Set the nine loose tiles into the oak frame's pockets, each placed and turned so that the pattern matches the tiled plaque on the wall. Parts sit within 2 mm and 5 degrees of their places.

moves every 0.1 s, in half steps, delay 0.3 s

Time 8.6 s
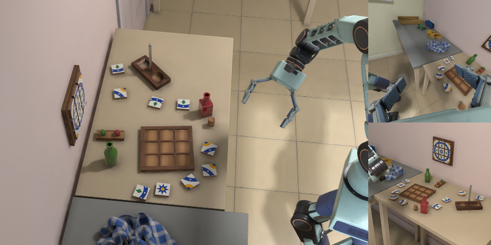C553 R573839518448557436415466539138e631736505

hold
B501499500
B503496500
B505493500
B508489500
B511485500
B514481500
B517478500
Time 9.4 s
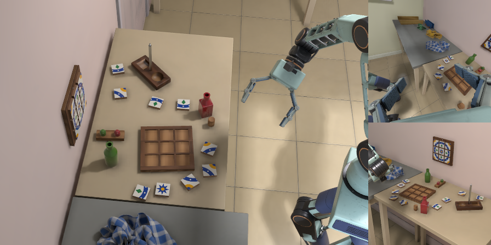C553 R573839519448557436415466539138e631736507

B519475500
B521473500
B522470500
B524468500
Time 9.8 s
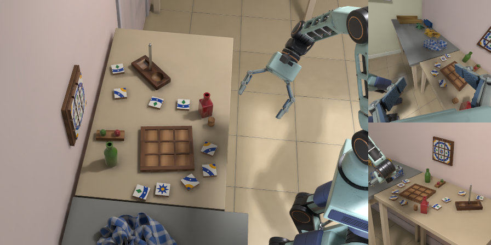C553 R570839529448557436415466539138e628736516

B526466500
B528464500
B528463500
B529461500
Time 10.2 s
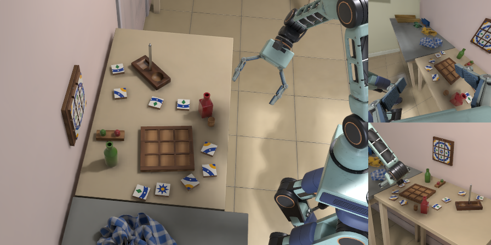C553 R566839544448557436415466539138e624736531

B529461500
B529461500
B529462500
B529462500
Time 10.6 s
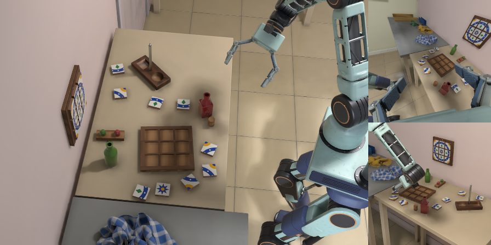C553 R561839564448557436415466539138e619736551

B529462501
B527464501
B526466500
B524468500
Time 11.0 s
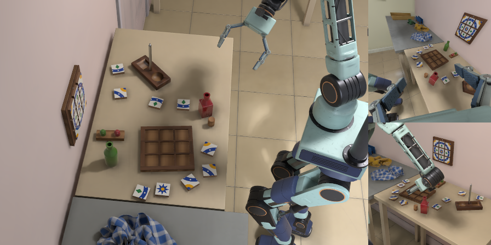C553 R556839581448557436415466539138e613736571

B523470500
B521472500
B519475500
B516478500
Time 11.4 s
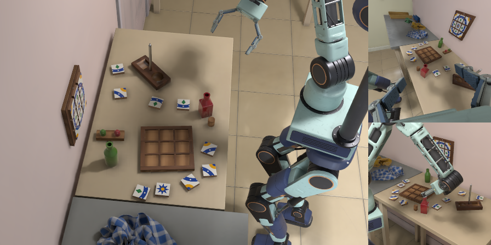C553 R550839600448557436415466539138e608736590

B514481500
B511485500
B509489500
B506492500
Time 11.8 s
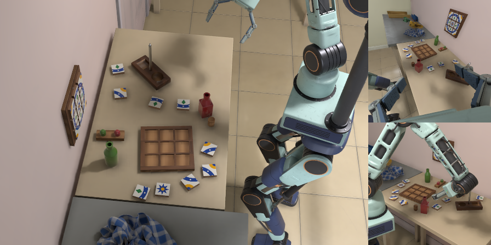C553 R546839616448557436414466539138e604736603

B504495500
hold
hold
hold
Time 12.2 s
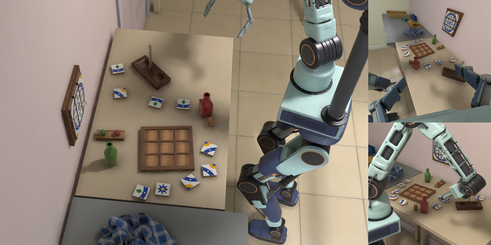C553 R544839622448557436414466539138e602736609

hold
hold
R488506494
R471512484500502500493
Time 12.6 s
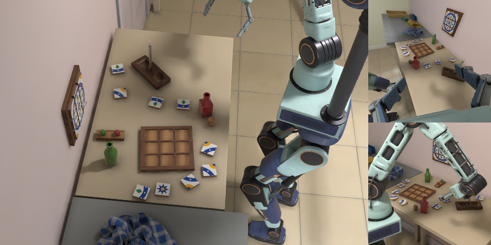C553 R544839623448557436415466539138e602736610

R448522468499508496500
R432530455500516493486
R425534446499524488500
R421536443500530486490
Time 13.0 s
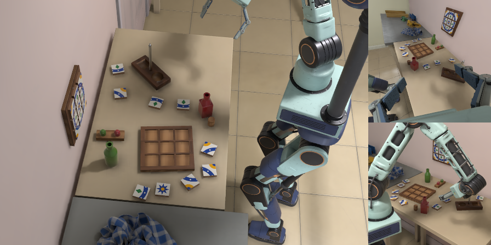C553 R540841620447557437415466541134e601737610

R418536443498534484500
R416536444496534483490
R414536451496534483500
R410538456497536485491
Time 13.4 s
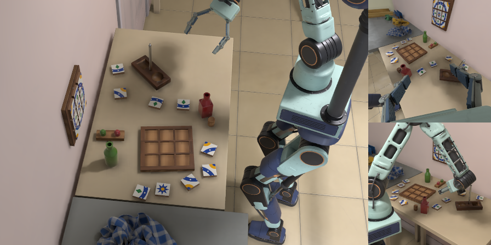C553 R523848609442561446421475556116e596736605

R408538460495536486500
R408536467495536486491
R404538475494536487500
R400538480494536487491
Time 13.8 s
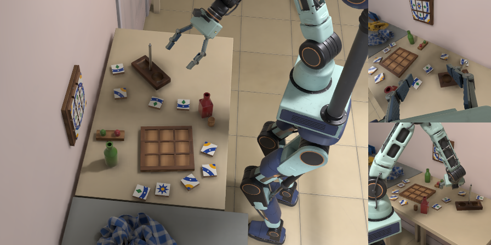C553 R506855599438566457433485573103e589736600

R400538487494534487500
R398538491495534489491
R396540495499532491500
R400542497501528492490
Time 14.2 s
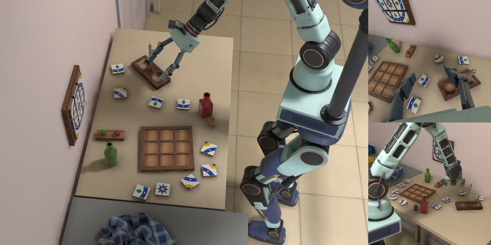C553 R483865593436571471456496590087e577742598

R403546495503524493500
R412550496501520494490
R435550495502512496500
R460544499502506499500
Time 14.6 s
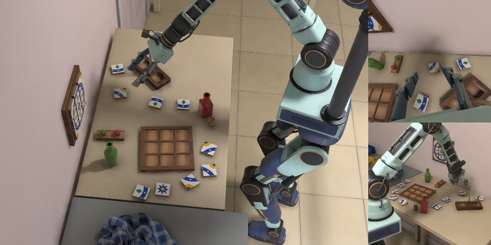C553 R461874591436575484476500597071e563752596

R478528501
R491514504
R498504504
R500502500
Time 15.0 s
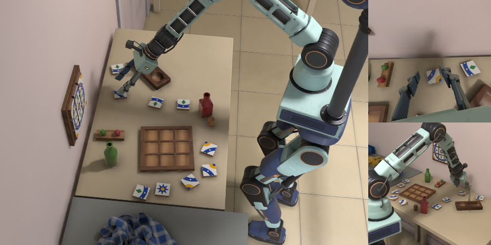C553 R450885590438577489483501599064e552764596

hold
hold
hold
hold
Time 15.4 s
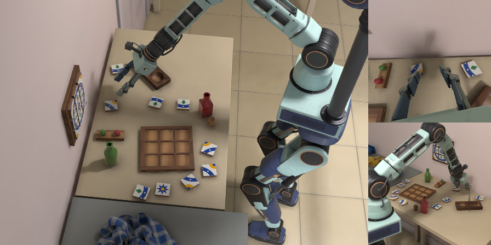C553 R449886590437577489483500599064e551766594

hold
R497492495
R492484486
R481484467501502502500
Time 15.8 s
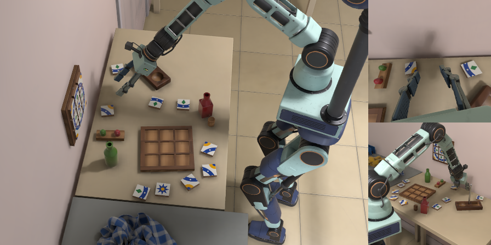C553 R449886590437577489483500599064e551766594

R472492446
R464506432500502500500
R467516440500504500500
R476526456
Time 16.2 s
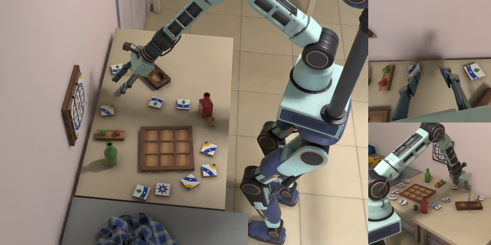C553 R447884585437577490484500599064e551765593

R484526474
R494520495
R498510501
R500504500
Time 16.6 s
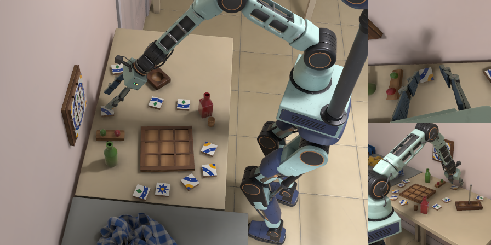C553 R441887574437577491486500599064e545769581

hold
hold
hold
hold
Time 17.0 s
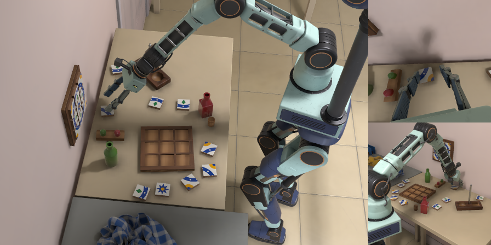C553 R440890573436577491486500599064e544771578

R498492494
R495484489
R492490481
R492504479498502501500
R494510485
R498508494
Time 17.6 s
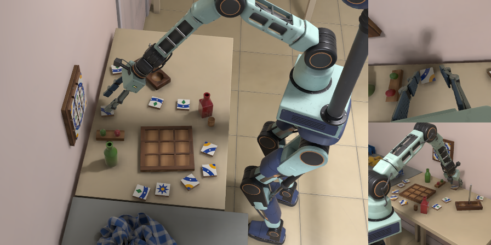C553 R440889572437577491486500599064e544770578

hold
R500504500
hold
hold
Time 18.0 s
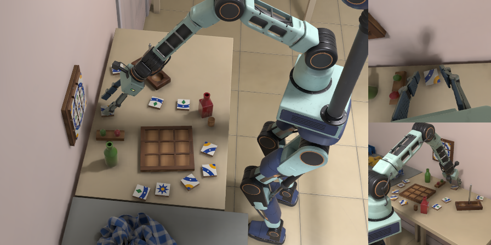C553 R438889569436576491487501599064e543772574

hold
hold
R500510500
R501518502
R503524500
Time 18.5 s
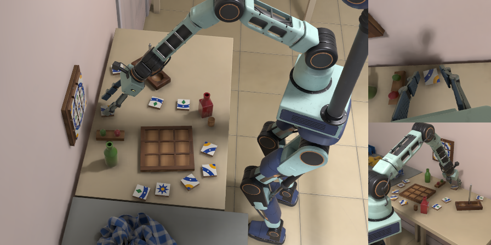C553 R438890569436576491487501599064e543772574

R501520502501500502490
R500514500
hold
R498500501
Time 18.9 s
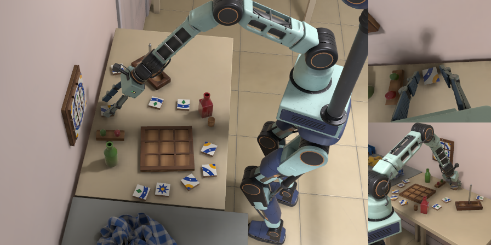C553 R439893569436576491486501599064e542774571

hold
R500500500500500500482
hold
hold
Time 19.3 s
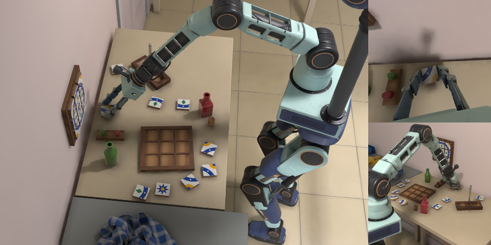C553 R439895569436576491486500599054e541775568

hold
hold
hold
R500486500
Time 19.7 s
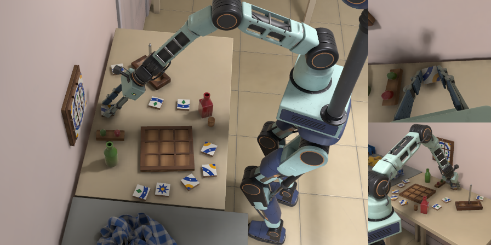C553 R439895569436576491486500599047e541775568

R505470497
R526452489500500497500
R549444480500502497500
R571450469500502497500
R588464465502504496500
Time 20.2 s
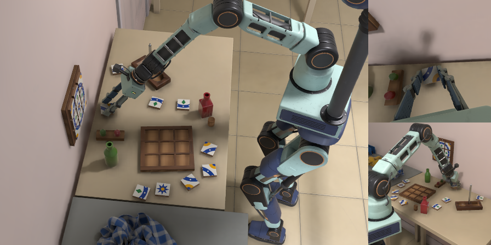C553 R439892569435576491486500599047e542773569

R595478465501504494500
R595486462501504494500
R597492463502504496500
R595496462505504497500
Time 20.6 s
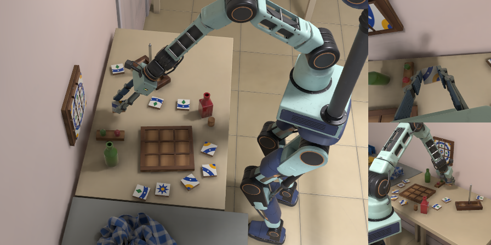C553 R453882563437577492488500599047e552759559

R597500461507504495500
R597500461507506495500e568490403
R597502461508506497500e576502390
R596504459509504496500e583510389
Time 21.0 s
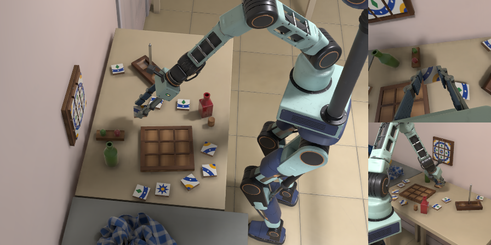C553 R474879555439579495491499600047e563751543

R594510463509504496500e585520395
R586514466506504498500e585528405
R566520475504502499500e567538421
R542524483e542540441
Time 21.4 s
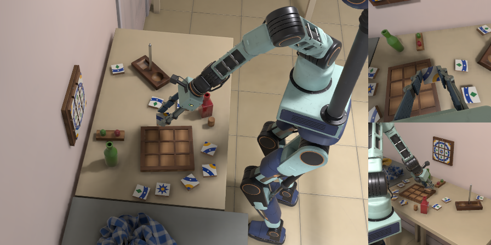C553 R494880546441580501494494600047e579750521

R519522492e517532466
R506514498e505522479
R500506500e502514489
Re505510489
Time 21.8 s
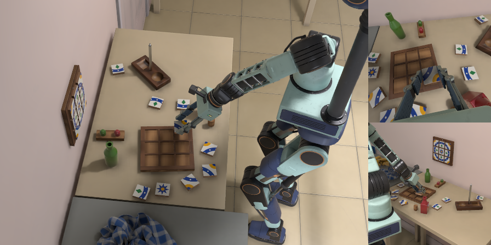C553 R509883540441581505495491599047e593757504

hold
R500500500e506508491
Re504508492
hold
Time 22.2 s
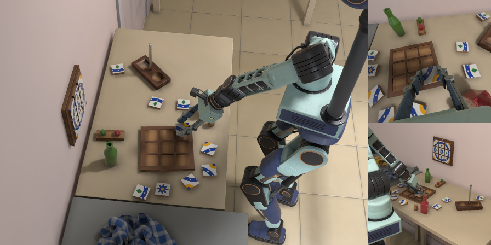C553 R510885539442581505495491599047e595761501

hold
hold
R499514498500502500500
R498526497
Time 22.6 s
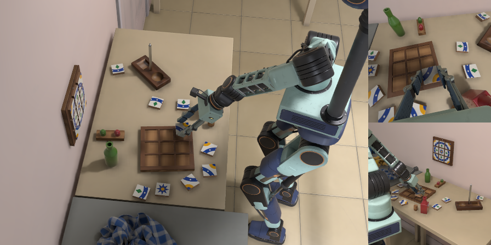C553 R510886539442581505495491599047e595762499

R499528498
R500520500
R499510498
R497506495498500501500
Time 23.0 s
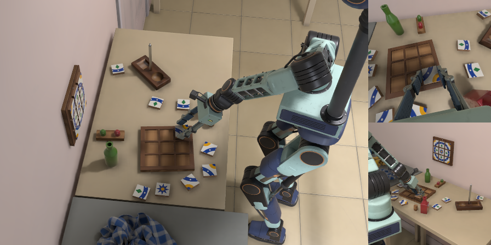C553 R509889539442581505496491600047e594765498

R499506498490500507500
R501506502483500514500
R502506503488500514500e506552471
R501502502495502506510e511538477
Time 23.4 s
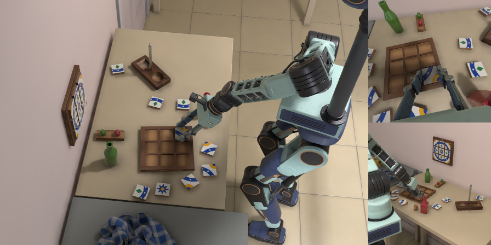C553 R509891539441581504496492600047e593769496

R500500503498502501508
R498502501
hold
hold
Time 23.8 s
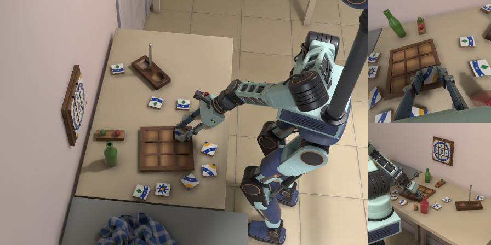C553 R509892539435576498497500600049e594778491

hold
R506486498e518492497
R513474494500504497500e539482497
R530470484500516493503e567464497
R548474474500526490505e580444509
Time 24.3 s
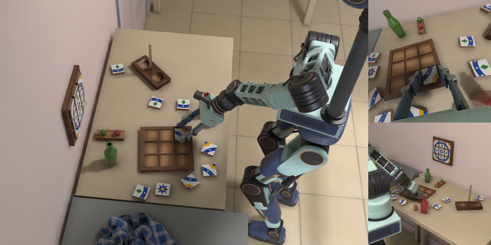C553 R509893539435576498497500600055e594779490

R557482467499532488500
R562490466498534487500e538408554
R563498465498532487500e518418556
R563504465498532487504e509438547
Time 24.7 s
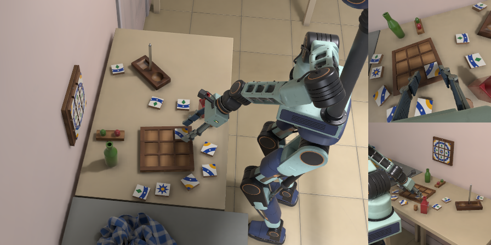C553 R514888536438578503505500600059e606771490

R552512470497524490500e504468527
R537518479497516492500
R519518492499508496500
R506512498
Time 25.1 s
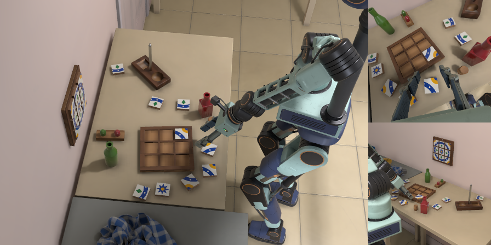C553 R529886528449584517532500595064e613755501

R500508500
hold
hold
hold
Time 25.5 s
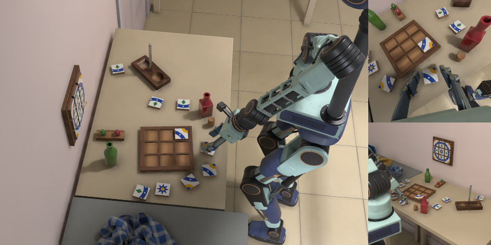C553 R534889525453586520539500592064e613755501

hold
R499510498
R498520497500502500500
R498524497
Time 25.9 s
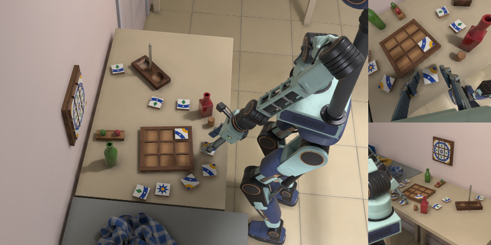C553 R534890525453586520539500592064e613755501

R500522497500502500490
R499514498
R497504500500500500474
hold
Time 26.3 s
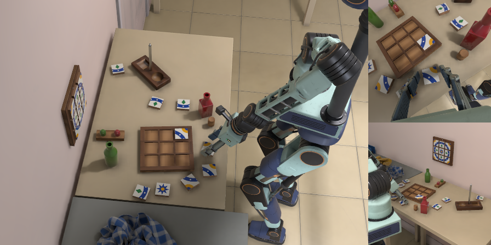C553 R534894525454586520540500592064e612758498

R498500501
hold
hold
hold
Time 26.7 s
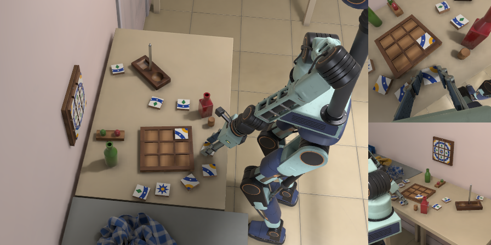C553 R534895525454586521540500592047e611760497

R498486501
R492472503499498498500
R471458508499492498500
R448450513498484497500
R424458517498480497500
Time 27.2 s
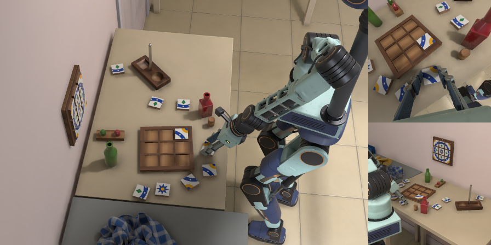C553 R533894525454586521540500592047e611759498

R413472522499478496500
R409484520501476494500
R409488520502476496500
R409494520504478495500e409492589
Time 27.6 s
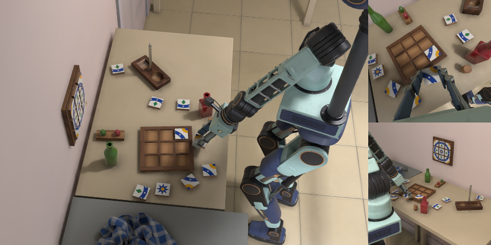C553 R523885528454587515530500595047e601749510

R410498522507478495500e405498601
R406500523507478495500e411508602
R406506523505478497500e419522594
R422514518503482498500
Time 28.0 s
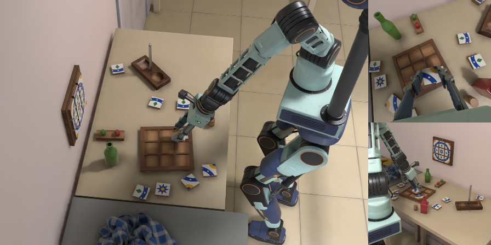C553 R503882532456589509513496599047e581745527

R446522514502490499500
R471520508
R490514503501498502500
R500508500
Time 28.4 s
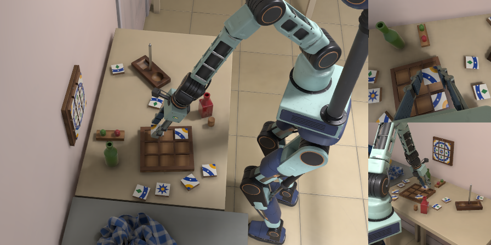C553 R484884537457590507498491600047e564749547

hold
hold
hold
hold
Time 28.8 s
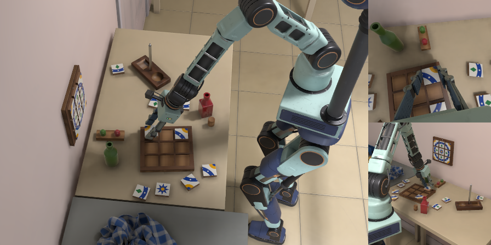C553 R480887538457590507496491599047e560753547

R498512501
R497522502499502498500
R494520499
R495510496498500501500
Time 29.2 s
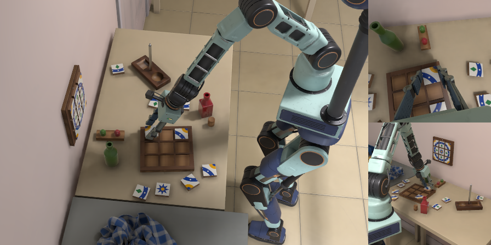C553 R480887538457590507496490599047e560753547

R499508498491500509500
R505510504486500515500
R503506505488500511500
R501502502495502506510
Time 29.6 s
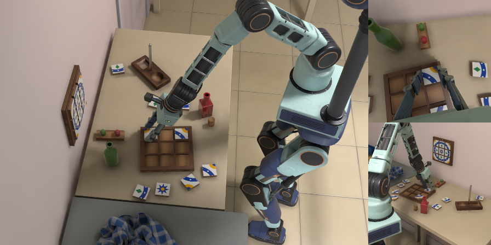C553 R479891538456590506496492600047e558755546

R500502503500502503508
hold
hold
R500500500
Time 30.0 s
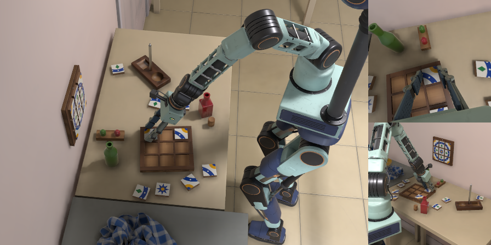C553 R480892538450586498497500600052e563758530

hold
hold
R501486504
R502472516498504501503
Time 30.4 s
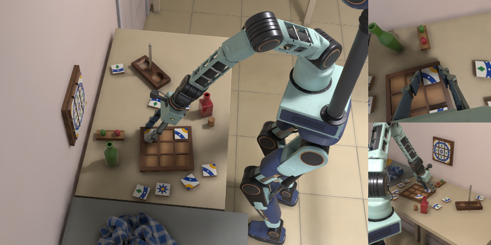C553 R480892538449586499497499600055e564759528

R505466548498512504500
R509472579500520507503
R511480595501524509500
R511490605501526512500
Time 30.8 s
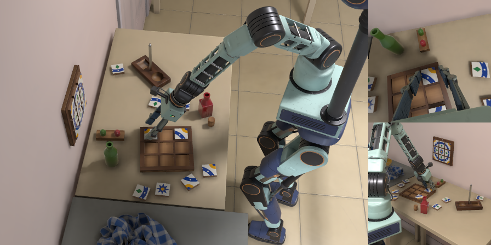C553 R480888541449586500499500600058e565756530

R511500610502528513500
R510508603504526512505
R507516583503520508500
R505524553502512503500
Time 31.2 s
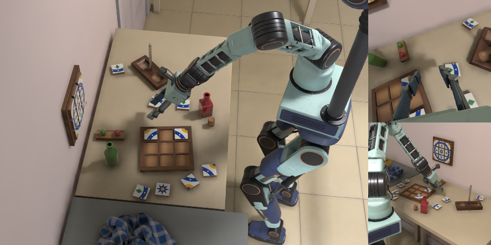C553 R483884562443582509517501599060e567756527

R504522527
R500514507
R500506500
hold
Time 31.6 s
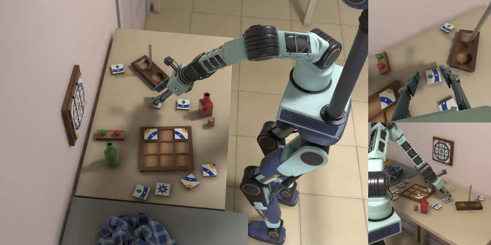C553 R484888578441579518529500596064e563765522

R500502500
R500502500
hold
hold
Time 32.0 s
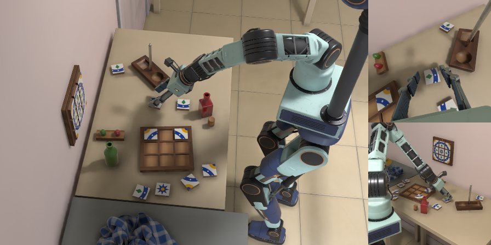C553 R484890578441579518529500596065e562767522

hold
R500510500
R500518503500502500500
R501524502
R503522500500500500489
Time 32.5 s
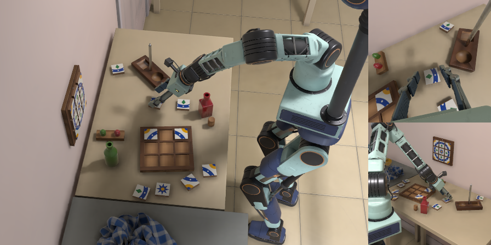C553 R484890578441579518529500596064e561767521

R502514499
R498504501501500502472
R497500502
hold
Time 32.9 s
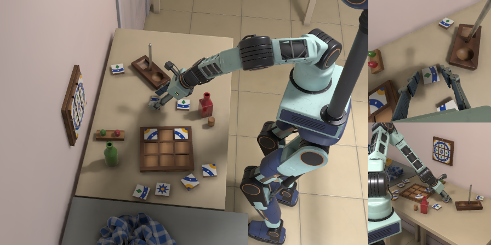C553 R485894578442579519530500595064e559772520

hold
R500500500
hold
hold
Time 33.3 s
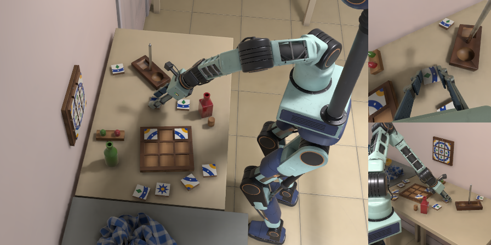C553 R484895578441578519530500595047e559773519

R499488498
R501472494499498498500
R509458474498492497500
R514450451498484497500
R518456428499480496500
R522468413501476494500
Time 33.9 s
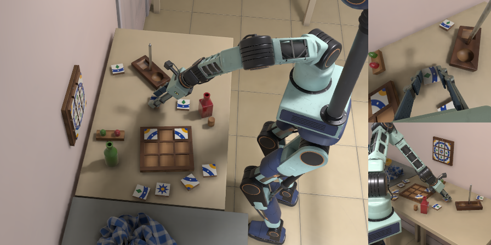C553 R484892578441579518530500596047e561770520

R525482407505476494500
R525492407510478493500
R522500406510478493500
R520506415508478494500
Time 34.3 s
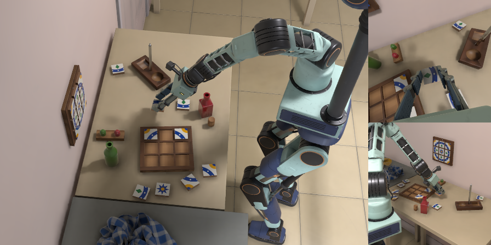C553 R488883564442581510516499599047e570757522

R517514437505486497500
R511520460503494498500
R504518482
R501512494500498500500
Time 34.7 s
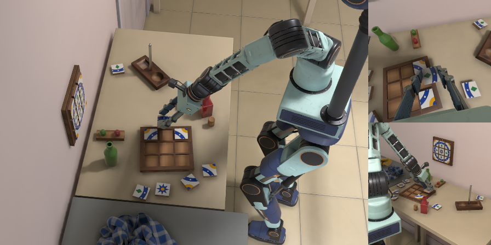C553 R493883544444583506499492600047e580754516

R500506500
R500502500
hold
hold
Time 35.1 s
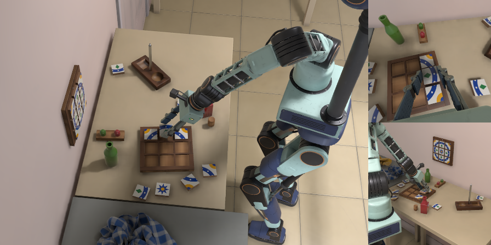C553 R494886538445583506496490599047e581757512

hold
R499508498503500493500
R498514497505500487500
R498516497505500489500
R499514498
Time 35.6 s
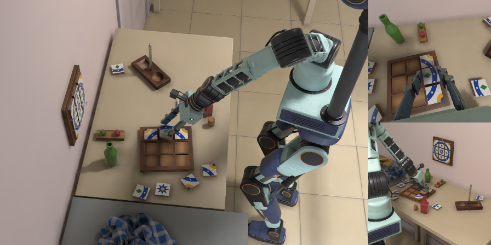C553 R495887538445584506496490599047e581758512

R498510497
R498506497498500501500
R503508500490500507500
R505510504483500514500
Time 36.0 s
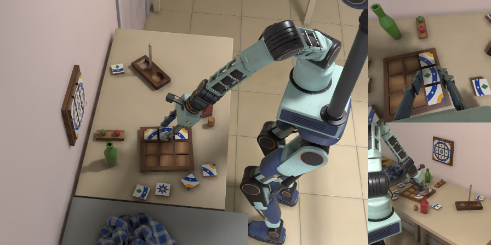C553 R494890538450586508495488599047e576756517

R502508503488500514500
R500504500496500505510
R498502501500502500508
hold
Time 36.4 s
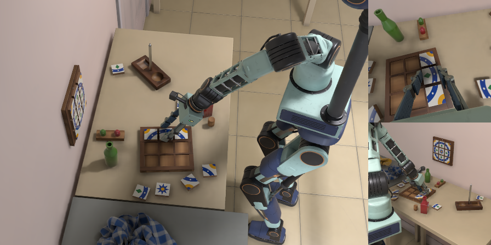C553 R494891538446584502496495600047e577761511

hold
hold
hold
R498486494500498500500
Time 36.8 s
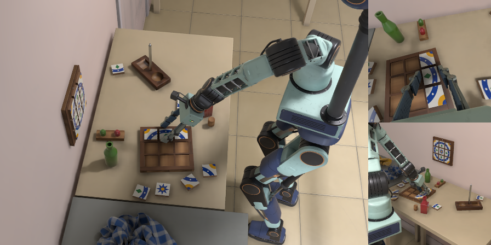C553 R494892538443582500496497600055e578764509

R497472485500494500500e515478507
R491468467500484503500e514476510
R483472448498472504503e506480515
R480480441498464504500e496488515
R480486441497462502500e489494513
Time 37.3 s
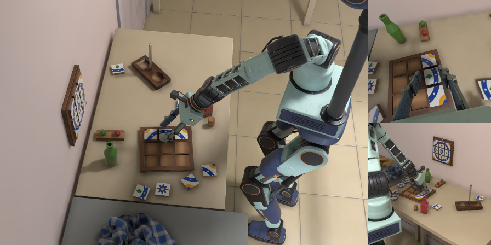C553 R494889537443582499494497600055e579761510

R480490441497462502500
R480494441497460502500
R480496441497460502500
R479498439497462502503
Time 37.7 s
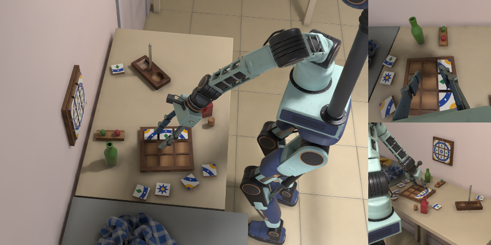C553 R490884525443581484471498596058e579758512

R480498441497462502500
R482500439497462502500e472522505
R480502441496462501500e471528501
R479502439496462501500
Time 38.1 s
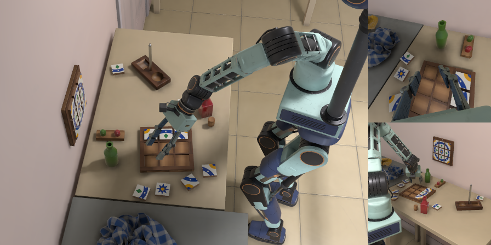C553 R486883512449580467444498583058e574760515

R477502440494460502500
R477504440494460502500
R477508440497462502503
R480512441497466502500e467550499
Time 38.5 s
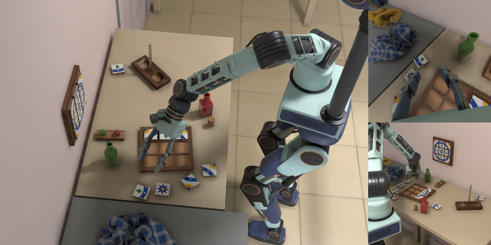C553 R481883499460578452423500564061e568765516

R483520448496474501500e472552495
R484526457497482500500
R490522475498492501500
R497516492
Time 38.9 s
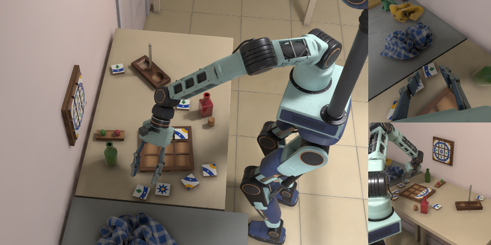C553 R477884487473577442409500542064e560774517

hold
hold
hold
R500500500
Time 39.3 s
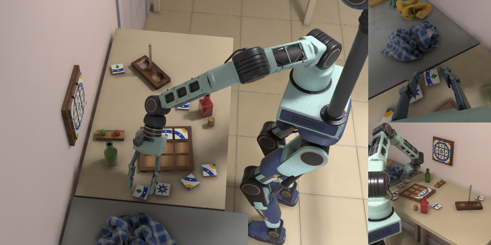C553 R474889480480576438405500531064e557781517

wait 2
R500510503
R500520503
R500524503
R500520503500500500490
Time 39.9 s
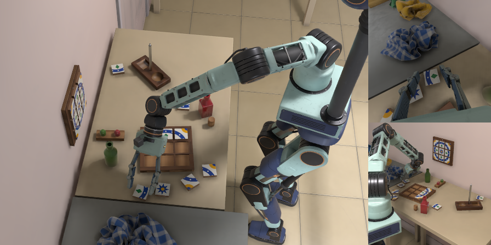C553 R474890480479576438405500532064e557781517

R500512503
R499506498500500500474
hold
R500500497
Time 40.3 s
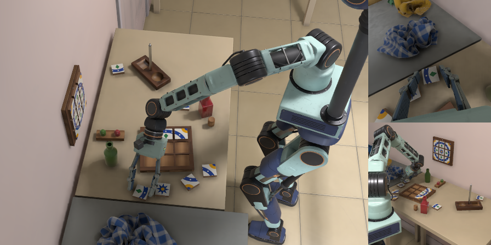C553 R474895481480576438405500532058e555784517

hold
R499500498
hold
hold
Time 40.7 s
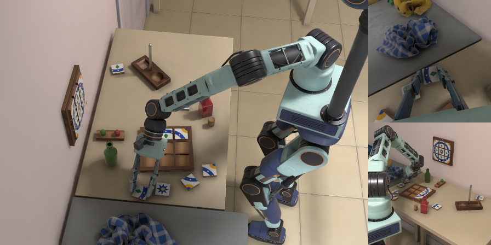C553 R474895480480576438405500532047e555784517

R502486503500504500500
R505470507500508500500
R508462511501518502500e531458488
R513466518503528500500e542450483
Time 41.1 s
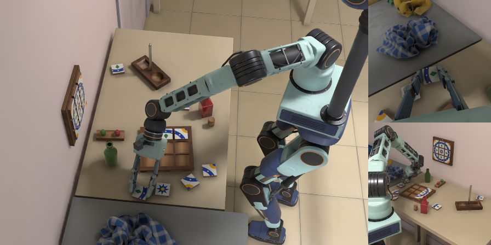C553 R474895480479576438405500532047e555784517

R519472523503534498500e546448485
R521476529503536498500
R523484533503538498500
R526486533503538498500
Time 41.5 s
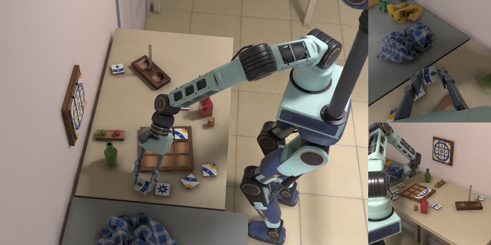C553 R476887483469576443412500547047e561776515

R523490533503536498500
R523492533504538499500e546474482
R524494534506538501500e548478478
R523494533507536500500e547482479
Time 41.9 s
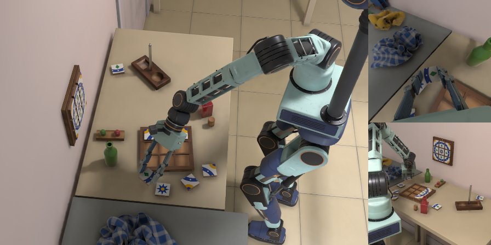C553 R481884489457577453426500567047e570766513

R521496534506538498500e543486482
R523498533506538498500e542490483
R523500533507538500500e539494482
R522502531507536500500e533496484
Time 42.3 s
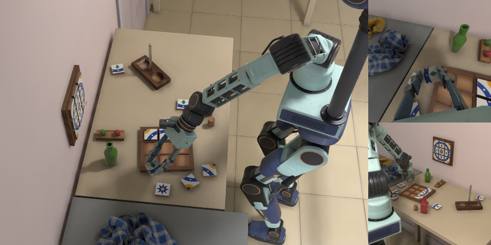C553 R486882497446579472450497587047e580761509

R522504531504536499500e528498488
R521506534504536499500
R520512532504528499500
R517518527503520498500
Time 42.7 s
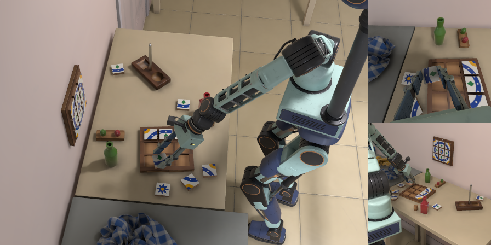C553 R492883504441580491477494597047e588759505

R510518517502510499500
R503514505
hold
hold
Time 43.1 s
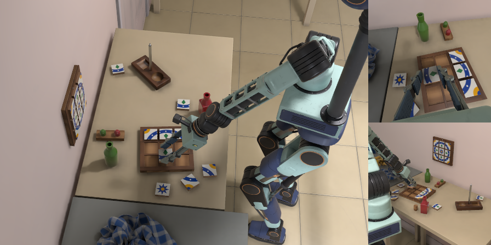C553 R495885510441581503494492600047e592760502

R500500500
hold
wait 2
R503506498
R504514495500498500500e506516484
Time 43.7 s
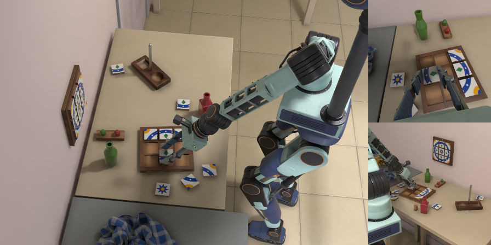C553 R496887511441581504495492600047e592762501

R504518495e504520482
R500516497e501518487
R499510498e498512494
R498508497e501512492
R500508500490500507500e526540464
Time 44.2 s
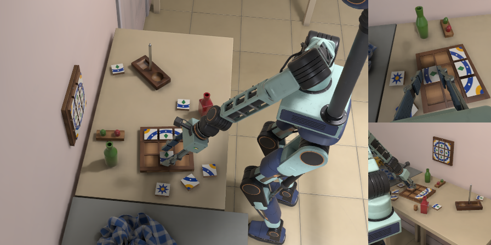C553 R496889510441581504495491599047e593765499

R502510503483500514500e552574439
R501506502488500514500
R498504501496502508510
R497502500500502503508
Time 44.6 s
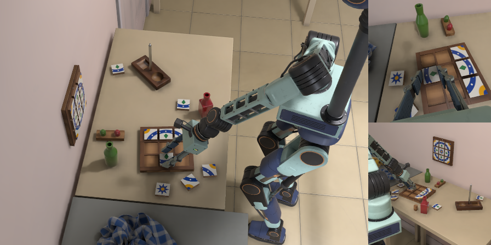C553 R496891510440580501495495600047e595770495

hold
hold
R501500502
hold
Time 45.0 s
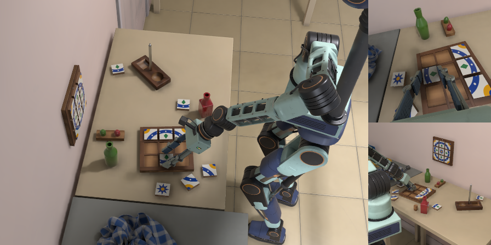C553 R496892510435575496495501600054e601779488

hold
R503488498500498500500
R510476493500494500503
R520472483500484497503e519472509
R529476472500474497504e523480505
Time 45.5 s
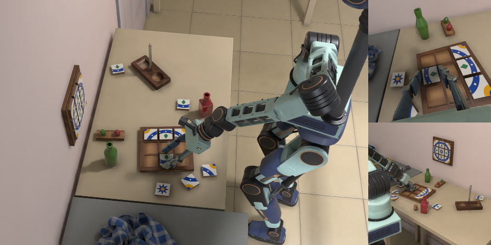C553 R496892510434575497495500600055e601779488

R536484465499468498500e523488501
R540488459499466498500
R540494459500464497500
R541498461502464499503
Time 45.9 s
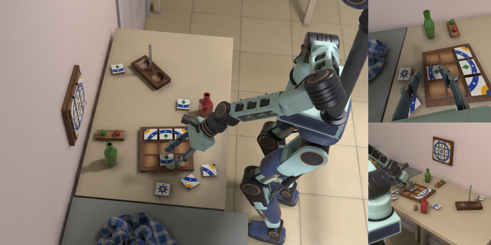C553 R500887507436576489484500599059e605774489

R541502461502466499500e507494503
R539508462500468497500
R531514468499476498500
R523520477500484500500e496506498
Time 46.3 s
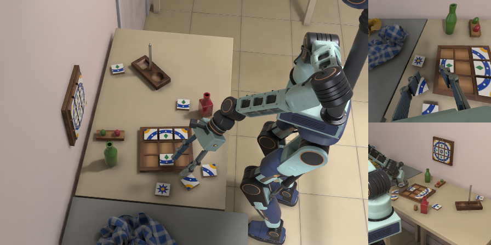C553 R509885498442577473458500591062e609772489

R512518486e491502501
R502510496499498498503e493504500
R500506500
hold
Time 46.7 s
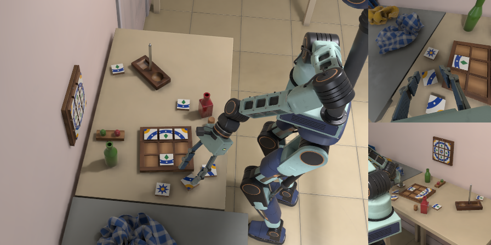C553 R516888491448577464442500582062e610773489

hold
R500500500500500500503
hold
hold
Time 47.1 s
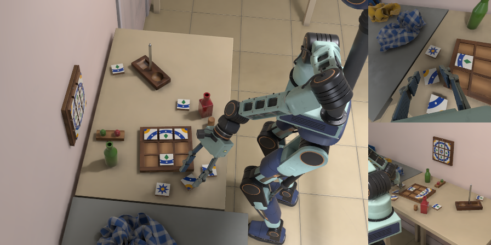C553 R517890490449578463441500581062e609773489

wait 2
R500510500
R500520500
R500524500
R500520500500500500489
R500512500
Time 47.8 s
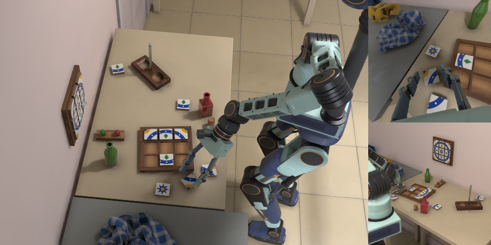C553 R517890490449578463441500581065e609774489

R500506500500500500472
R499502498
hold
R499500498
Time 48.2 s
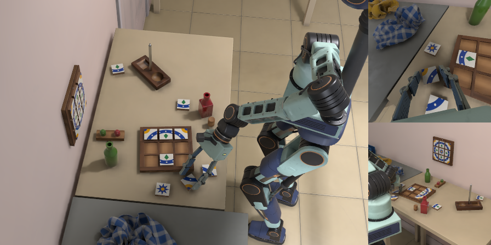C553 R517895490449578463441500581060e607778487

hold
hold
R498486501500502500500
R492470503502506499500
R474456516502516499500
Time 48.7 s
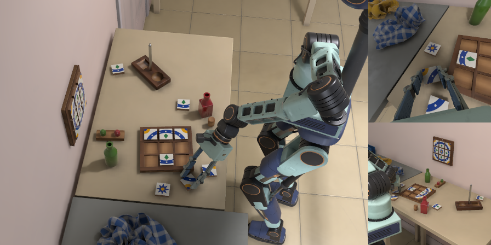C553 R517895490449578463441500581047e607778487

R455450527502526496500e489444533
R439458536504532495500e471450535
R430470540505536497500e456458538
R428486541508536497500e446470538
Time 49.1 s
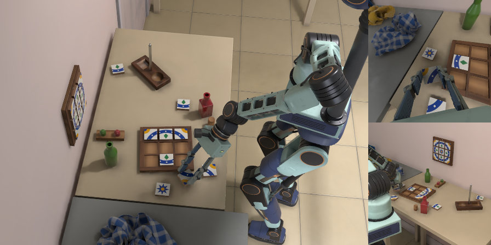C553 R513888492447578468448500586047e607772490

R427492542509536496500
R430498540510534497500
R435502536509530499500
R445508529506524498500
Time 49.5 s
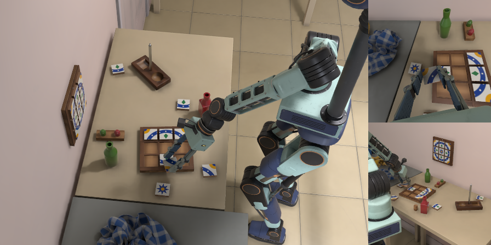C553 R498883501443581486473497596047e599762498

R454514525503516498500
R473516517502508499500
R492516506
hold
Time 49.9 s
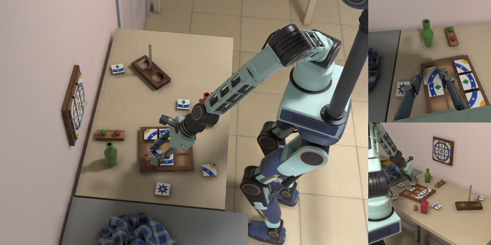C553 R484884508444583503494492599047e580757513

R500504497
R500502500
hold
hold
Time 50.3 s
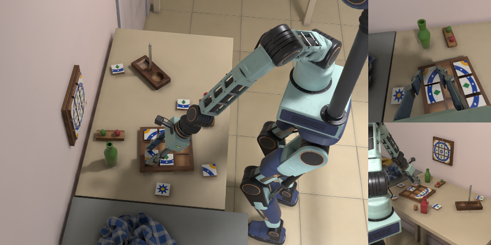C553 R482886510444583505495491600047e575759515

R498508501497500492500
R494514499494500487500
R491514501493498490500
R496514498
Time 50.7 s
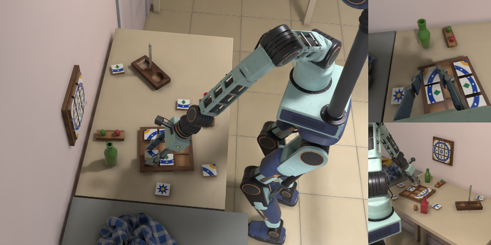C553 R483887510445583505495491600047e575759515

R499512496
R498508494
R500510500495502506500
R505516504487502509500e565542388
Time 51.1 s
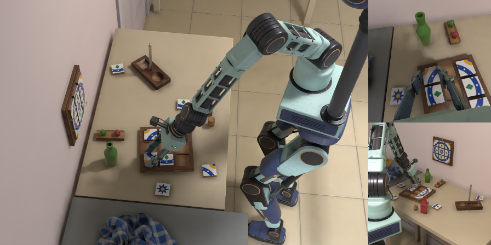C553 R481890510450586501494495600047e566758526

R503510505489500513500e577560377
R501502502494500509500e554550420
R498504501496502505510
R497504500497502502508
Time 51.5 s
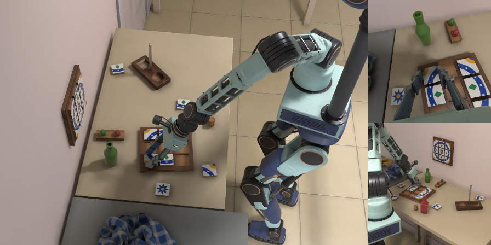C553 R482891510445583496495502600047e573763513

hold
hold
hold
hold
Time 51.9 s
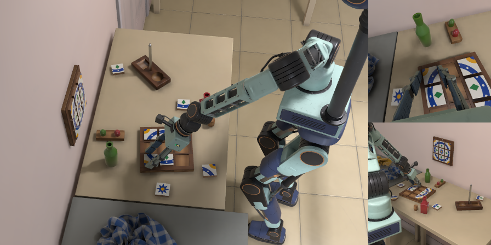C553 R482892510442581493495504600055e580770502

hold
R503488498501496502500
R504478492501490502500
R507476485500480500500
R506482481500470500503
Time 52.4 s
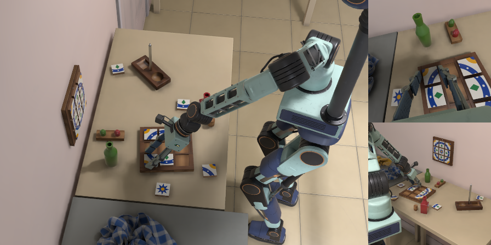C553 R482892510442581494495504600055e580770501

R508486480501464502500
R510492476501462502500
R510494476500462503500
R510494476500462503500
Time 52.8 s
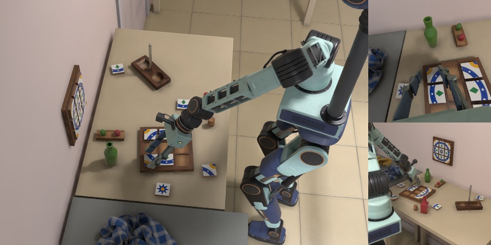C553 R483887507443581486481504598058e582767502

R510494476500460503500e488508504
R510496476498460501500e483510504
R510498476498462501500
R507498475500462503503
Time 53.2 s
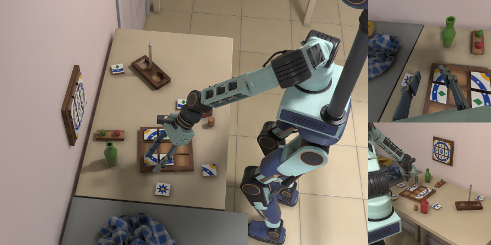C553 R485886503447580472457502590058e581768502

R509500474500460503500
R510500476498462501500
R510500476498462501500e476514507
R510500476498462501500e476518507
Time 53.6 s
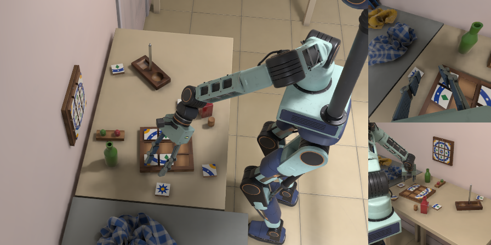C553 R487885496457579456430501571061e578770504

R509502474498462501500e474520509
R509504474498462501503e473520510
R509504474498462501500e473522510
R510506476497462500500e473526510
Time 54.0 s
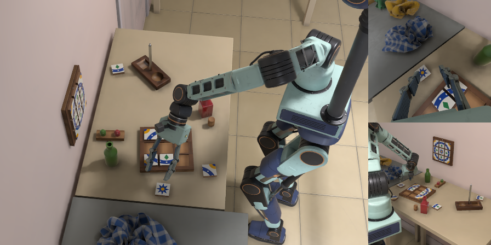C553 R489885492469579447414500551061e572773506

R508512477497470500500
R508518480497478500500
R505516487
R502512496
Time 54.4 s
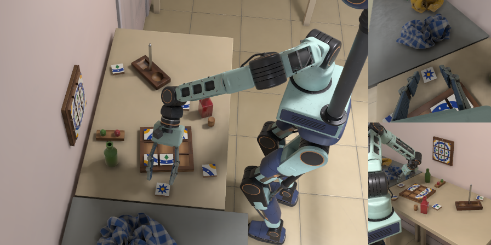C553 R491886486487578438402500520064e567778508

R500506500
R500504500500500500500
hold
hold
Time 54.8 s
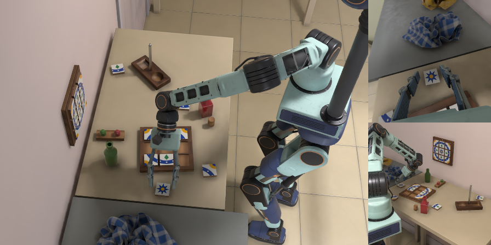C553 R492889483494577437401501511064e564781508

hold
R498510501
R498518501
R500524503
R500522503501500502490
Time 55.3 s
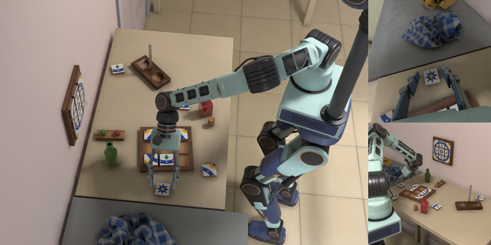C553 R492890483494577437401500510064e564782508

R500514500
R500506497500500500472
R500502497
hold
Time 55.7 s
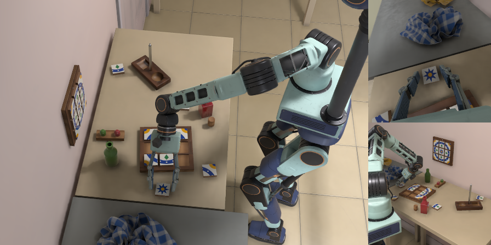C553 R492894483493577437401500511064e562784508

hold
R500488500e507496495
R499472506e509486499
R501454526503496500500e506472508
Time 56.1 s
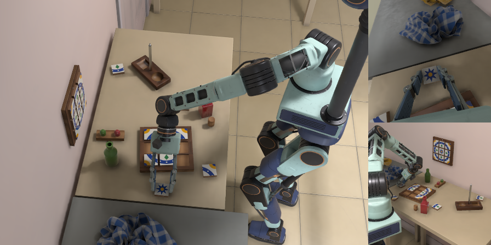C553 R492895483493577437401500511047e562785508

R503446552503492500500e501464519
R503454577504492499500e491470526
R503468591506490501500e485480528
R505482597505490504500e482486530
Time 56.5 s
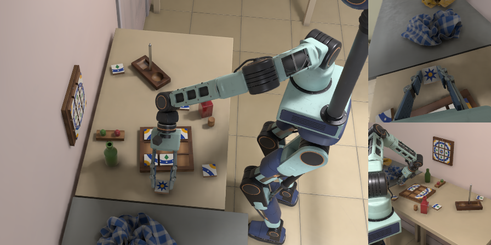C553 R492891484494578437401500510047e564782508

R506490601506490508500e482488530
R507498600506490508500e479494529
R507506593506490508500e477502526
R503516569505494507500
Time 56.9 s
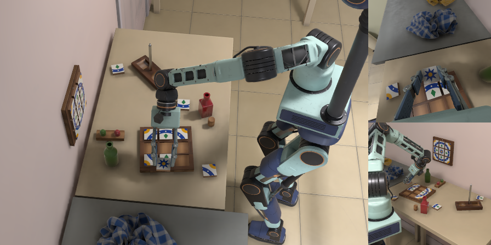C553 R493882504496580440400498503047e561776514

R502522545
R502520520
R501512504
R499506498
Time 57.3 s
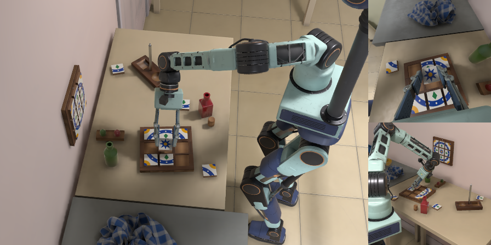C553 R494883522495582443400492497047e557776520

hold
R500500500
hold
hold
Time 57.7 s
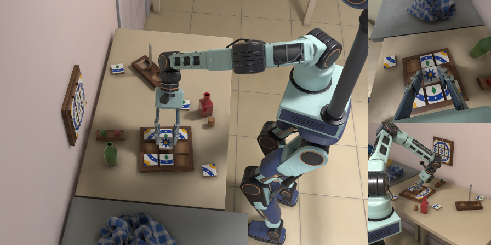C553 R494886526495582443400491496047e555778521

hold
R502516499500498500500
R504532499501496502500
R504526499
R506512498499500498500
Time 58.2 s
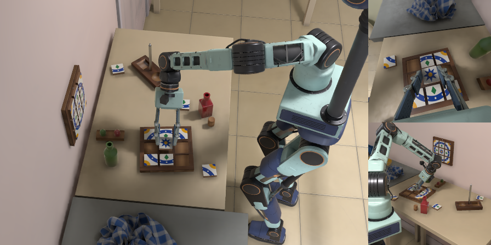C553 R494887526495582443400491496047e555778521

R502506499493500490500
R497508502486500483500e466532531
R498508501487500485500
R500506500493500493510
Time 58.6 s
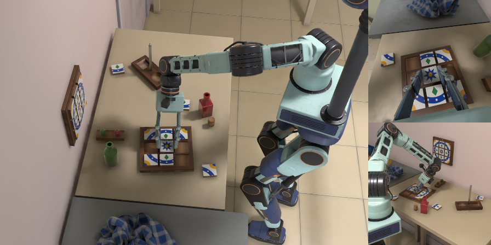C553 R495891525496582443400492495047e553780521

R502502499499500498508
hold
R498500501501500502500
hold
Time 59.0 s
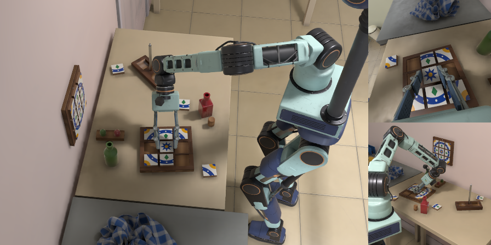C553 R495892526504577436400501495053e548785527

hold
R503488498
R510474493500500500503
R533468481502500499503
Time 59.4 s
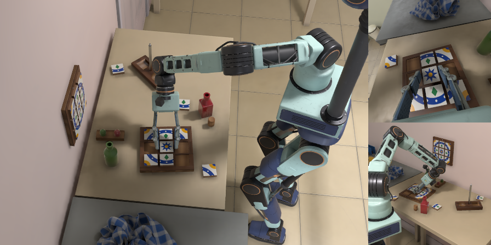C553 R495893526503577437400500495055e548785527

R555470466503498500504e544458462
R574476455503496500500e555456453
R583486451504496499500e560458453
R586492449504496499500e563458458
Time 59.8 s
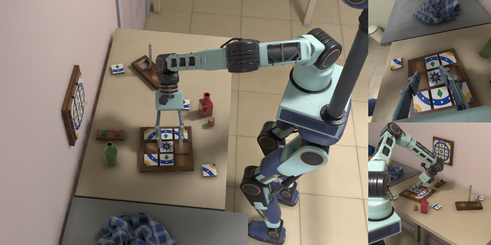C553 R500887523503578437400500495058e551781525

R585498450504494499503e563466460
R583506451e558474464
R576510456503496498500e553480467
R557516467
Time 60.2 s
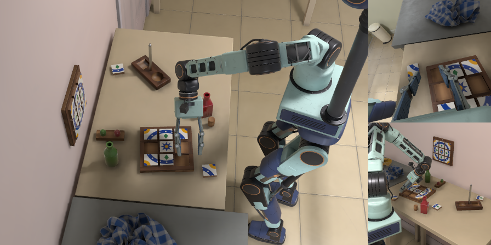C553 R517884512504580440400499492061e564771515

R535522480502498499500
R516520491
R505512497500500500503
R500506500
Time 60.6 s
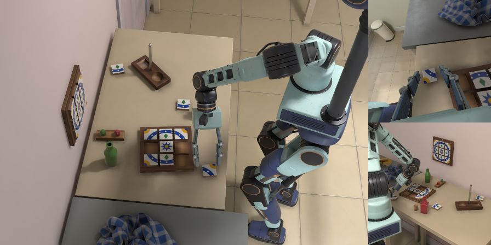C553 R532887504506581441400500490062e575767508

hold
hold
hold
hold
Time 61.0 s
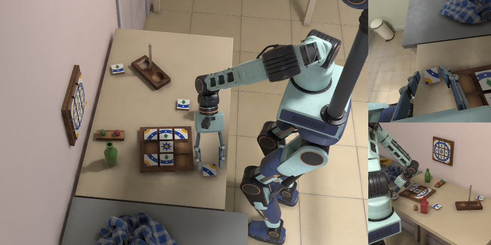C553 R533890503506581442400500490062e575768507

R497510500
R497520500
R498526501
R500524503500500500489
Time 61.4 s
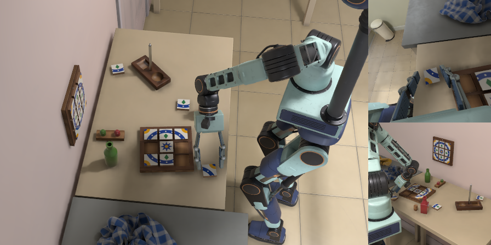C553 R533890503506581442400500490065e575768507

R500514500
R500504497500500500471
hold
R500500497e504504492
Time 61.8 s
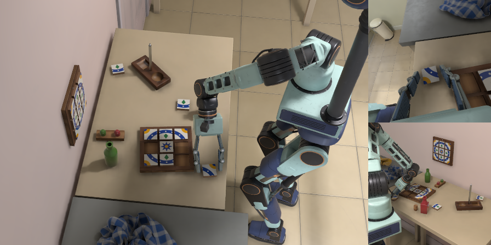C553 R532895503506581441400500490062e572772507

hold
hold
hold
R498490501500504500500
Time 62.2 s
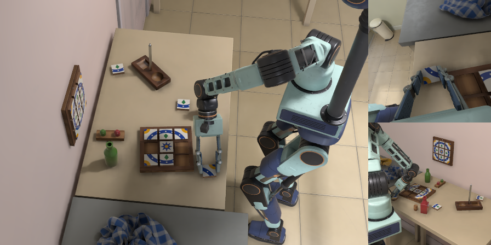C553 R533895502506581441400500490047e572772506

R498478501500508500500
R497474502501518502500
R492476503503528500500
R491480504502534499500e532472500
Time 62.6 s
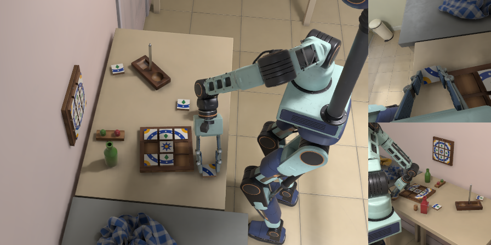C553 R532894503505581441400500492047e573772506

R489484505502536499500e532476497
R486484508503538500500
R485486506503536500500
R485488506502536499500
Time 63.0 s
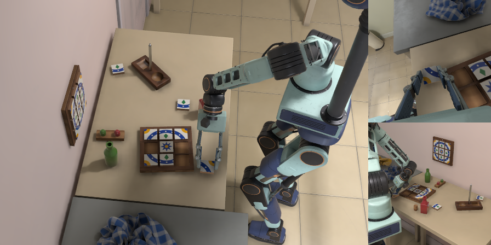C553 R531889503492581443401500514047e578765506

R483490507502538499500
R481490508503538500500e535484495
R481492508506538501500e539486492
R481494508506536501500e537486493
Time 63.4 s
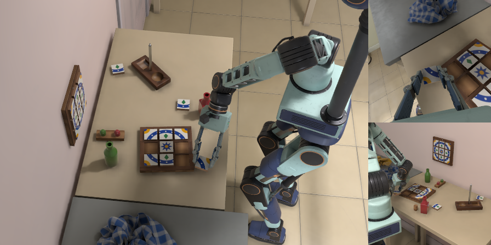C553 R527886505477582448408500540047e585760507

R480494507504536502500e535488495
R480494507504538502500e534490493
R481496508504538502500e533492494
R481498508504536502500e528494495
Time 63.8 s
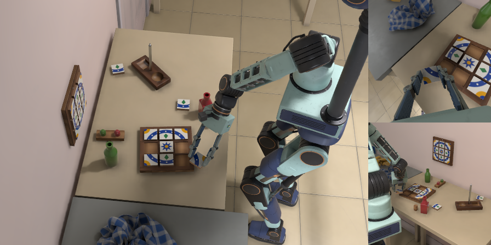C553 R524884506465583457421499562047e592756506

R480498507504536499500e525494497
R480496507504536499500e520494498
R480498507506538501500e514494500
R479500508506538501500e507496503
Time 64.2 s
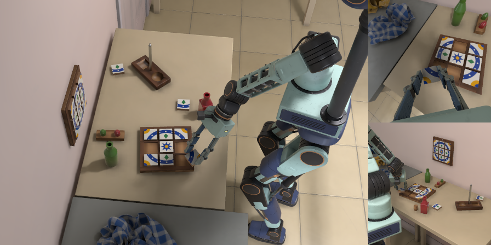C553 R519884508453584473444496583047e599754505

R477502506504536499500
R479502508504536499500
R479502508504534499500
R480508507502528499500
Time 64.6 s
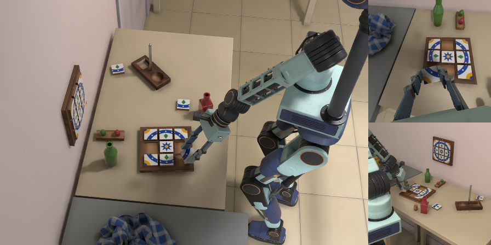C553 R514883510448585490470493595047e602753505

R480516507500520500500
R489516505500510500500
R498512501
hold
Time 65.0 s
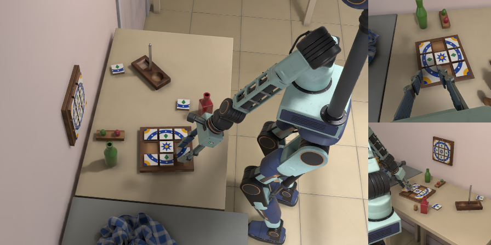C553 R510885511448585504493491599047e598753507

R500502500
hold
hold
hold
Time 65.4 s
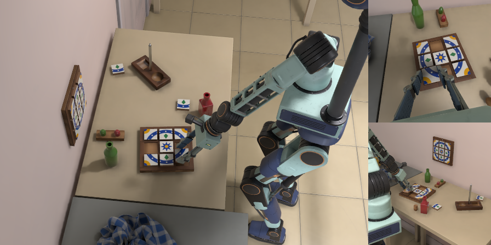C553 R509887512448585505495491600047e596755505

R502506496
R504512492
R504516492
R499516496
R498510497
R498508497
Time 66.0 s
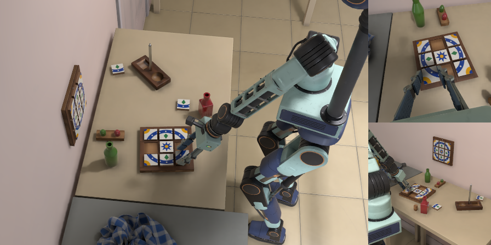C553 R510889511448585505495491600047e596756504

R501510502490500507500
R502510503483500514500
R501506502489500513500
R498502501497502507510e528532473
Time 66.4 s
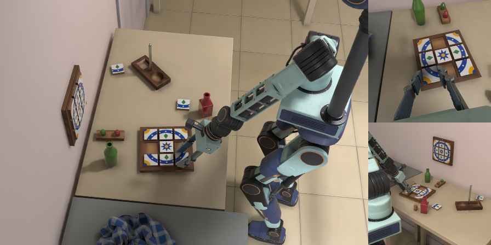C553 R509891510448585504495493600047e596759502

R497502500498502501508
hold
hold
R501500502
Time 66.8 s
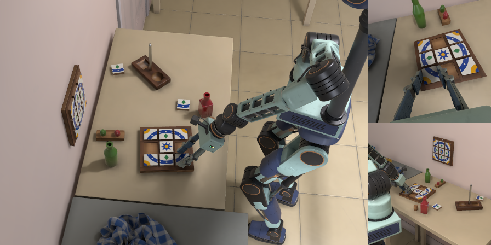C553 R510892511441581497496500600049e605768492

hold
hold
R501486504500498500500
R500472514500494500500
R498466536500484500500
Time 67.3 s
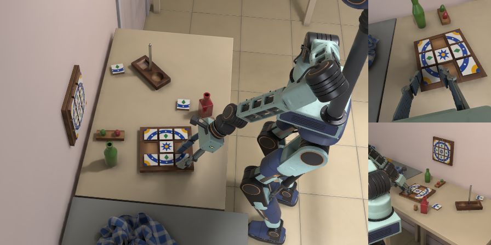C553 R510892510442581497496500600055e605769492

R497472554500474500500
R495478562498466501500
R492486562498464501503
R490492561500462500500e427518515
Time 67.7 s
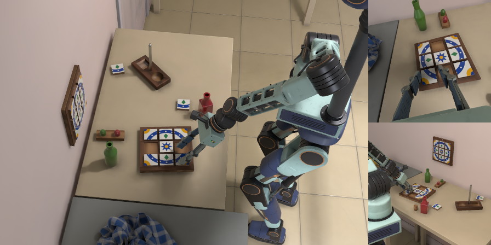C553 R510887514442581494490500600055e604765495

R487494561500462500500
R487496561498462501500
R484496560498462501500
R483498559500462500500e407526549
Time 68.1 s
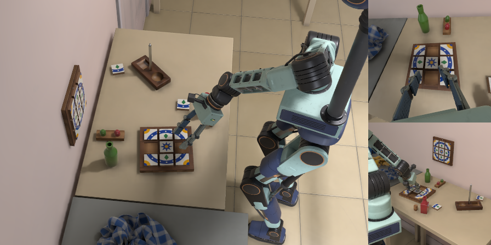C553 R508884528445581479464500593058e592766498

R480498558500462500500e411530554
R481500560498462501503e414532561
R483500559498462501500e421532565
R484498560498462501500e428532568
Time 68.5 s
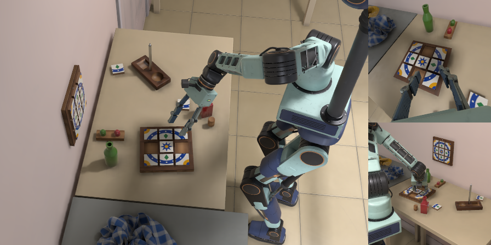C553 R505883541453580464439500579058e572771507

R486500559500462500500e436532569
R491502563500462500500e440534572
R495504562498462501500e448534571
R504504561498462501500e455534568
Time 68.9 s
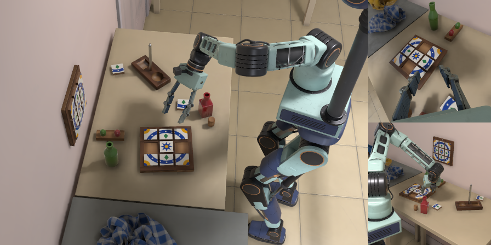C553 R502883552463580453421500562061e555778521

R513506560500464500503e463530565
R520508557500464500500e468530559
R531514551498466501500e474532553
R537520542500474500500
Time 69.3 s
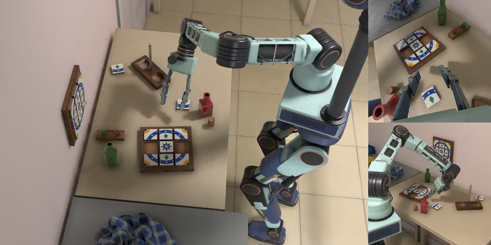C553 R500884568480580443406500533061e544785536

R537522528500484500500e490508531
R524520513e496496525
R507514507e499492516
R500508500e500494507
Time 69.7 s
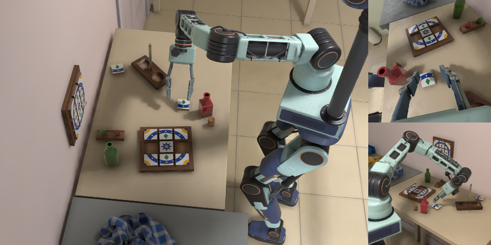C553 R507886579495579439400500509064e538792547

hold
hold
hold
R500500500
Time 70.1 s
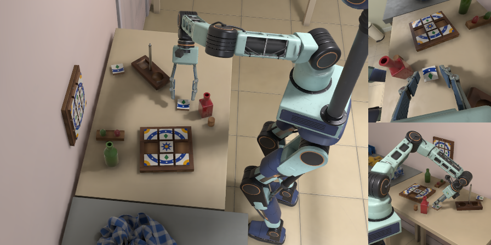C553 R510890581496579439400500506064e537790551

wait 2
R501510502
R504518502
R502522503
R502520503500500500490
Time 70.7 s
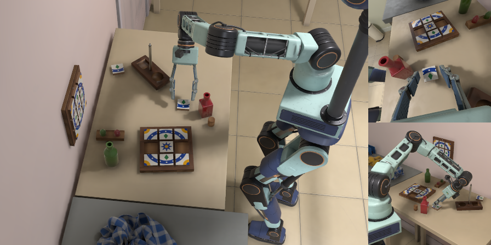C553 R510890581496579439400500506064e537790551

R501514502
R499506498500500500474
R499502496
hold
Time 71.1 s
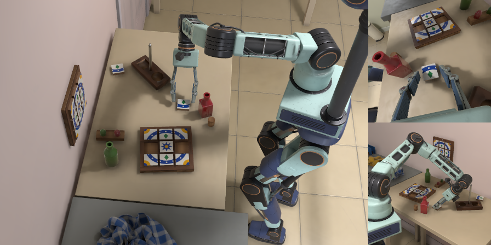C553 R510894581496579439400500506058e537793552

hold
hold
R498484497500502500500
R497468492500506500500e508480484
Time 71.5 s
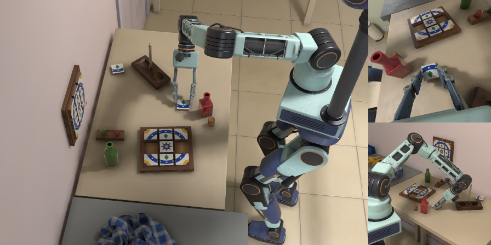C553 R510895581496579439400500506047e536793552

R493458480502516499500e515468470
R488458469502526499500e523456459
R482462461503534500500e530452449
R480472458502536499500e532460445
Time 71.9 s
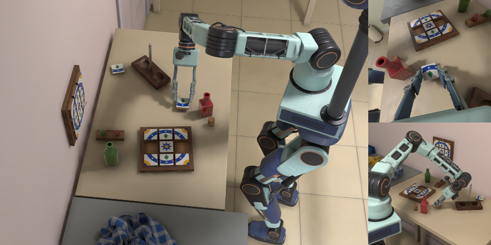C553 R510890580494580440400500510047e537791551

R479480453502536499500
R479486453503536498500
R481490452503538498500
R480490451502538499500e547474438
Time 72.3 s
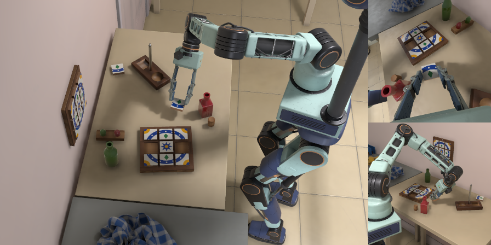C553 R506883572481581444405500532047e543781540

R478492452502538499500
R475496451502538496500
R477496450502538496500
R478498452500536497500e552486449
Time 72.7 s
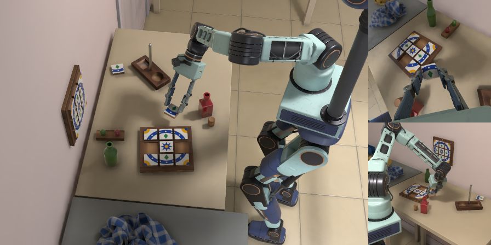C553 R501881560466582454420500560047e553775527

R478498452499536496500e551490451
R475500451499538496500e552490456
R475500451498538497500e552490459
R476500453498538497500
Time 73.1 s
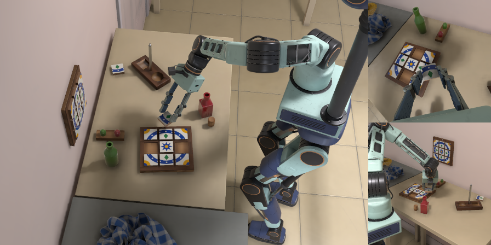C553 R496880550457583465440502580047e564770516

R476502453498538497500
R478502452498538497500
R478504452498536497500e536500475
R478508452498534497500
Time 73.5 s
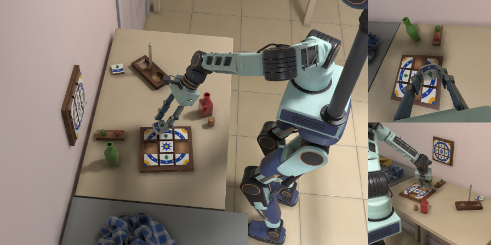C553 R491880540452584476462505592047e575768507

R478516455499526498500
R479522461499518498500
R489520478
R497514492
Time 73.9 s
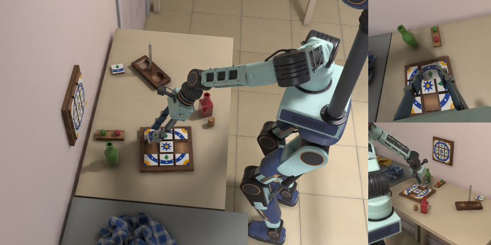C553 R486882528449585489491507599047e582768502

R500506500
R501502502500500500500
hold
R500500500
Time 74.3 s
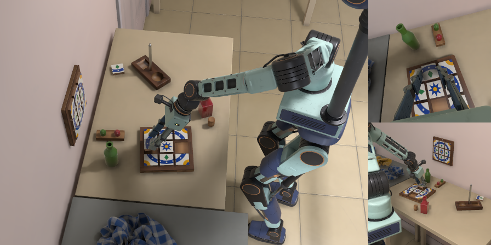C553 R484885524449586491496508600047e582770501

hold
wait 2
R497512500500502500500
R496524498
R496520501502502499500e493520493
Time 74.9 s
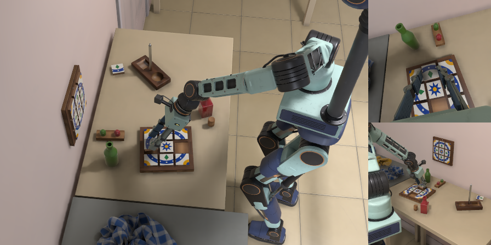C553 R484886524449586491496508600047e582771501

R495508503
R497504502507500500500
R497504500513500501500
R496502498511500502500
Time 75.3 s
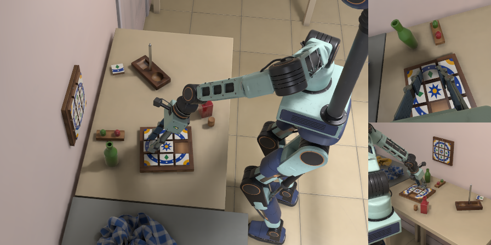C553 R483889524450586493497507600047e580774500

R497502500504500502510
R496502501501500502508
hold
hold
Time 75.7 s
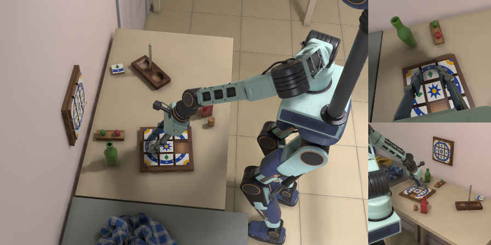C553 R483890524450586498497500600047e582774498

hold
hold
R501484504
R496470512500502500500
R485462538500512503500e498480514
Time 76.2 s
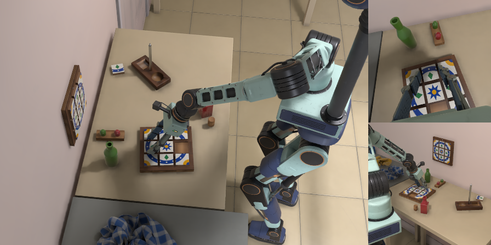C553 R483890524449586498497500600055e582775498

R473464563500520503500e489488515
R469470578500528503500e479496515
R466480583501534504500e475508510
R466490583503538505500e473522504
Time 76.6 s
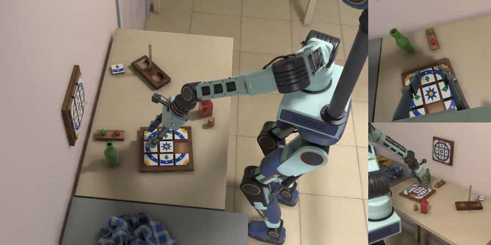C553 R481884530448585501503500600055e582771500

R466494583503538505500e471534501
R465494586502538506500e469544498
R468496579502536506500
R476498559502526503500
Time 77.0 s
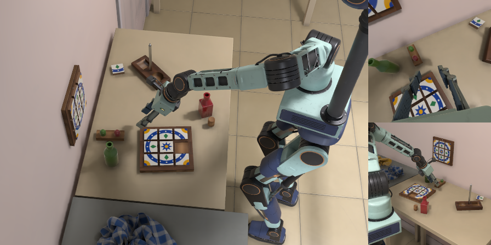C553 R473880547448584515528500596055e577773503

R485500535501516502500
R490498527501512502500
R490498524501512502500
R490500524501512502500e493536490
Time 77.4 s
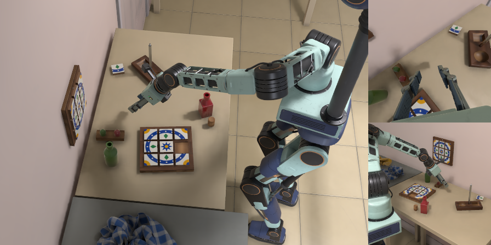C553 R468880561450583527547500588055e570782502

R495504531501512502500e498592470
R492500520501508502500e507626461
R491496504e507580478
Re503524493
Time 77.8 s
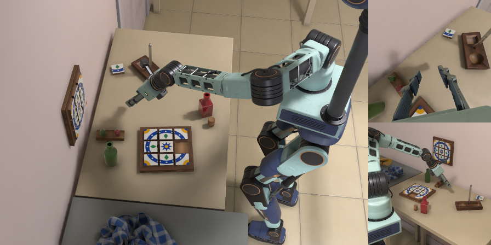C553 R465879568453582532556500583055e568787502

hold
hold
hold
hold
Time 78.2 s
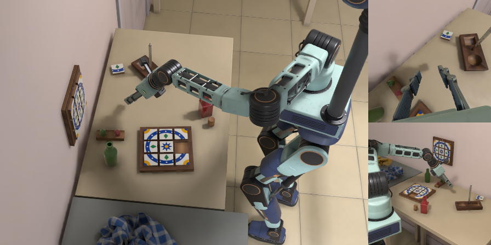C553 R464879570453582534558500581055e568804497

R500500500
R496502501500498503500
R485506503499496506500e495488506
R472508505498496511500e484472519
R460508509499494516500e479464525
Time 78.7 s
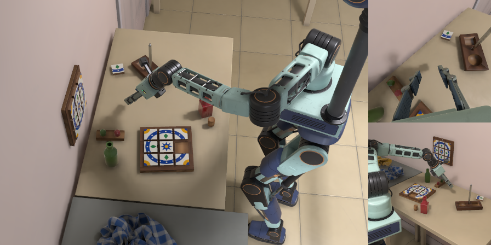C553 R464879569453581533558500582055e568804497

R455506512501496519500e475460530
R454502518502500520500e471452538
R459498524503504522500e470440548
R470492531507510520500e472436554
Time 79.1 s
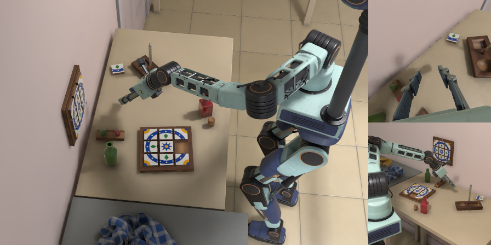C553 R458881571444577531555506584055e565800500

R485486535509518516500e478436555
R501482533510522510500e482440554
R518484532508524501500e484440558
R529484524508524494500e491444553
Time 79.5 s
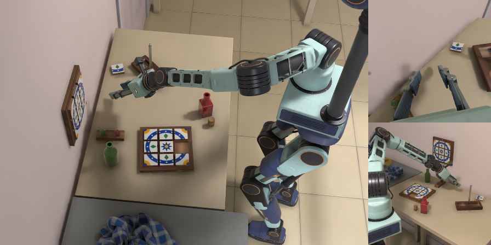C553 R450880577435567537558511581055e559788510

R538488515506524488500e495452548
R537490508504518488500e497460541
R532492504502514489500e499468533
R523494501501510492500e499480523
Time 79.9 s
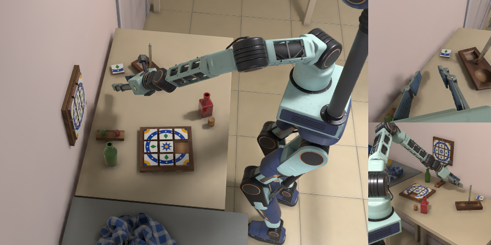C553 R454876583444564553572506569055e556775522

R512498499499504496500e499490513
Re499496506
R500500500
hold
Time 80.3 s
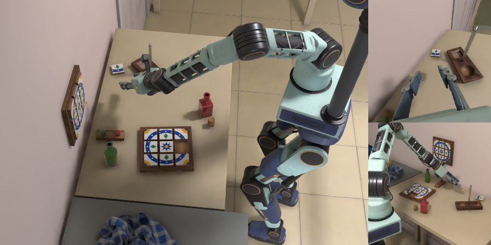C553 R460875584453566558578500562055e556769528

hold
R494504512499502498500
R486510529499506498500
R474518553496516498500
R465524569494526495503
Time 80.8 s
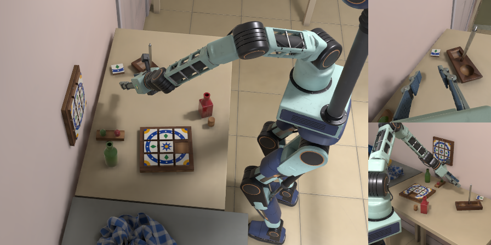C553 R460875584453567558578500562055e556768529

R459526583492532496500
R455528588490534497500
R455530586490534497500
R459530581490530497500e452590598
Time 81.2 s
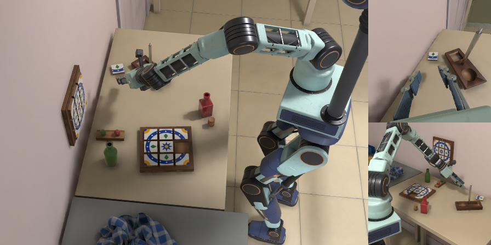C553 R455878594462569561585499553056e548773539

R468530562493522497500e470582585
R478528545496512501500e480564558
R487522519e490536527
R493512505
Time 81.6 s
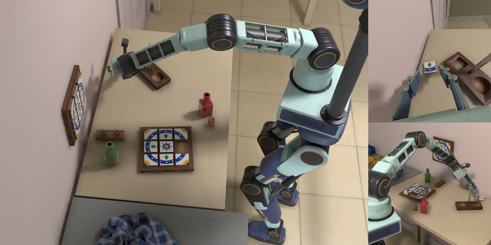C553 R447885612481575564596499530058e536790560

R497504500501500502500
hold
hold
hold
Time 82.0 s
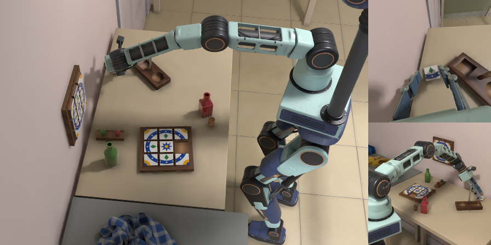C553 R444890618485576563597499524058e534799568

hold
hold
R503508500
R506516501
R506520501
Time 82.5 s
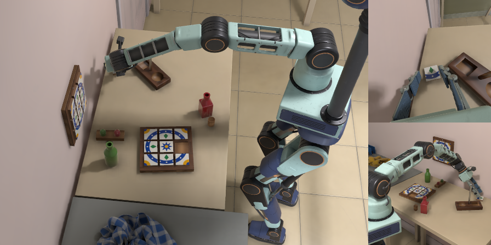C553 R444890618485576563597499524058e534800568

R503516500500500500496
R503512500
R501506502500500500479
R500502503
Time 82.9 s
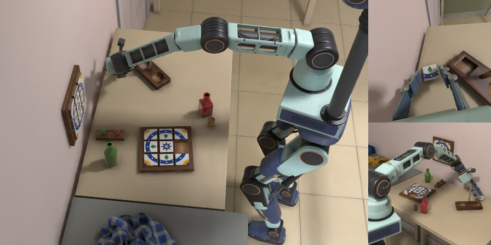C553 R444893618485576563597500524058e533800568

hold
hold
hold
R502484499
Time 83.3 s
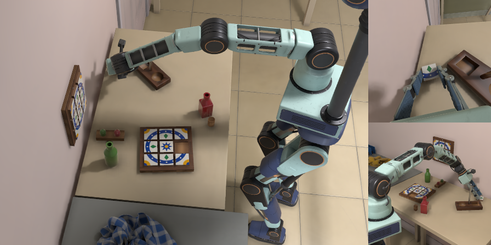C553 R445894619485576563597499524047e533801568

R505466494500498500500
R519448472500492500500
R536442450497484500500
R549448431497472500500
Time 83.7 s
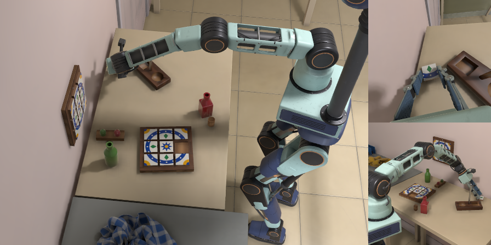C553 R445892619485576563597499524047e533800568

R558466422498466497500
R563482416498464497500
R566488414497464495500e555422449
R566494417497462495500e555436449
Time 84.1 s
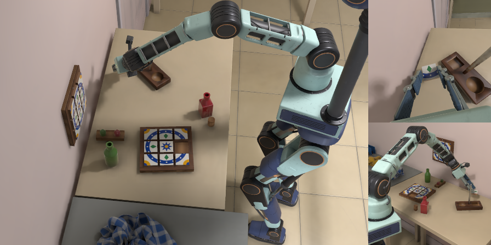C553 R453881607474576559592501540047e540778562

R564496418498462497500
R564498418498464497500
R559498421498466497500
R547502438498472497500
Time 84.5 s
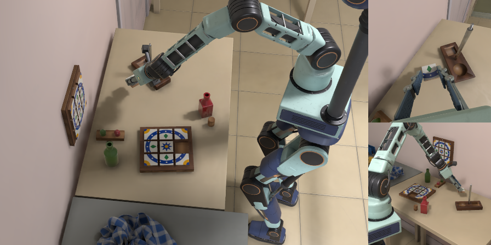C553 R466879588460578548577500564047e552761551

R533502457498482497500
R524502468499486498500
R522500469497486500500
R526500467497484500500e527498459
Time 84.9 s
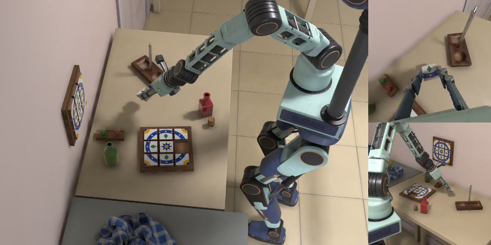C553 R478878573451579536559500580047e563753539

R534502459499480498500e517476517
R543504447499476498500
R545500439494472499500e506458584
R551500423493464497500e505462590
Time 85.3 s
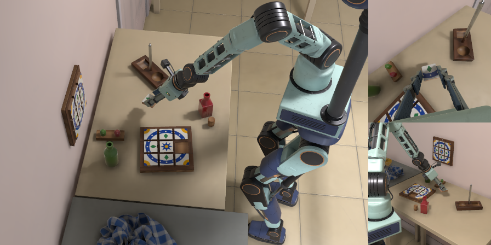C553 R483878566448580529550501587047e569752531

R553500419496462498500e504472578
R558500415496460498500e505482563
R559504414495462496500e502488548
R561510413495464496500e498496531
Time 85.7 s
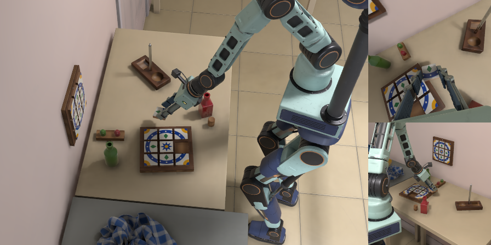C553 R494879551444581514529503596047e571743546

R555516419496470498500e487506519
R544524437496482498500
R528528460499492498500
R513522481499496498500
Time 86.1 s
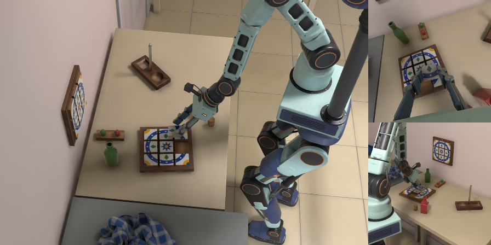C553 R506880533443582497502505600047e571741556

R504514495
R498506501
hold
hold
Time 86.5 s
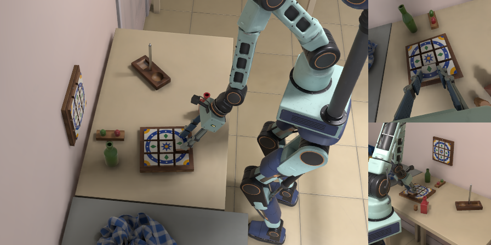C553 R512885525444583493496506600047e567744555

hold
hold
R500514503e481514508
R498526504500502500500e467526519
R496520505498502501500
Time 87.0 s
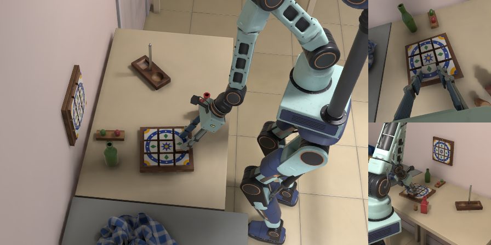C553 R512886525445583492496507600047e566745556

R496508505501500502500
R498504501508500501500
R498506497513500501500
R499504498510500500500
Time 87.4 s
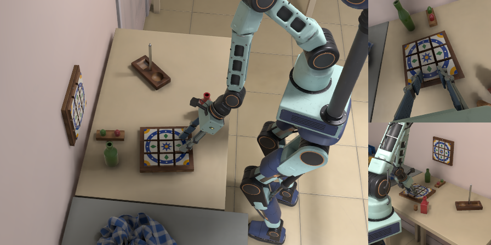C553 R511889526444583493497507600047e561749558

R497502500504500499510
R497500500501500502508
hold
R501500502500500500500
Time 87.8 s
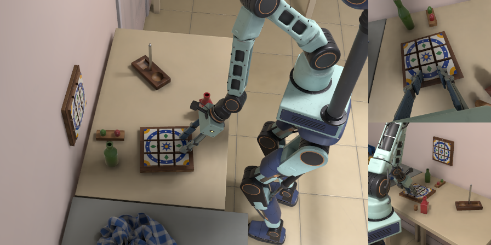C553 R511890526444583498497500600047e562749553

hold
R500500500
hold
hold
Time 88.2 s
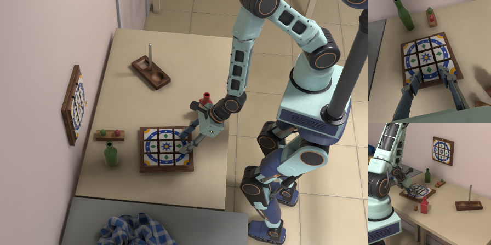C553 R511890526444583499497499600055e561749553

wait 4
R500488500500500500507
R500472500500500500514
R498448501
R494428499500500500508
R492418499
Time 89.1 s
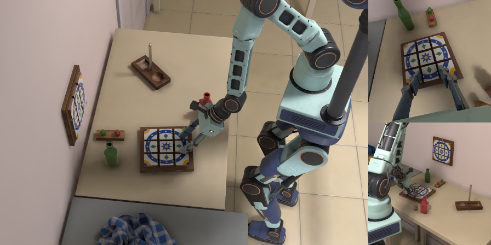C553 R511889526444583499497499600058e562749553

R487418499500500500509
R484434499
R483456497500500500509
R486476498
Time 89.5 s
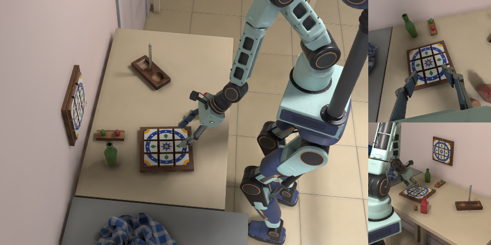C553 R510875526444583498497500600076e576738554

R490490500
hold
hold
hold
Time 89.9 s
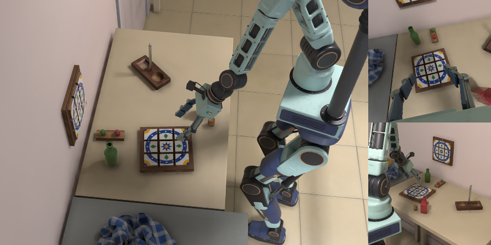C553 R507864525444583498496500600090e585733555

R500500500
hold
hold
hold
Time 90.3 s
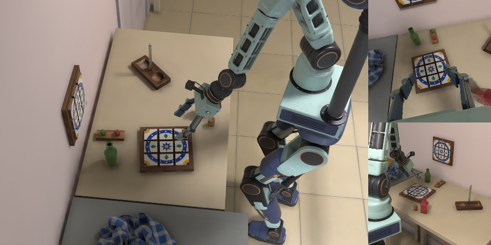C553 R506864525444583498497500600090e585733555

hold
hold
hold
hold
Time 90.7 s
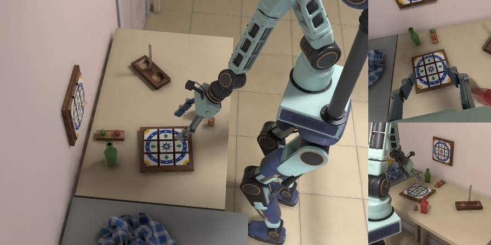C553 R506864525444583498497500600090e585733555

hold
hold
hold
hold
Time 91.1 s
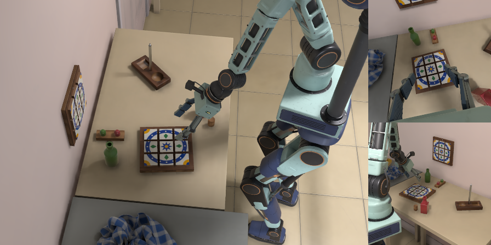C553 R506864525444583498497500600090e585733555

done
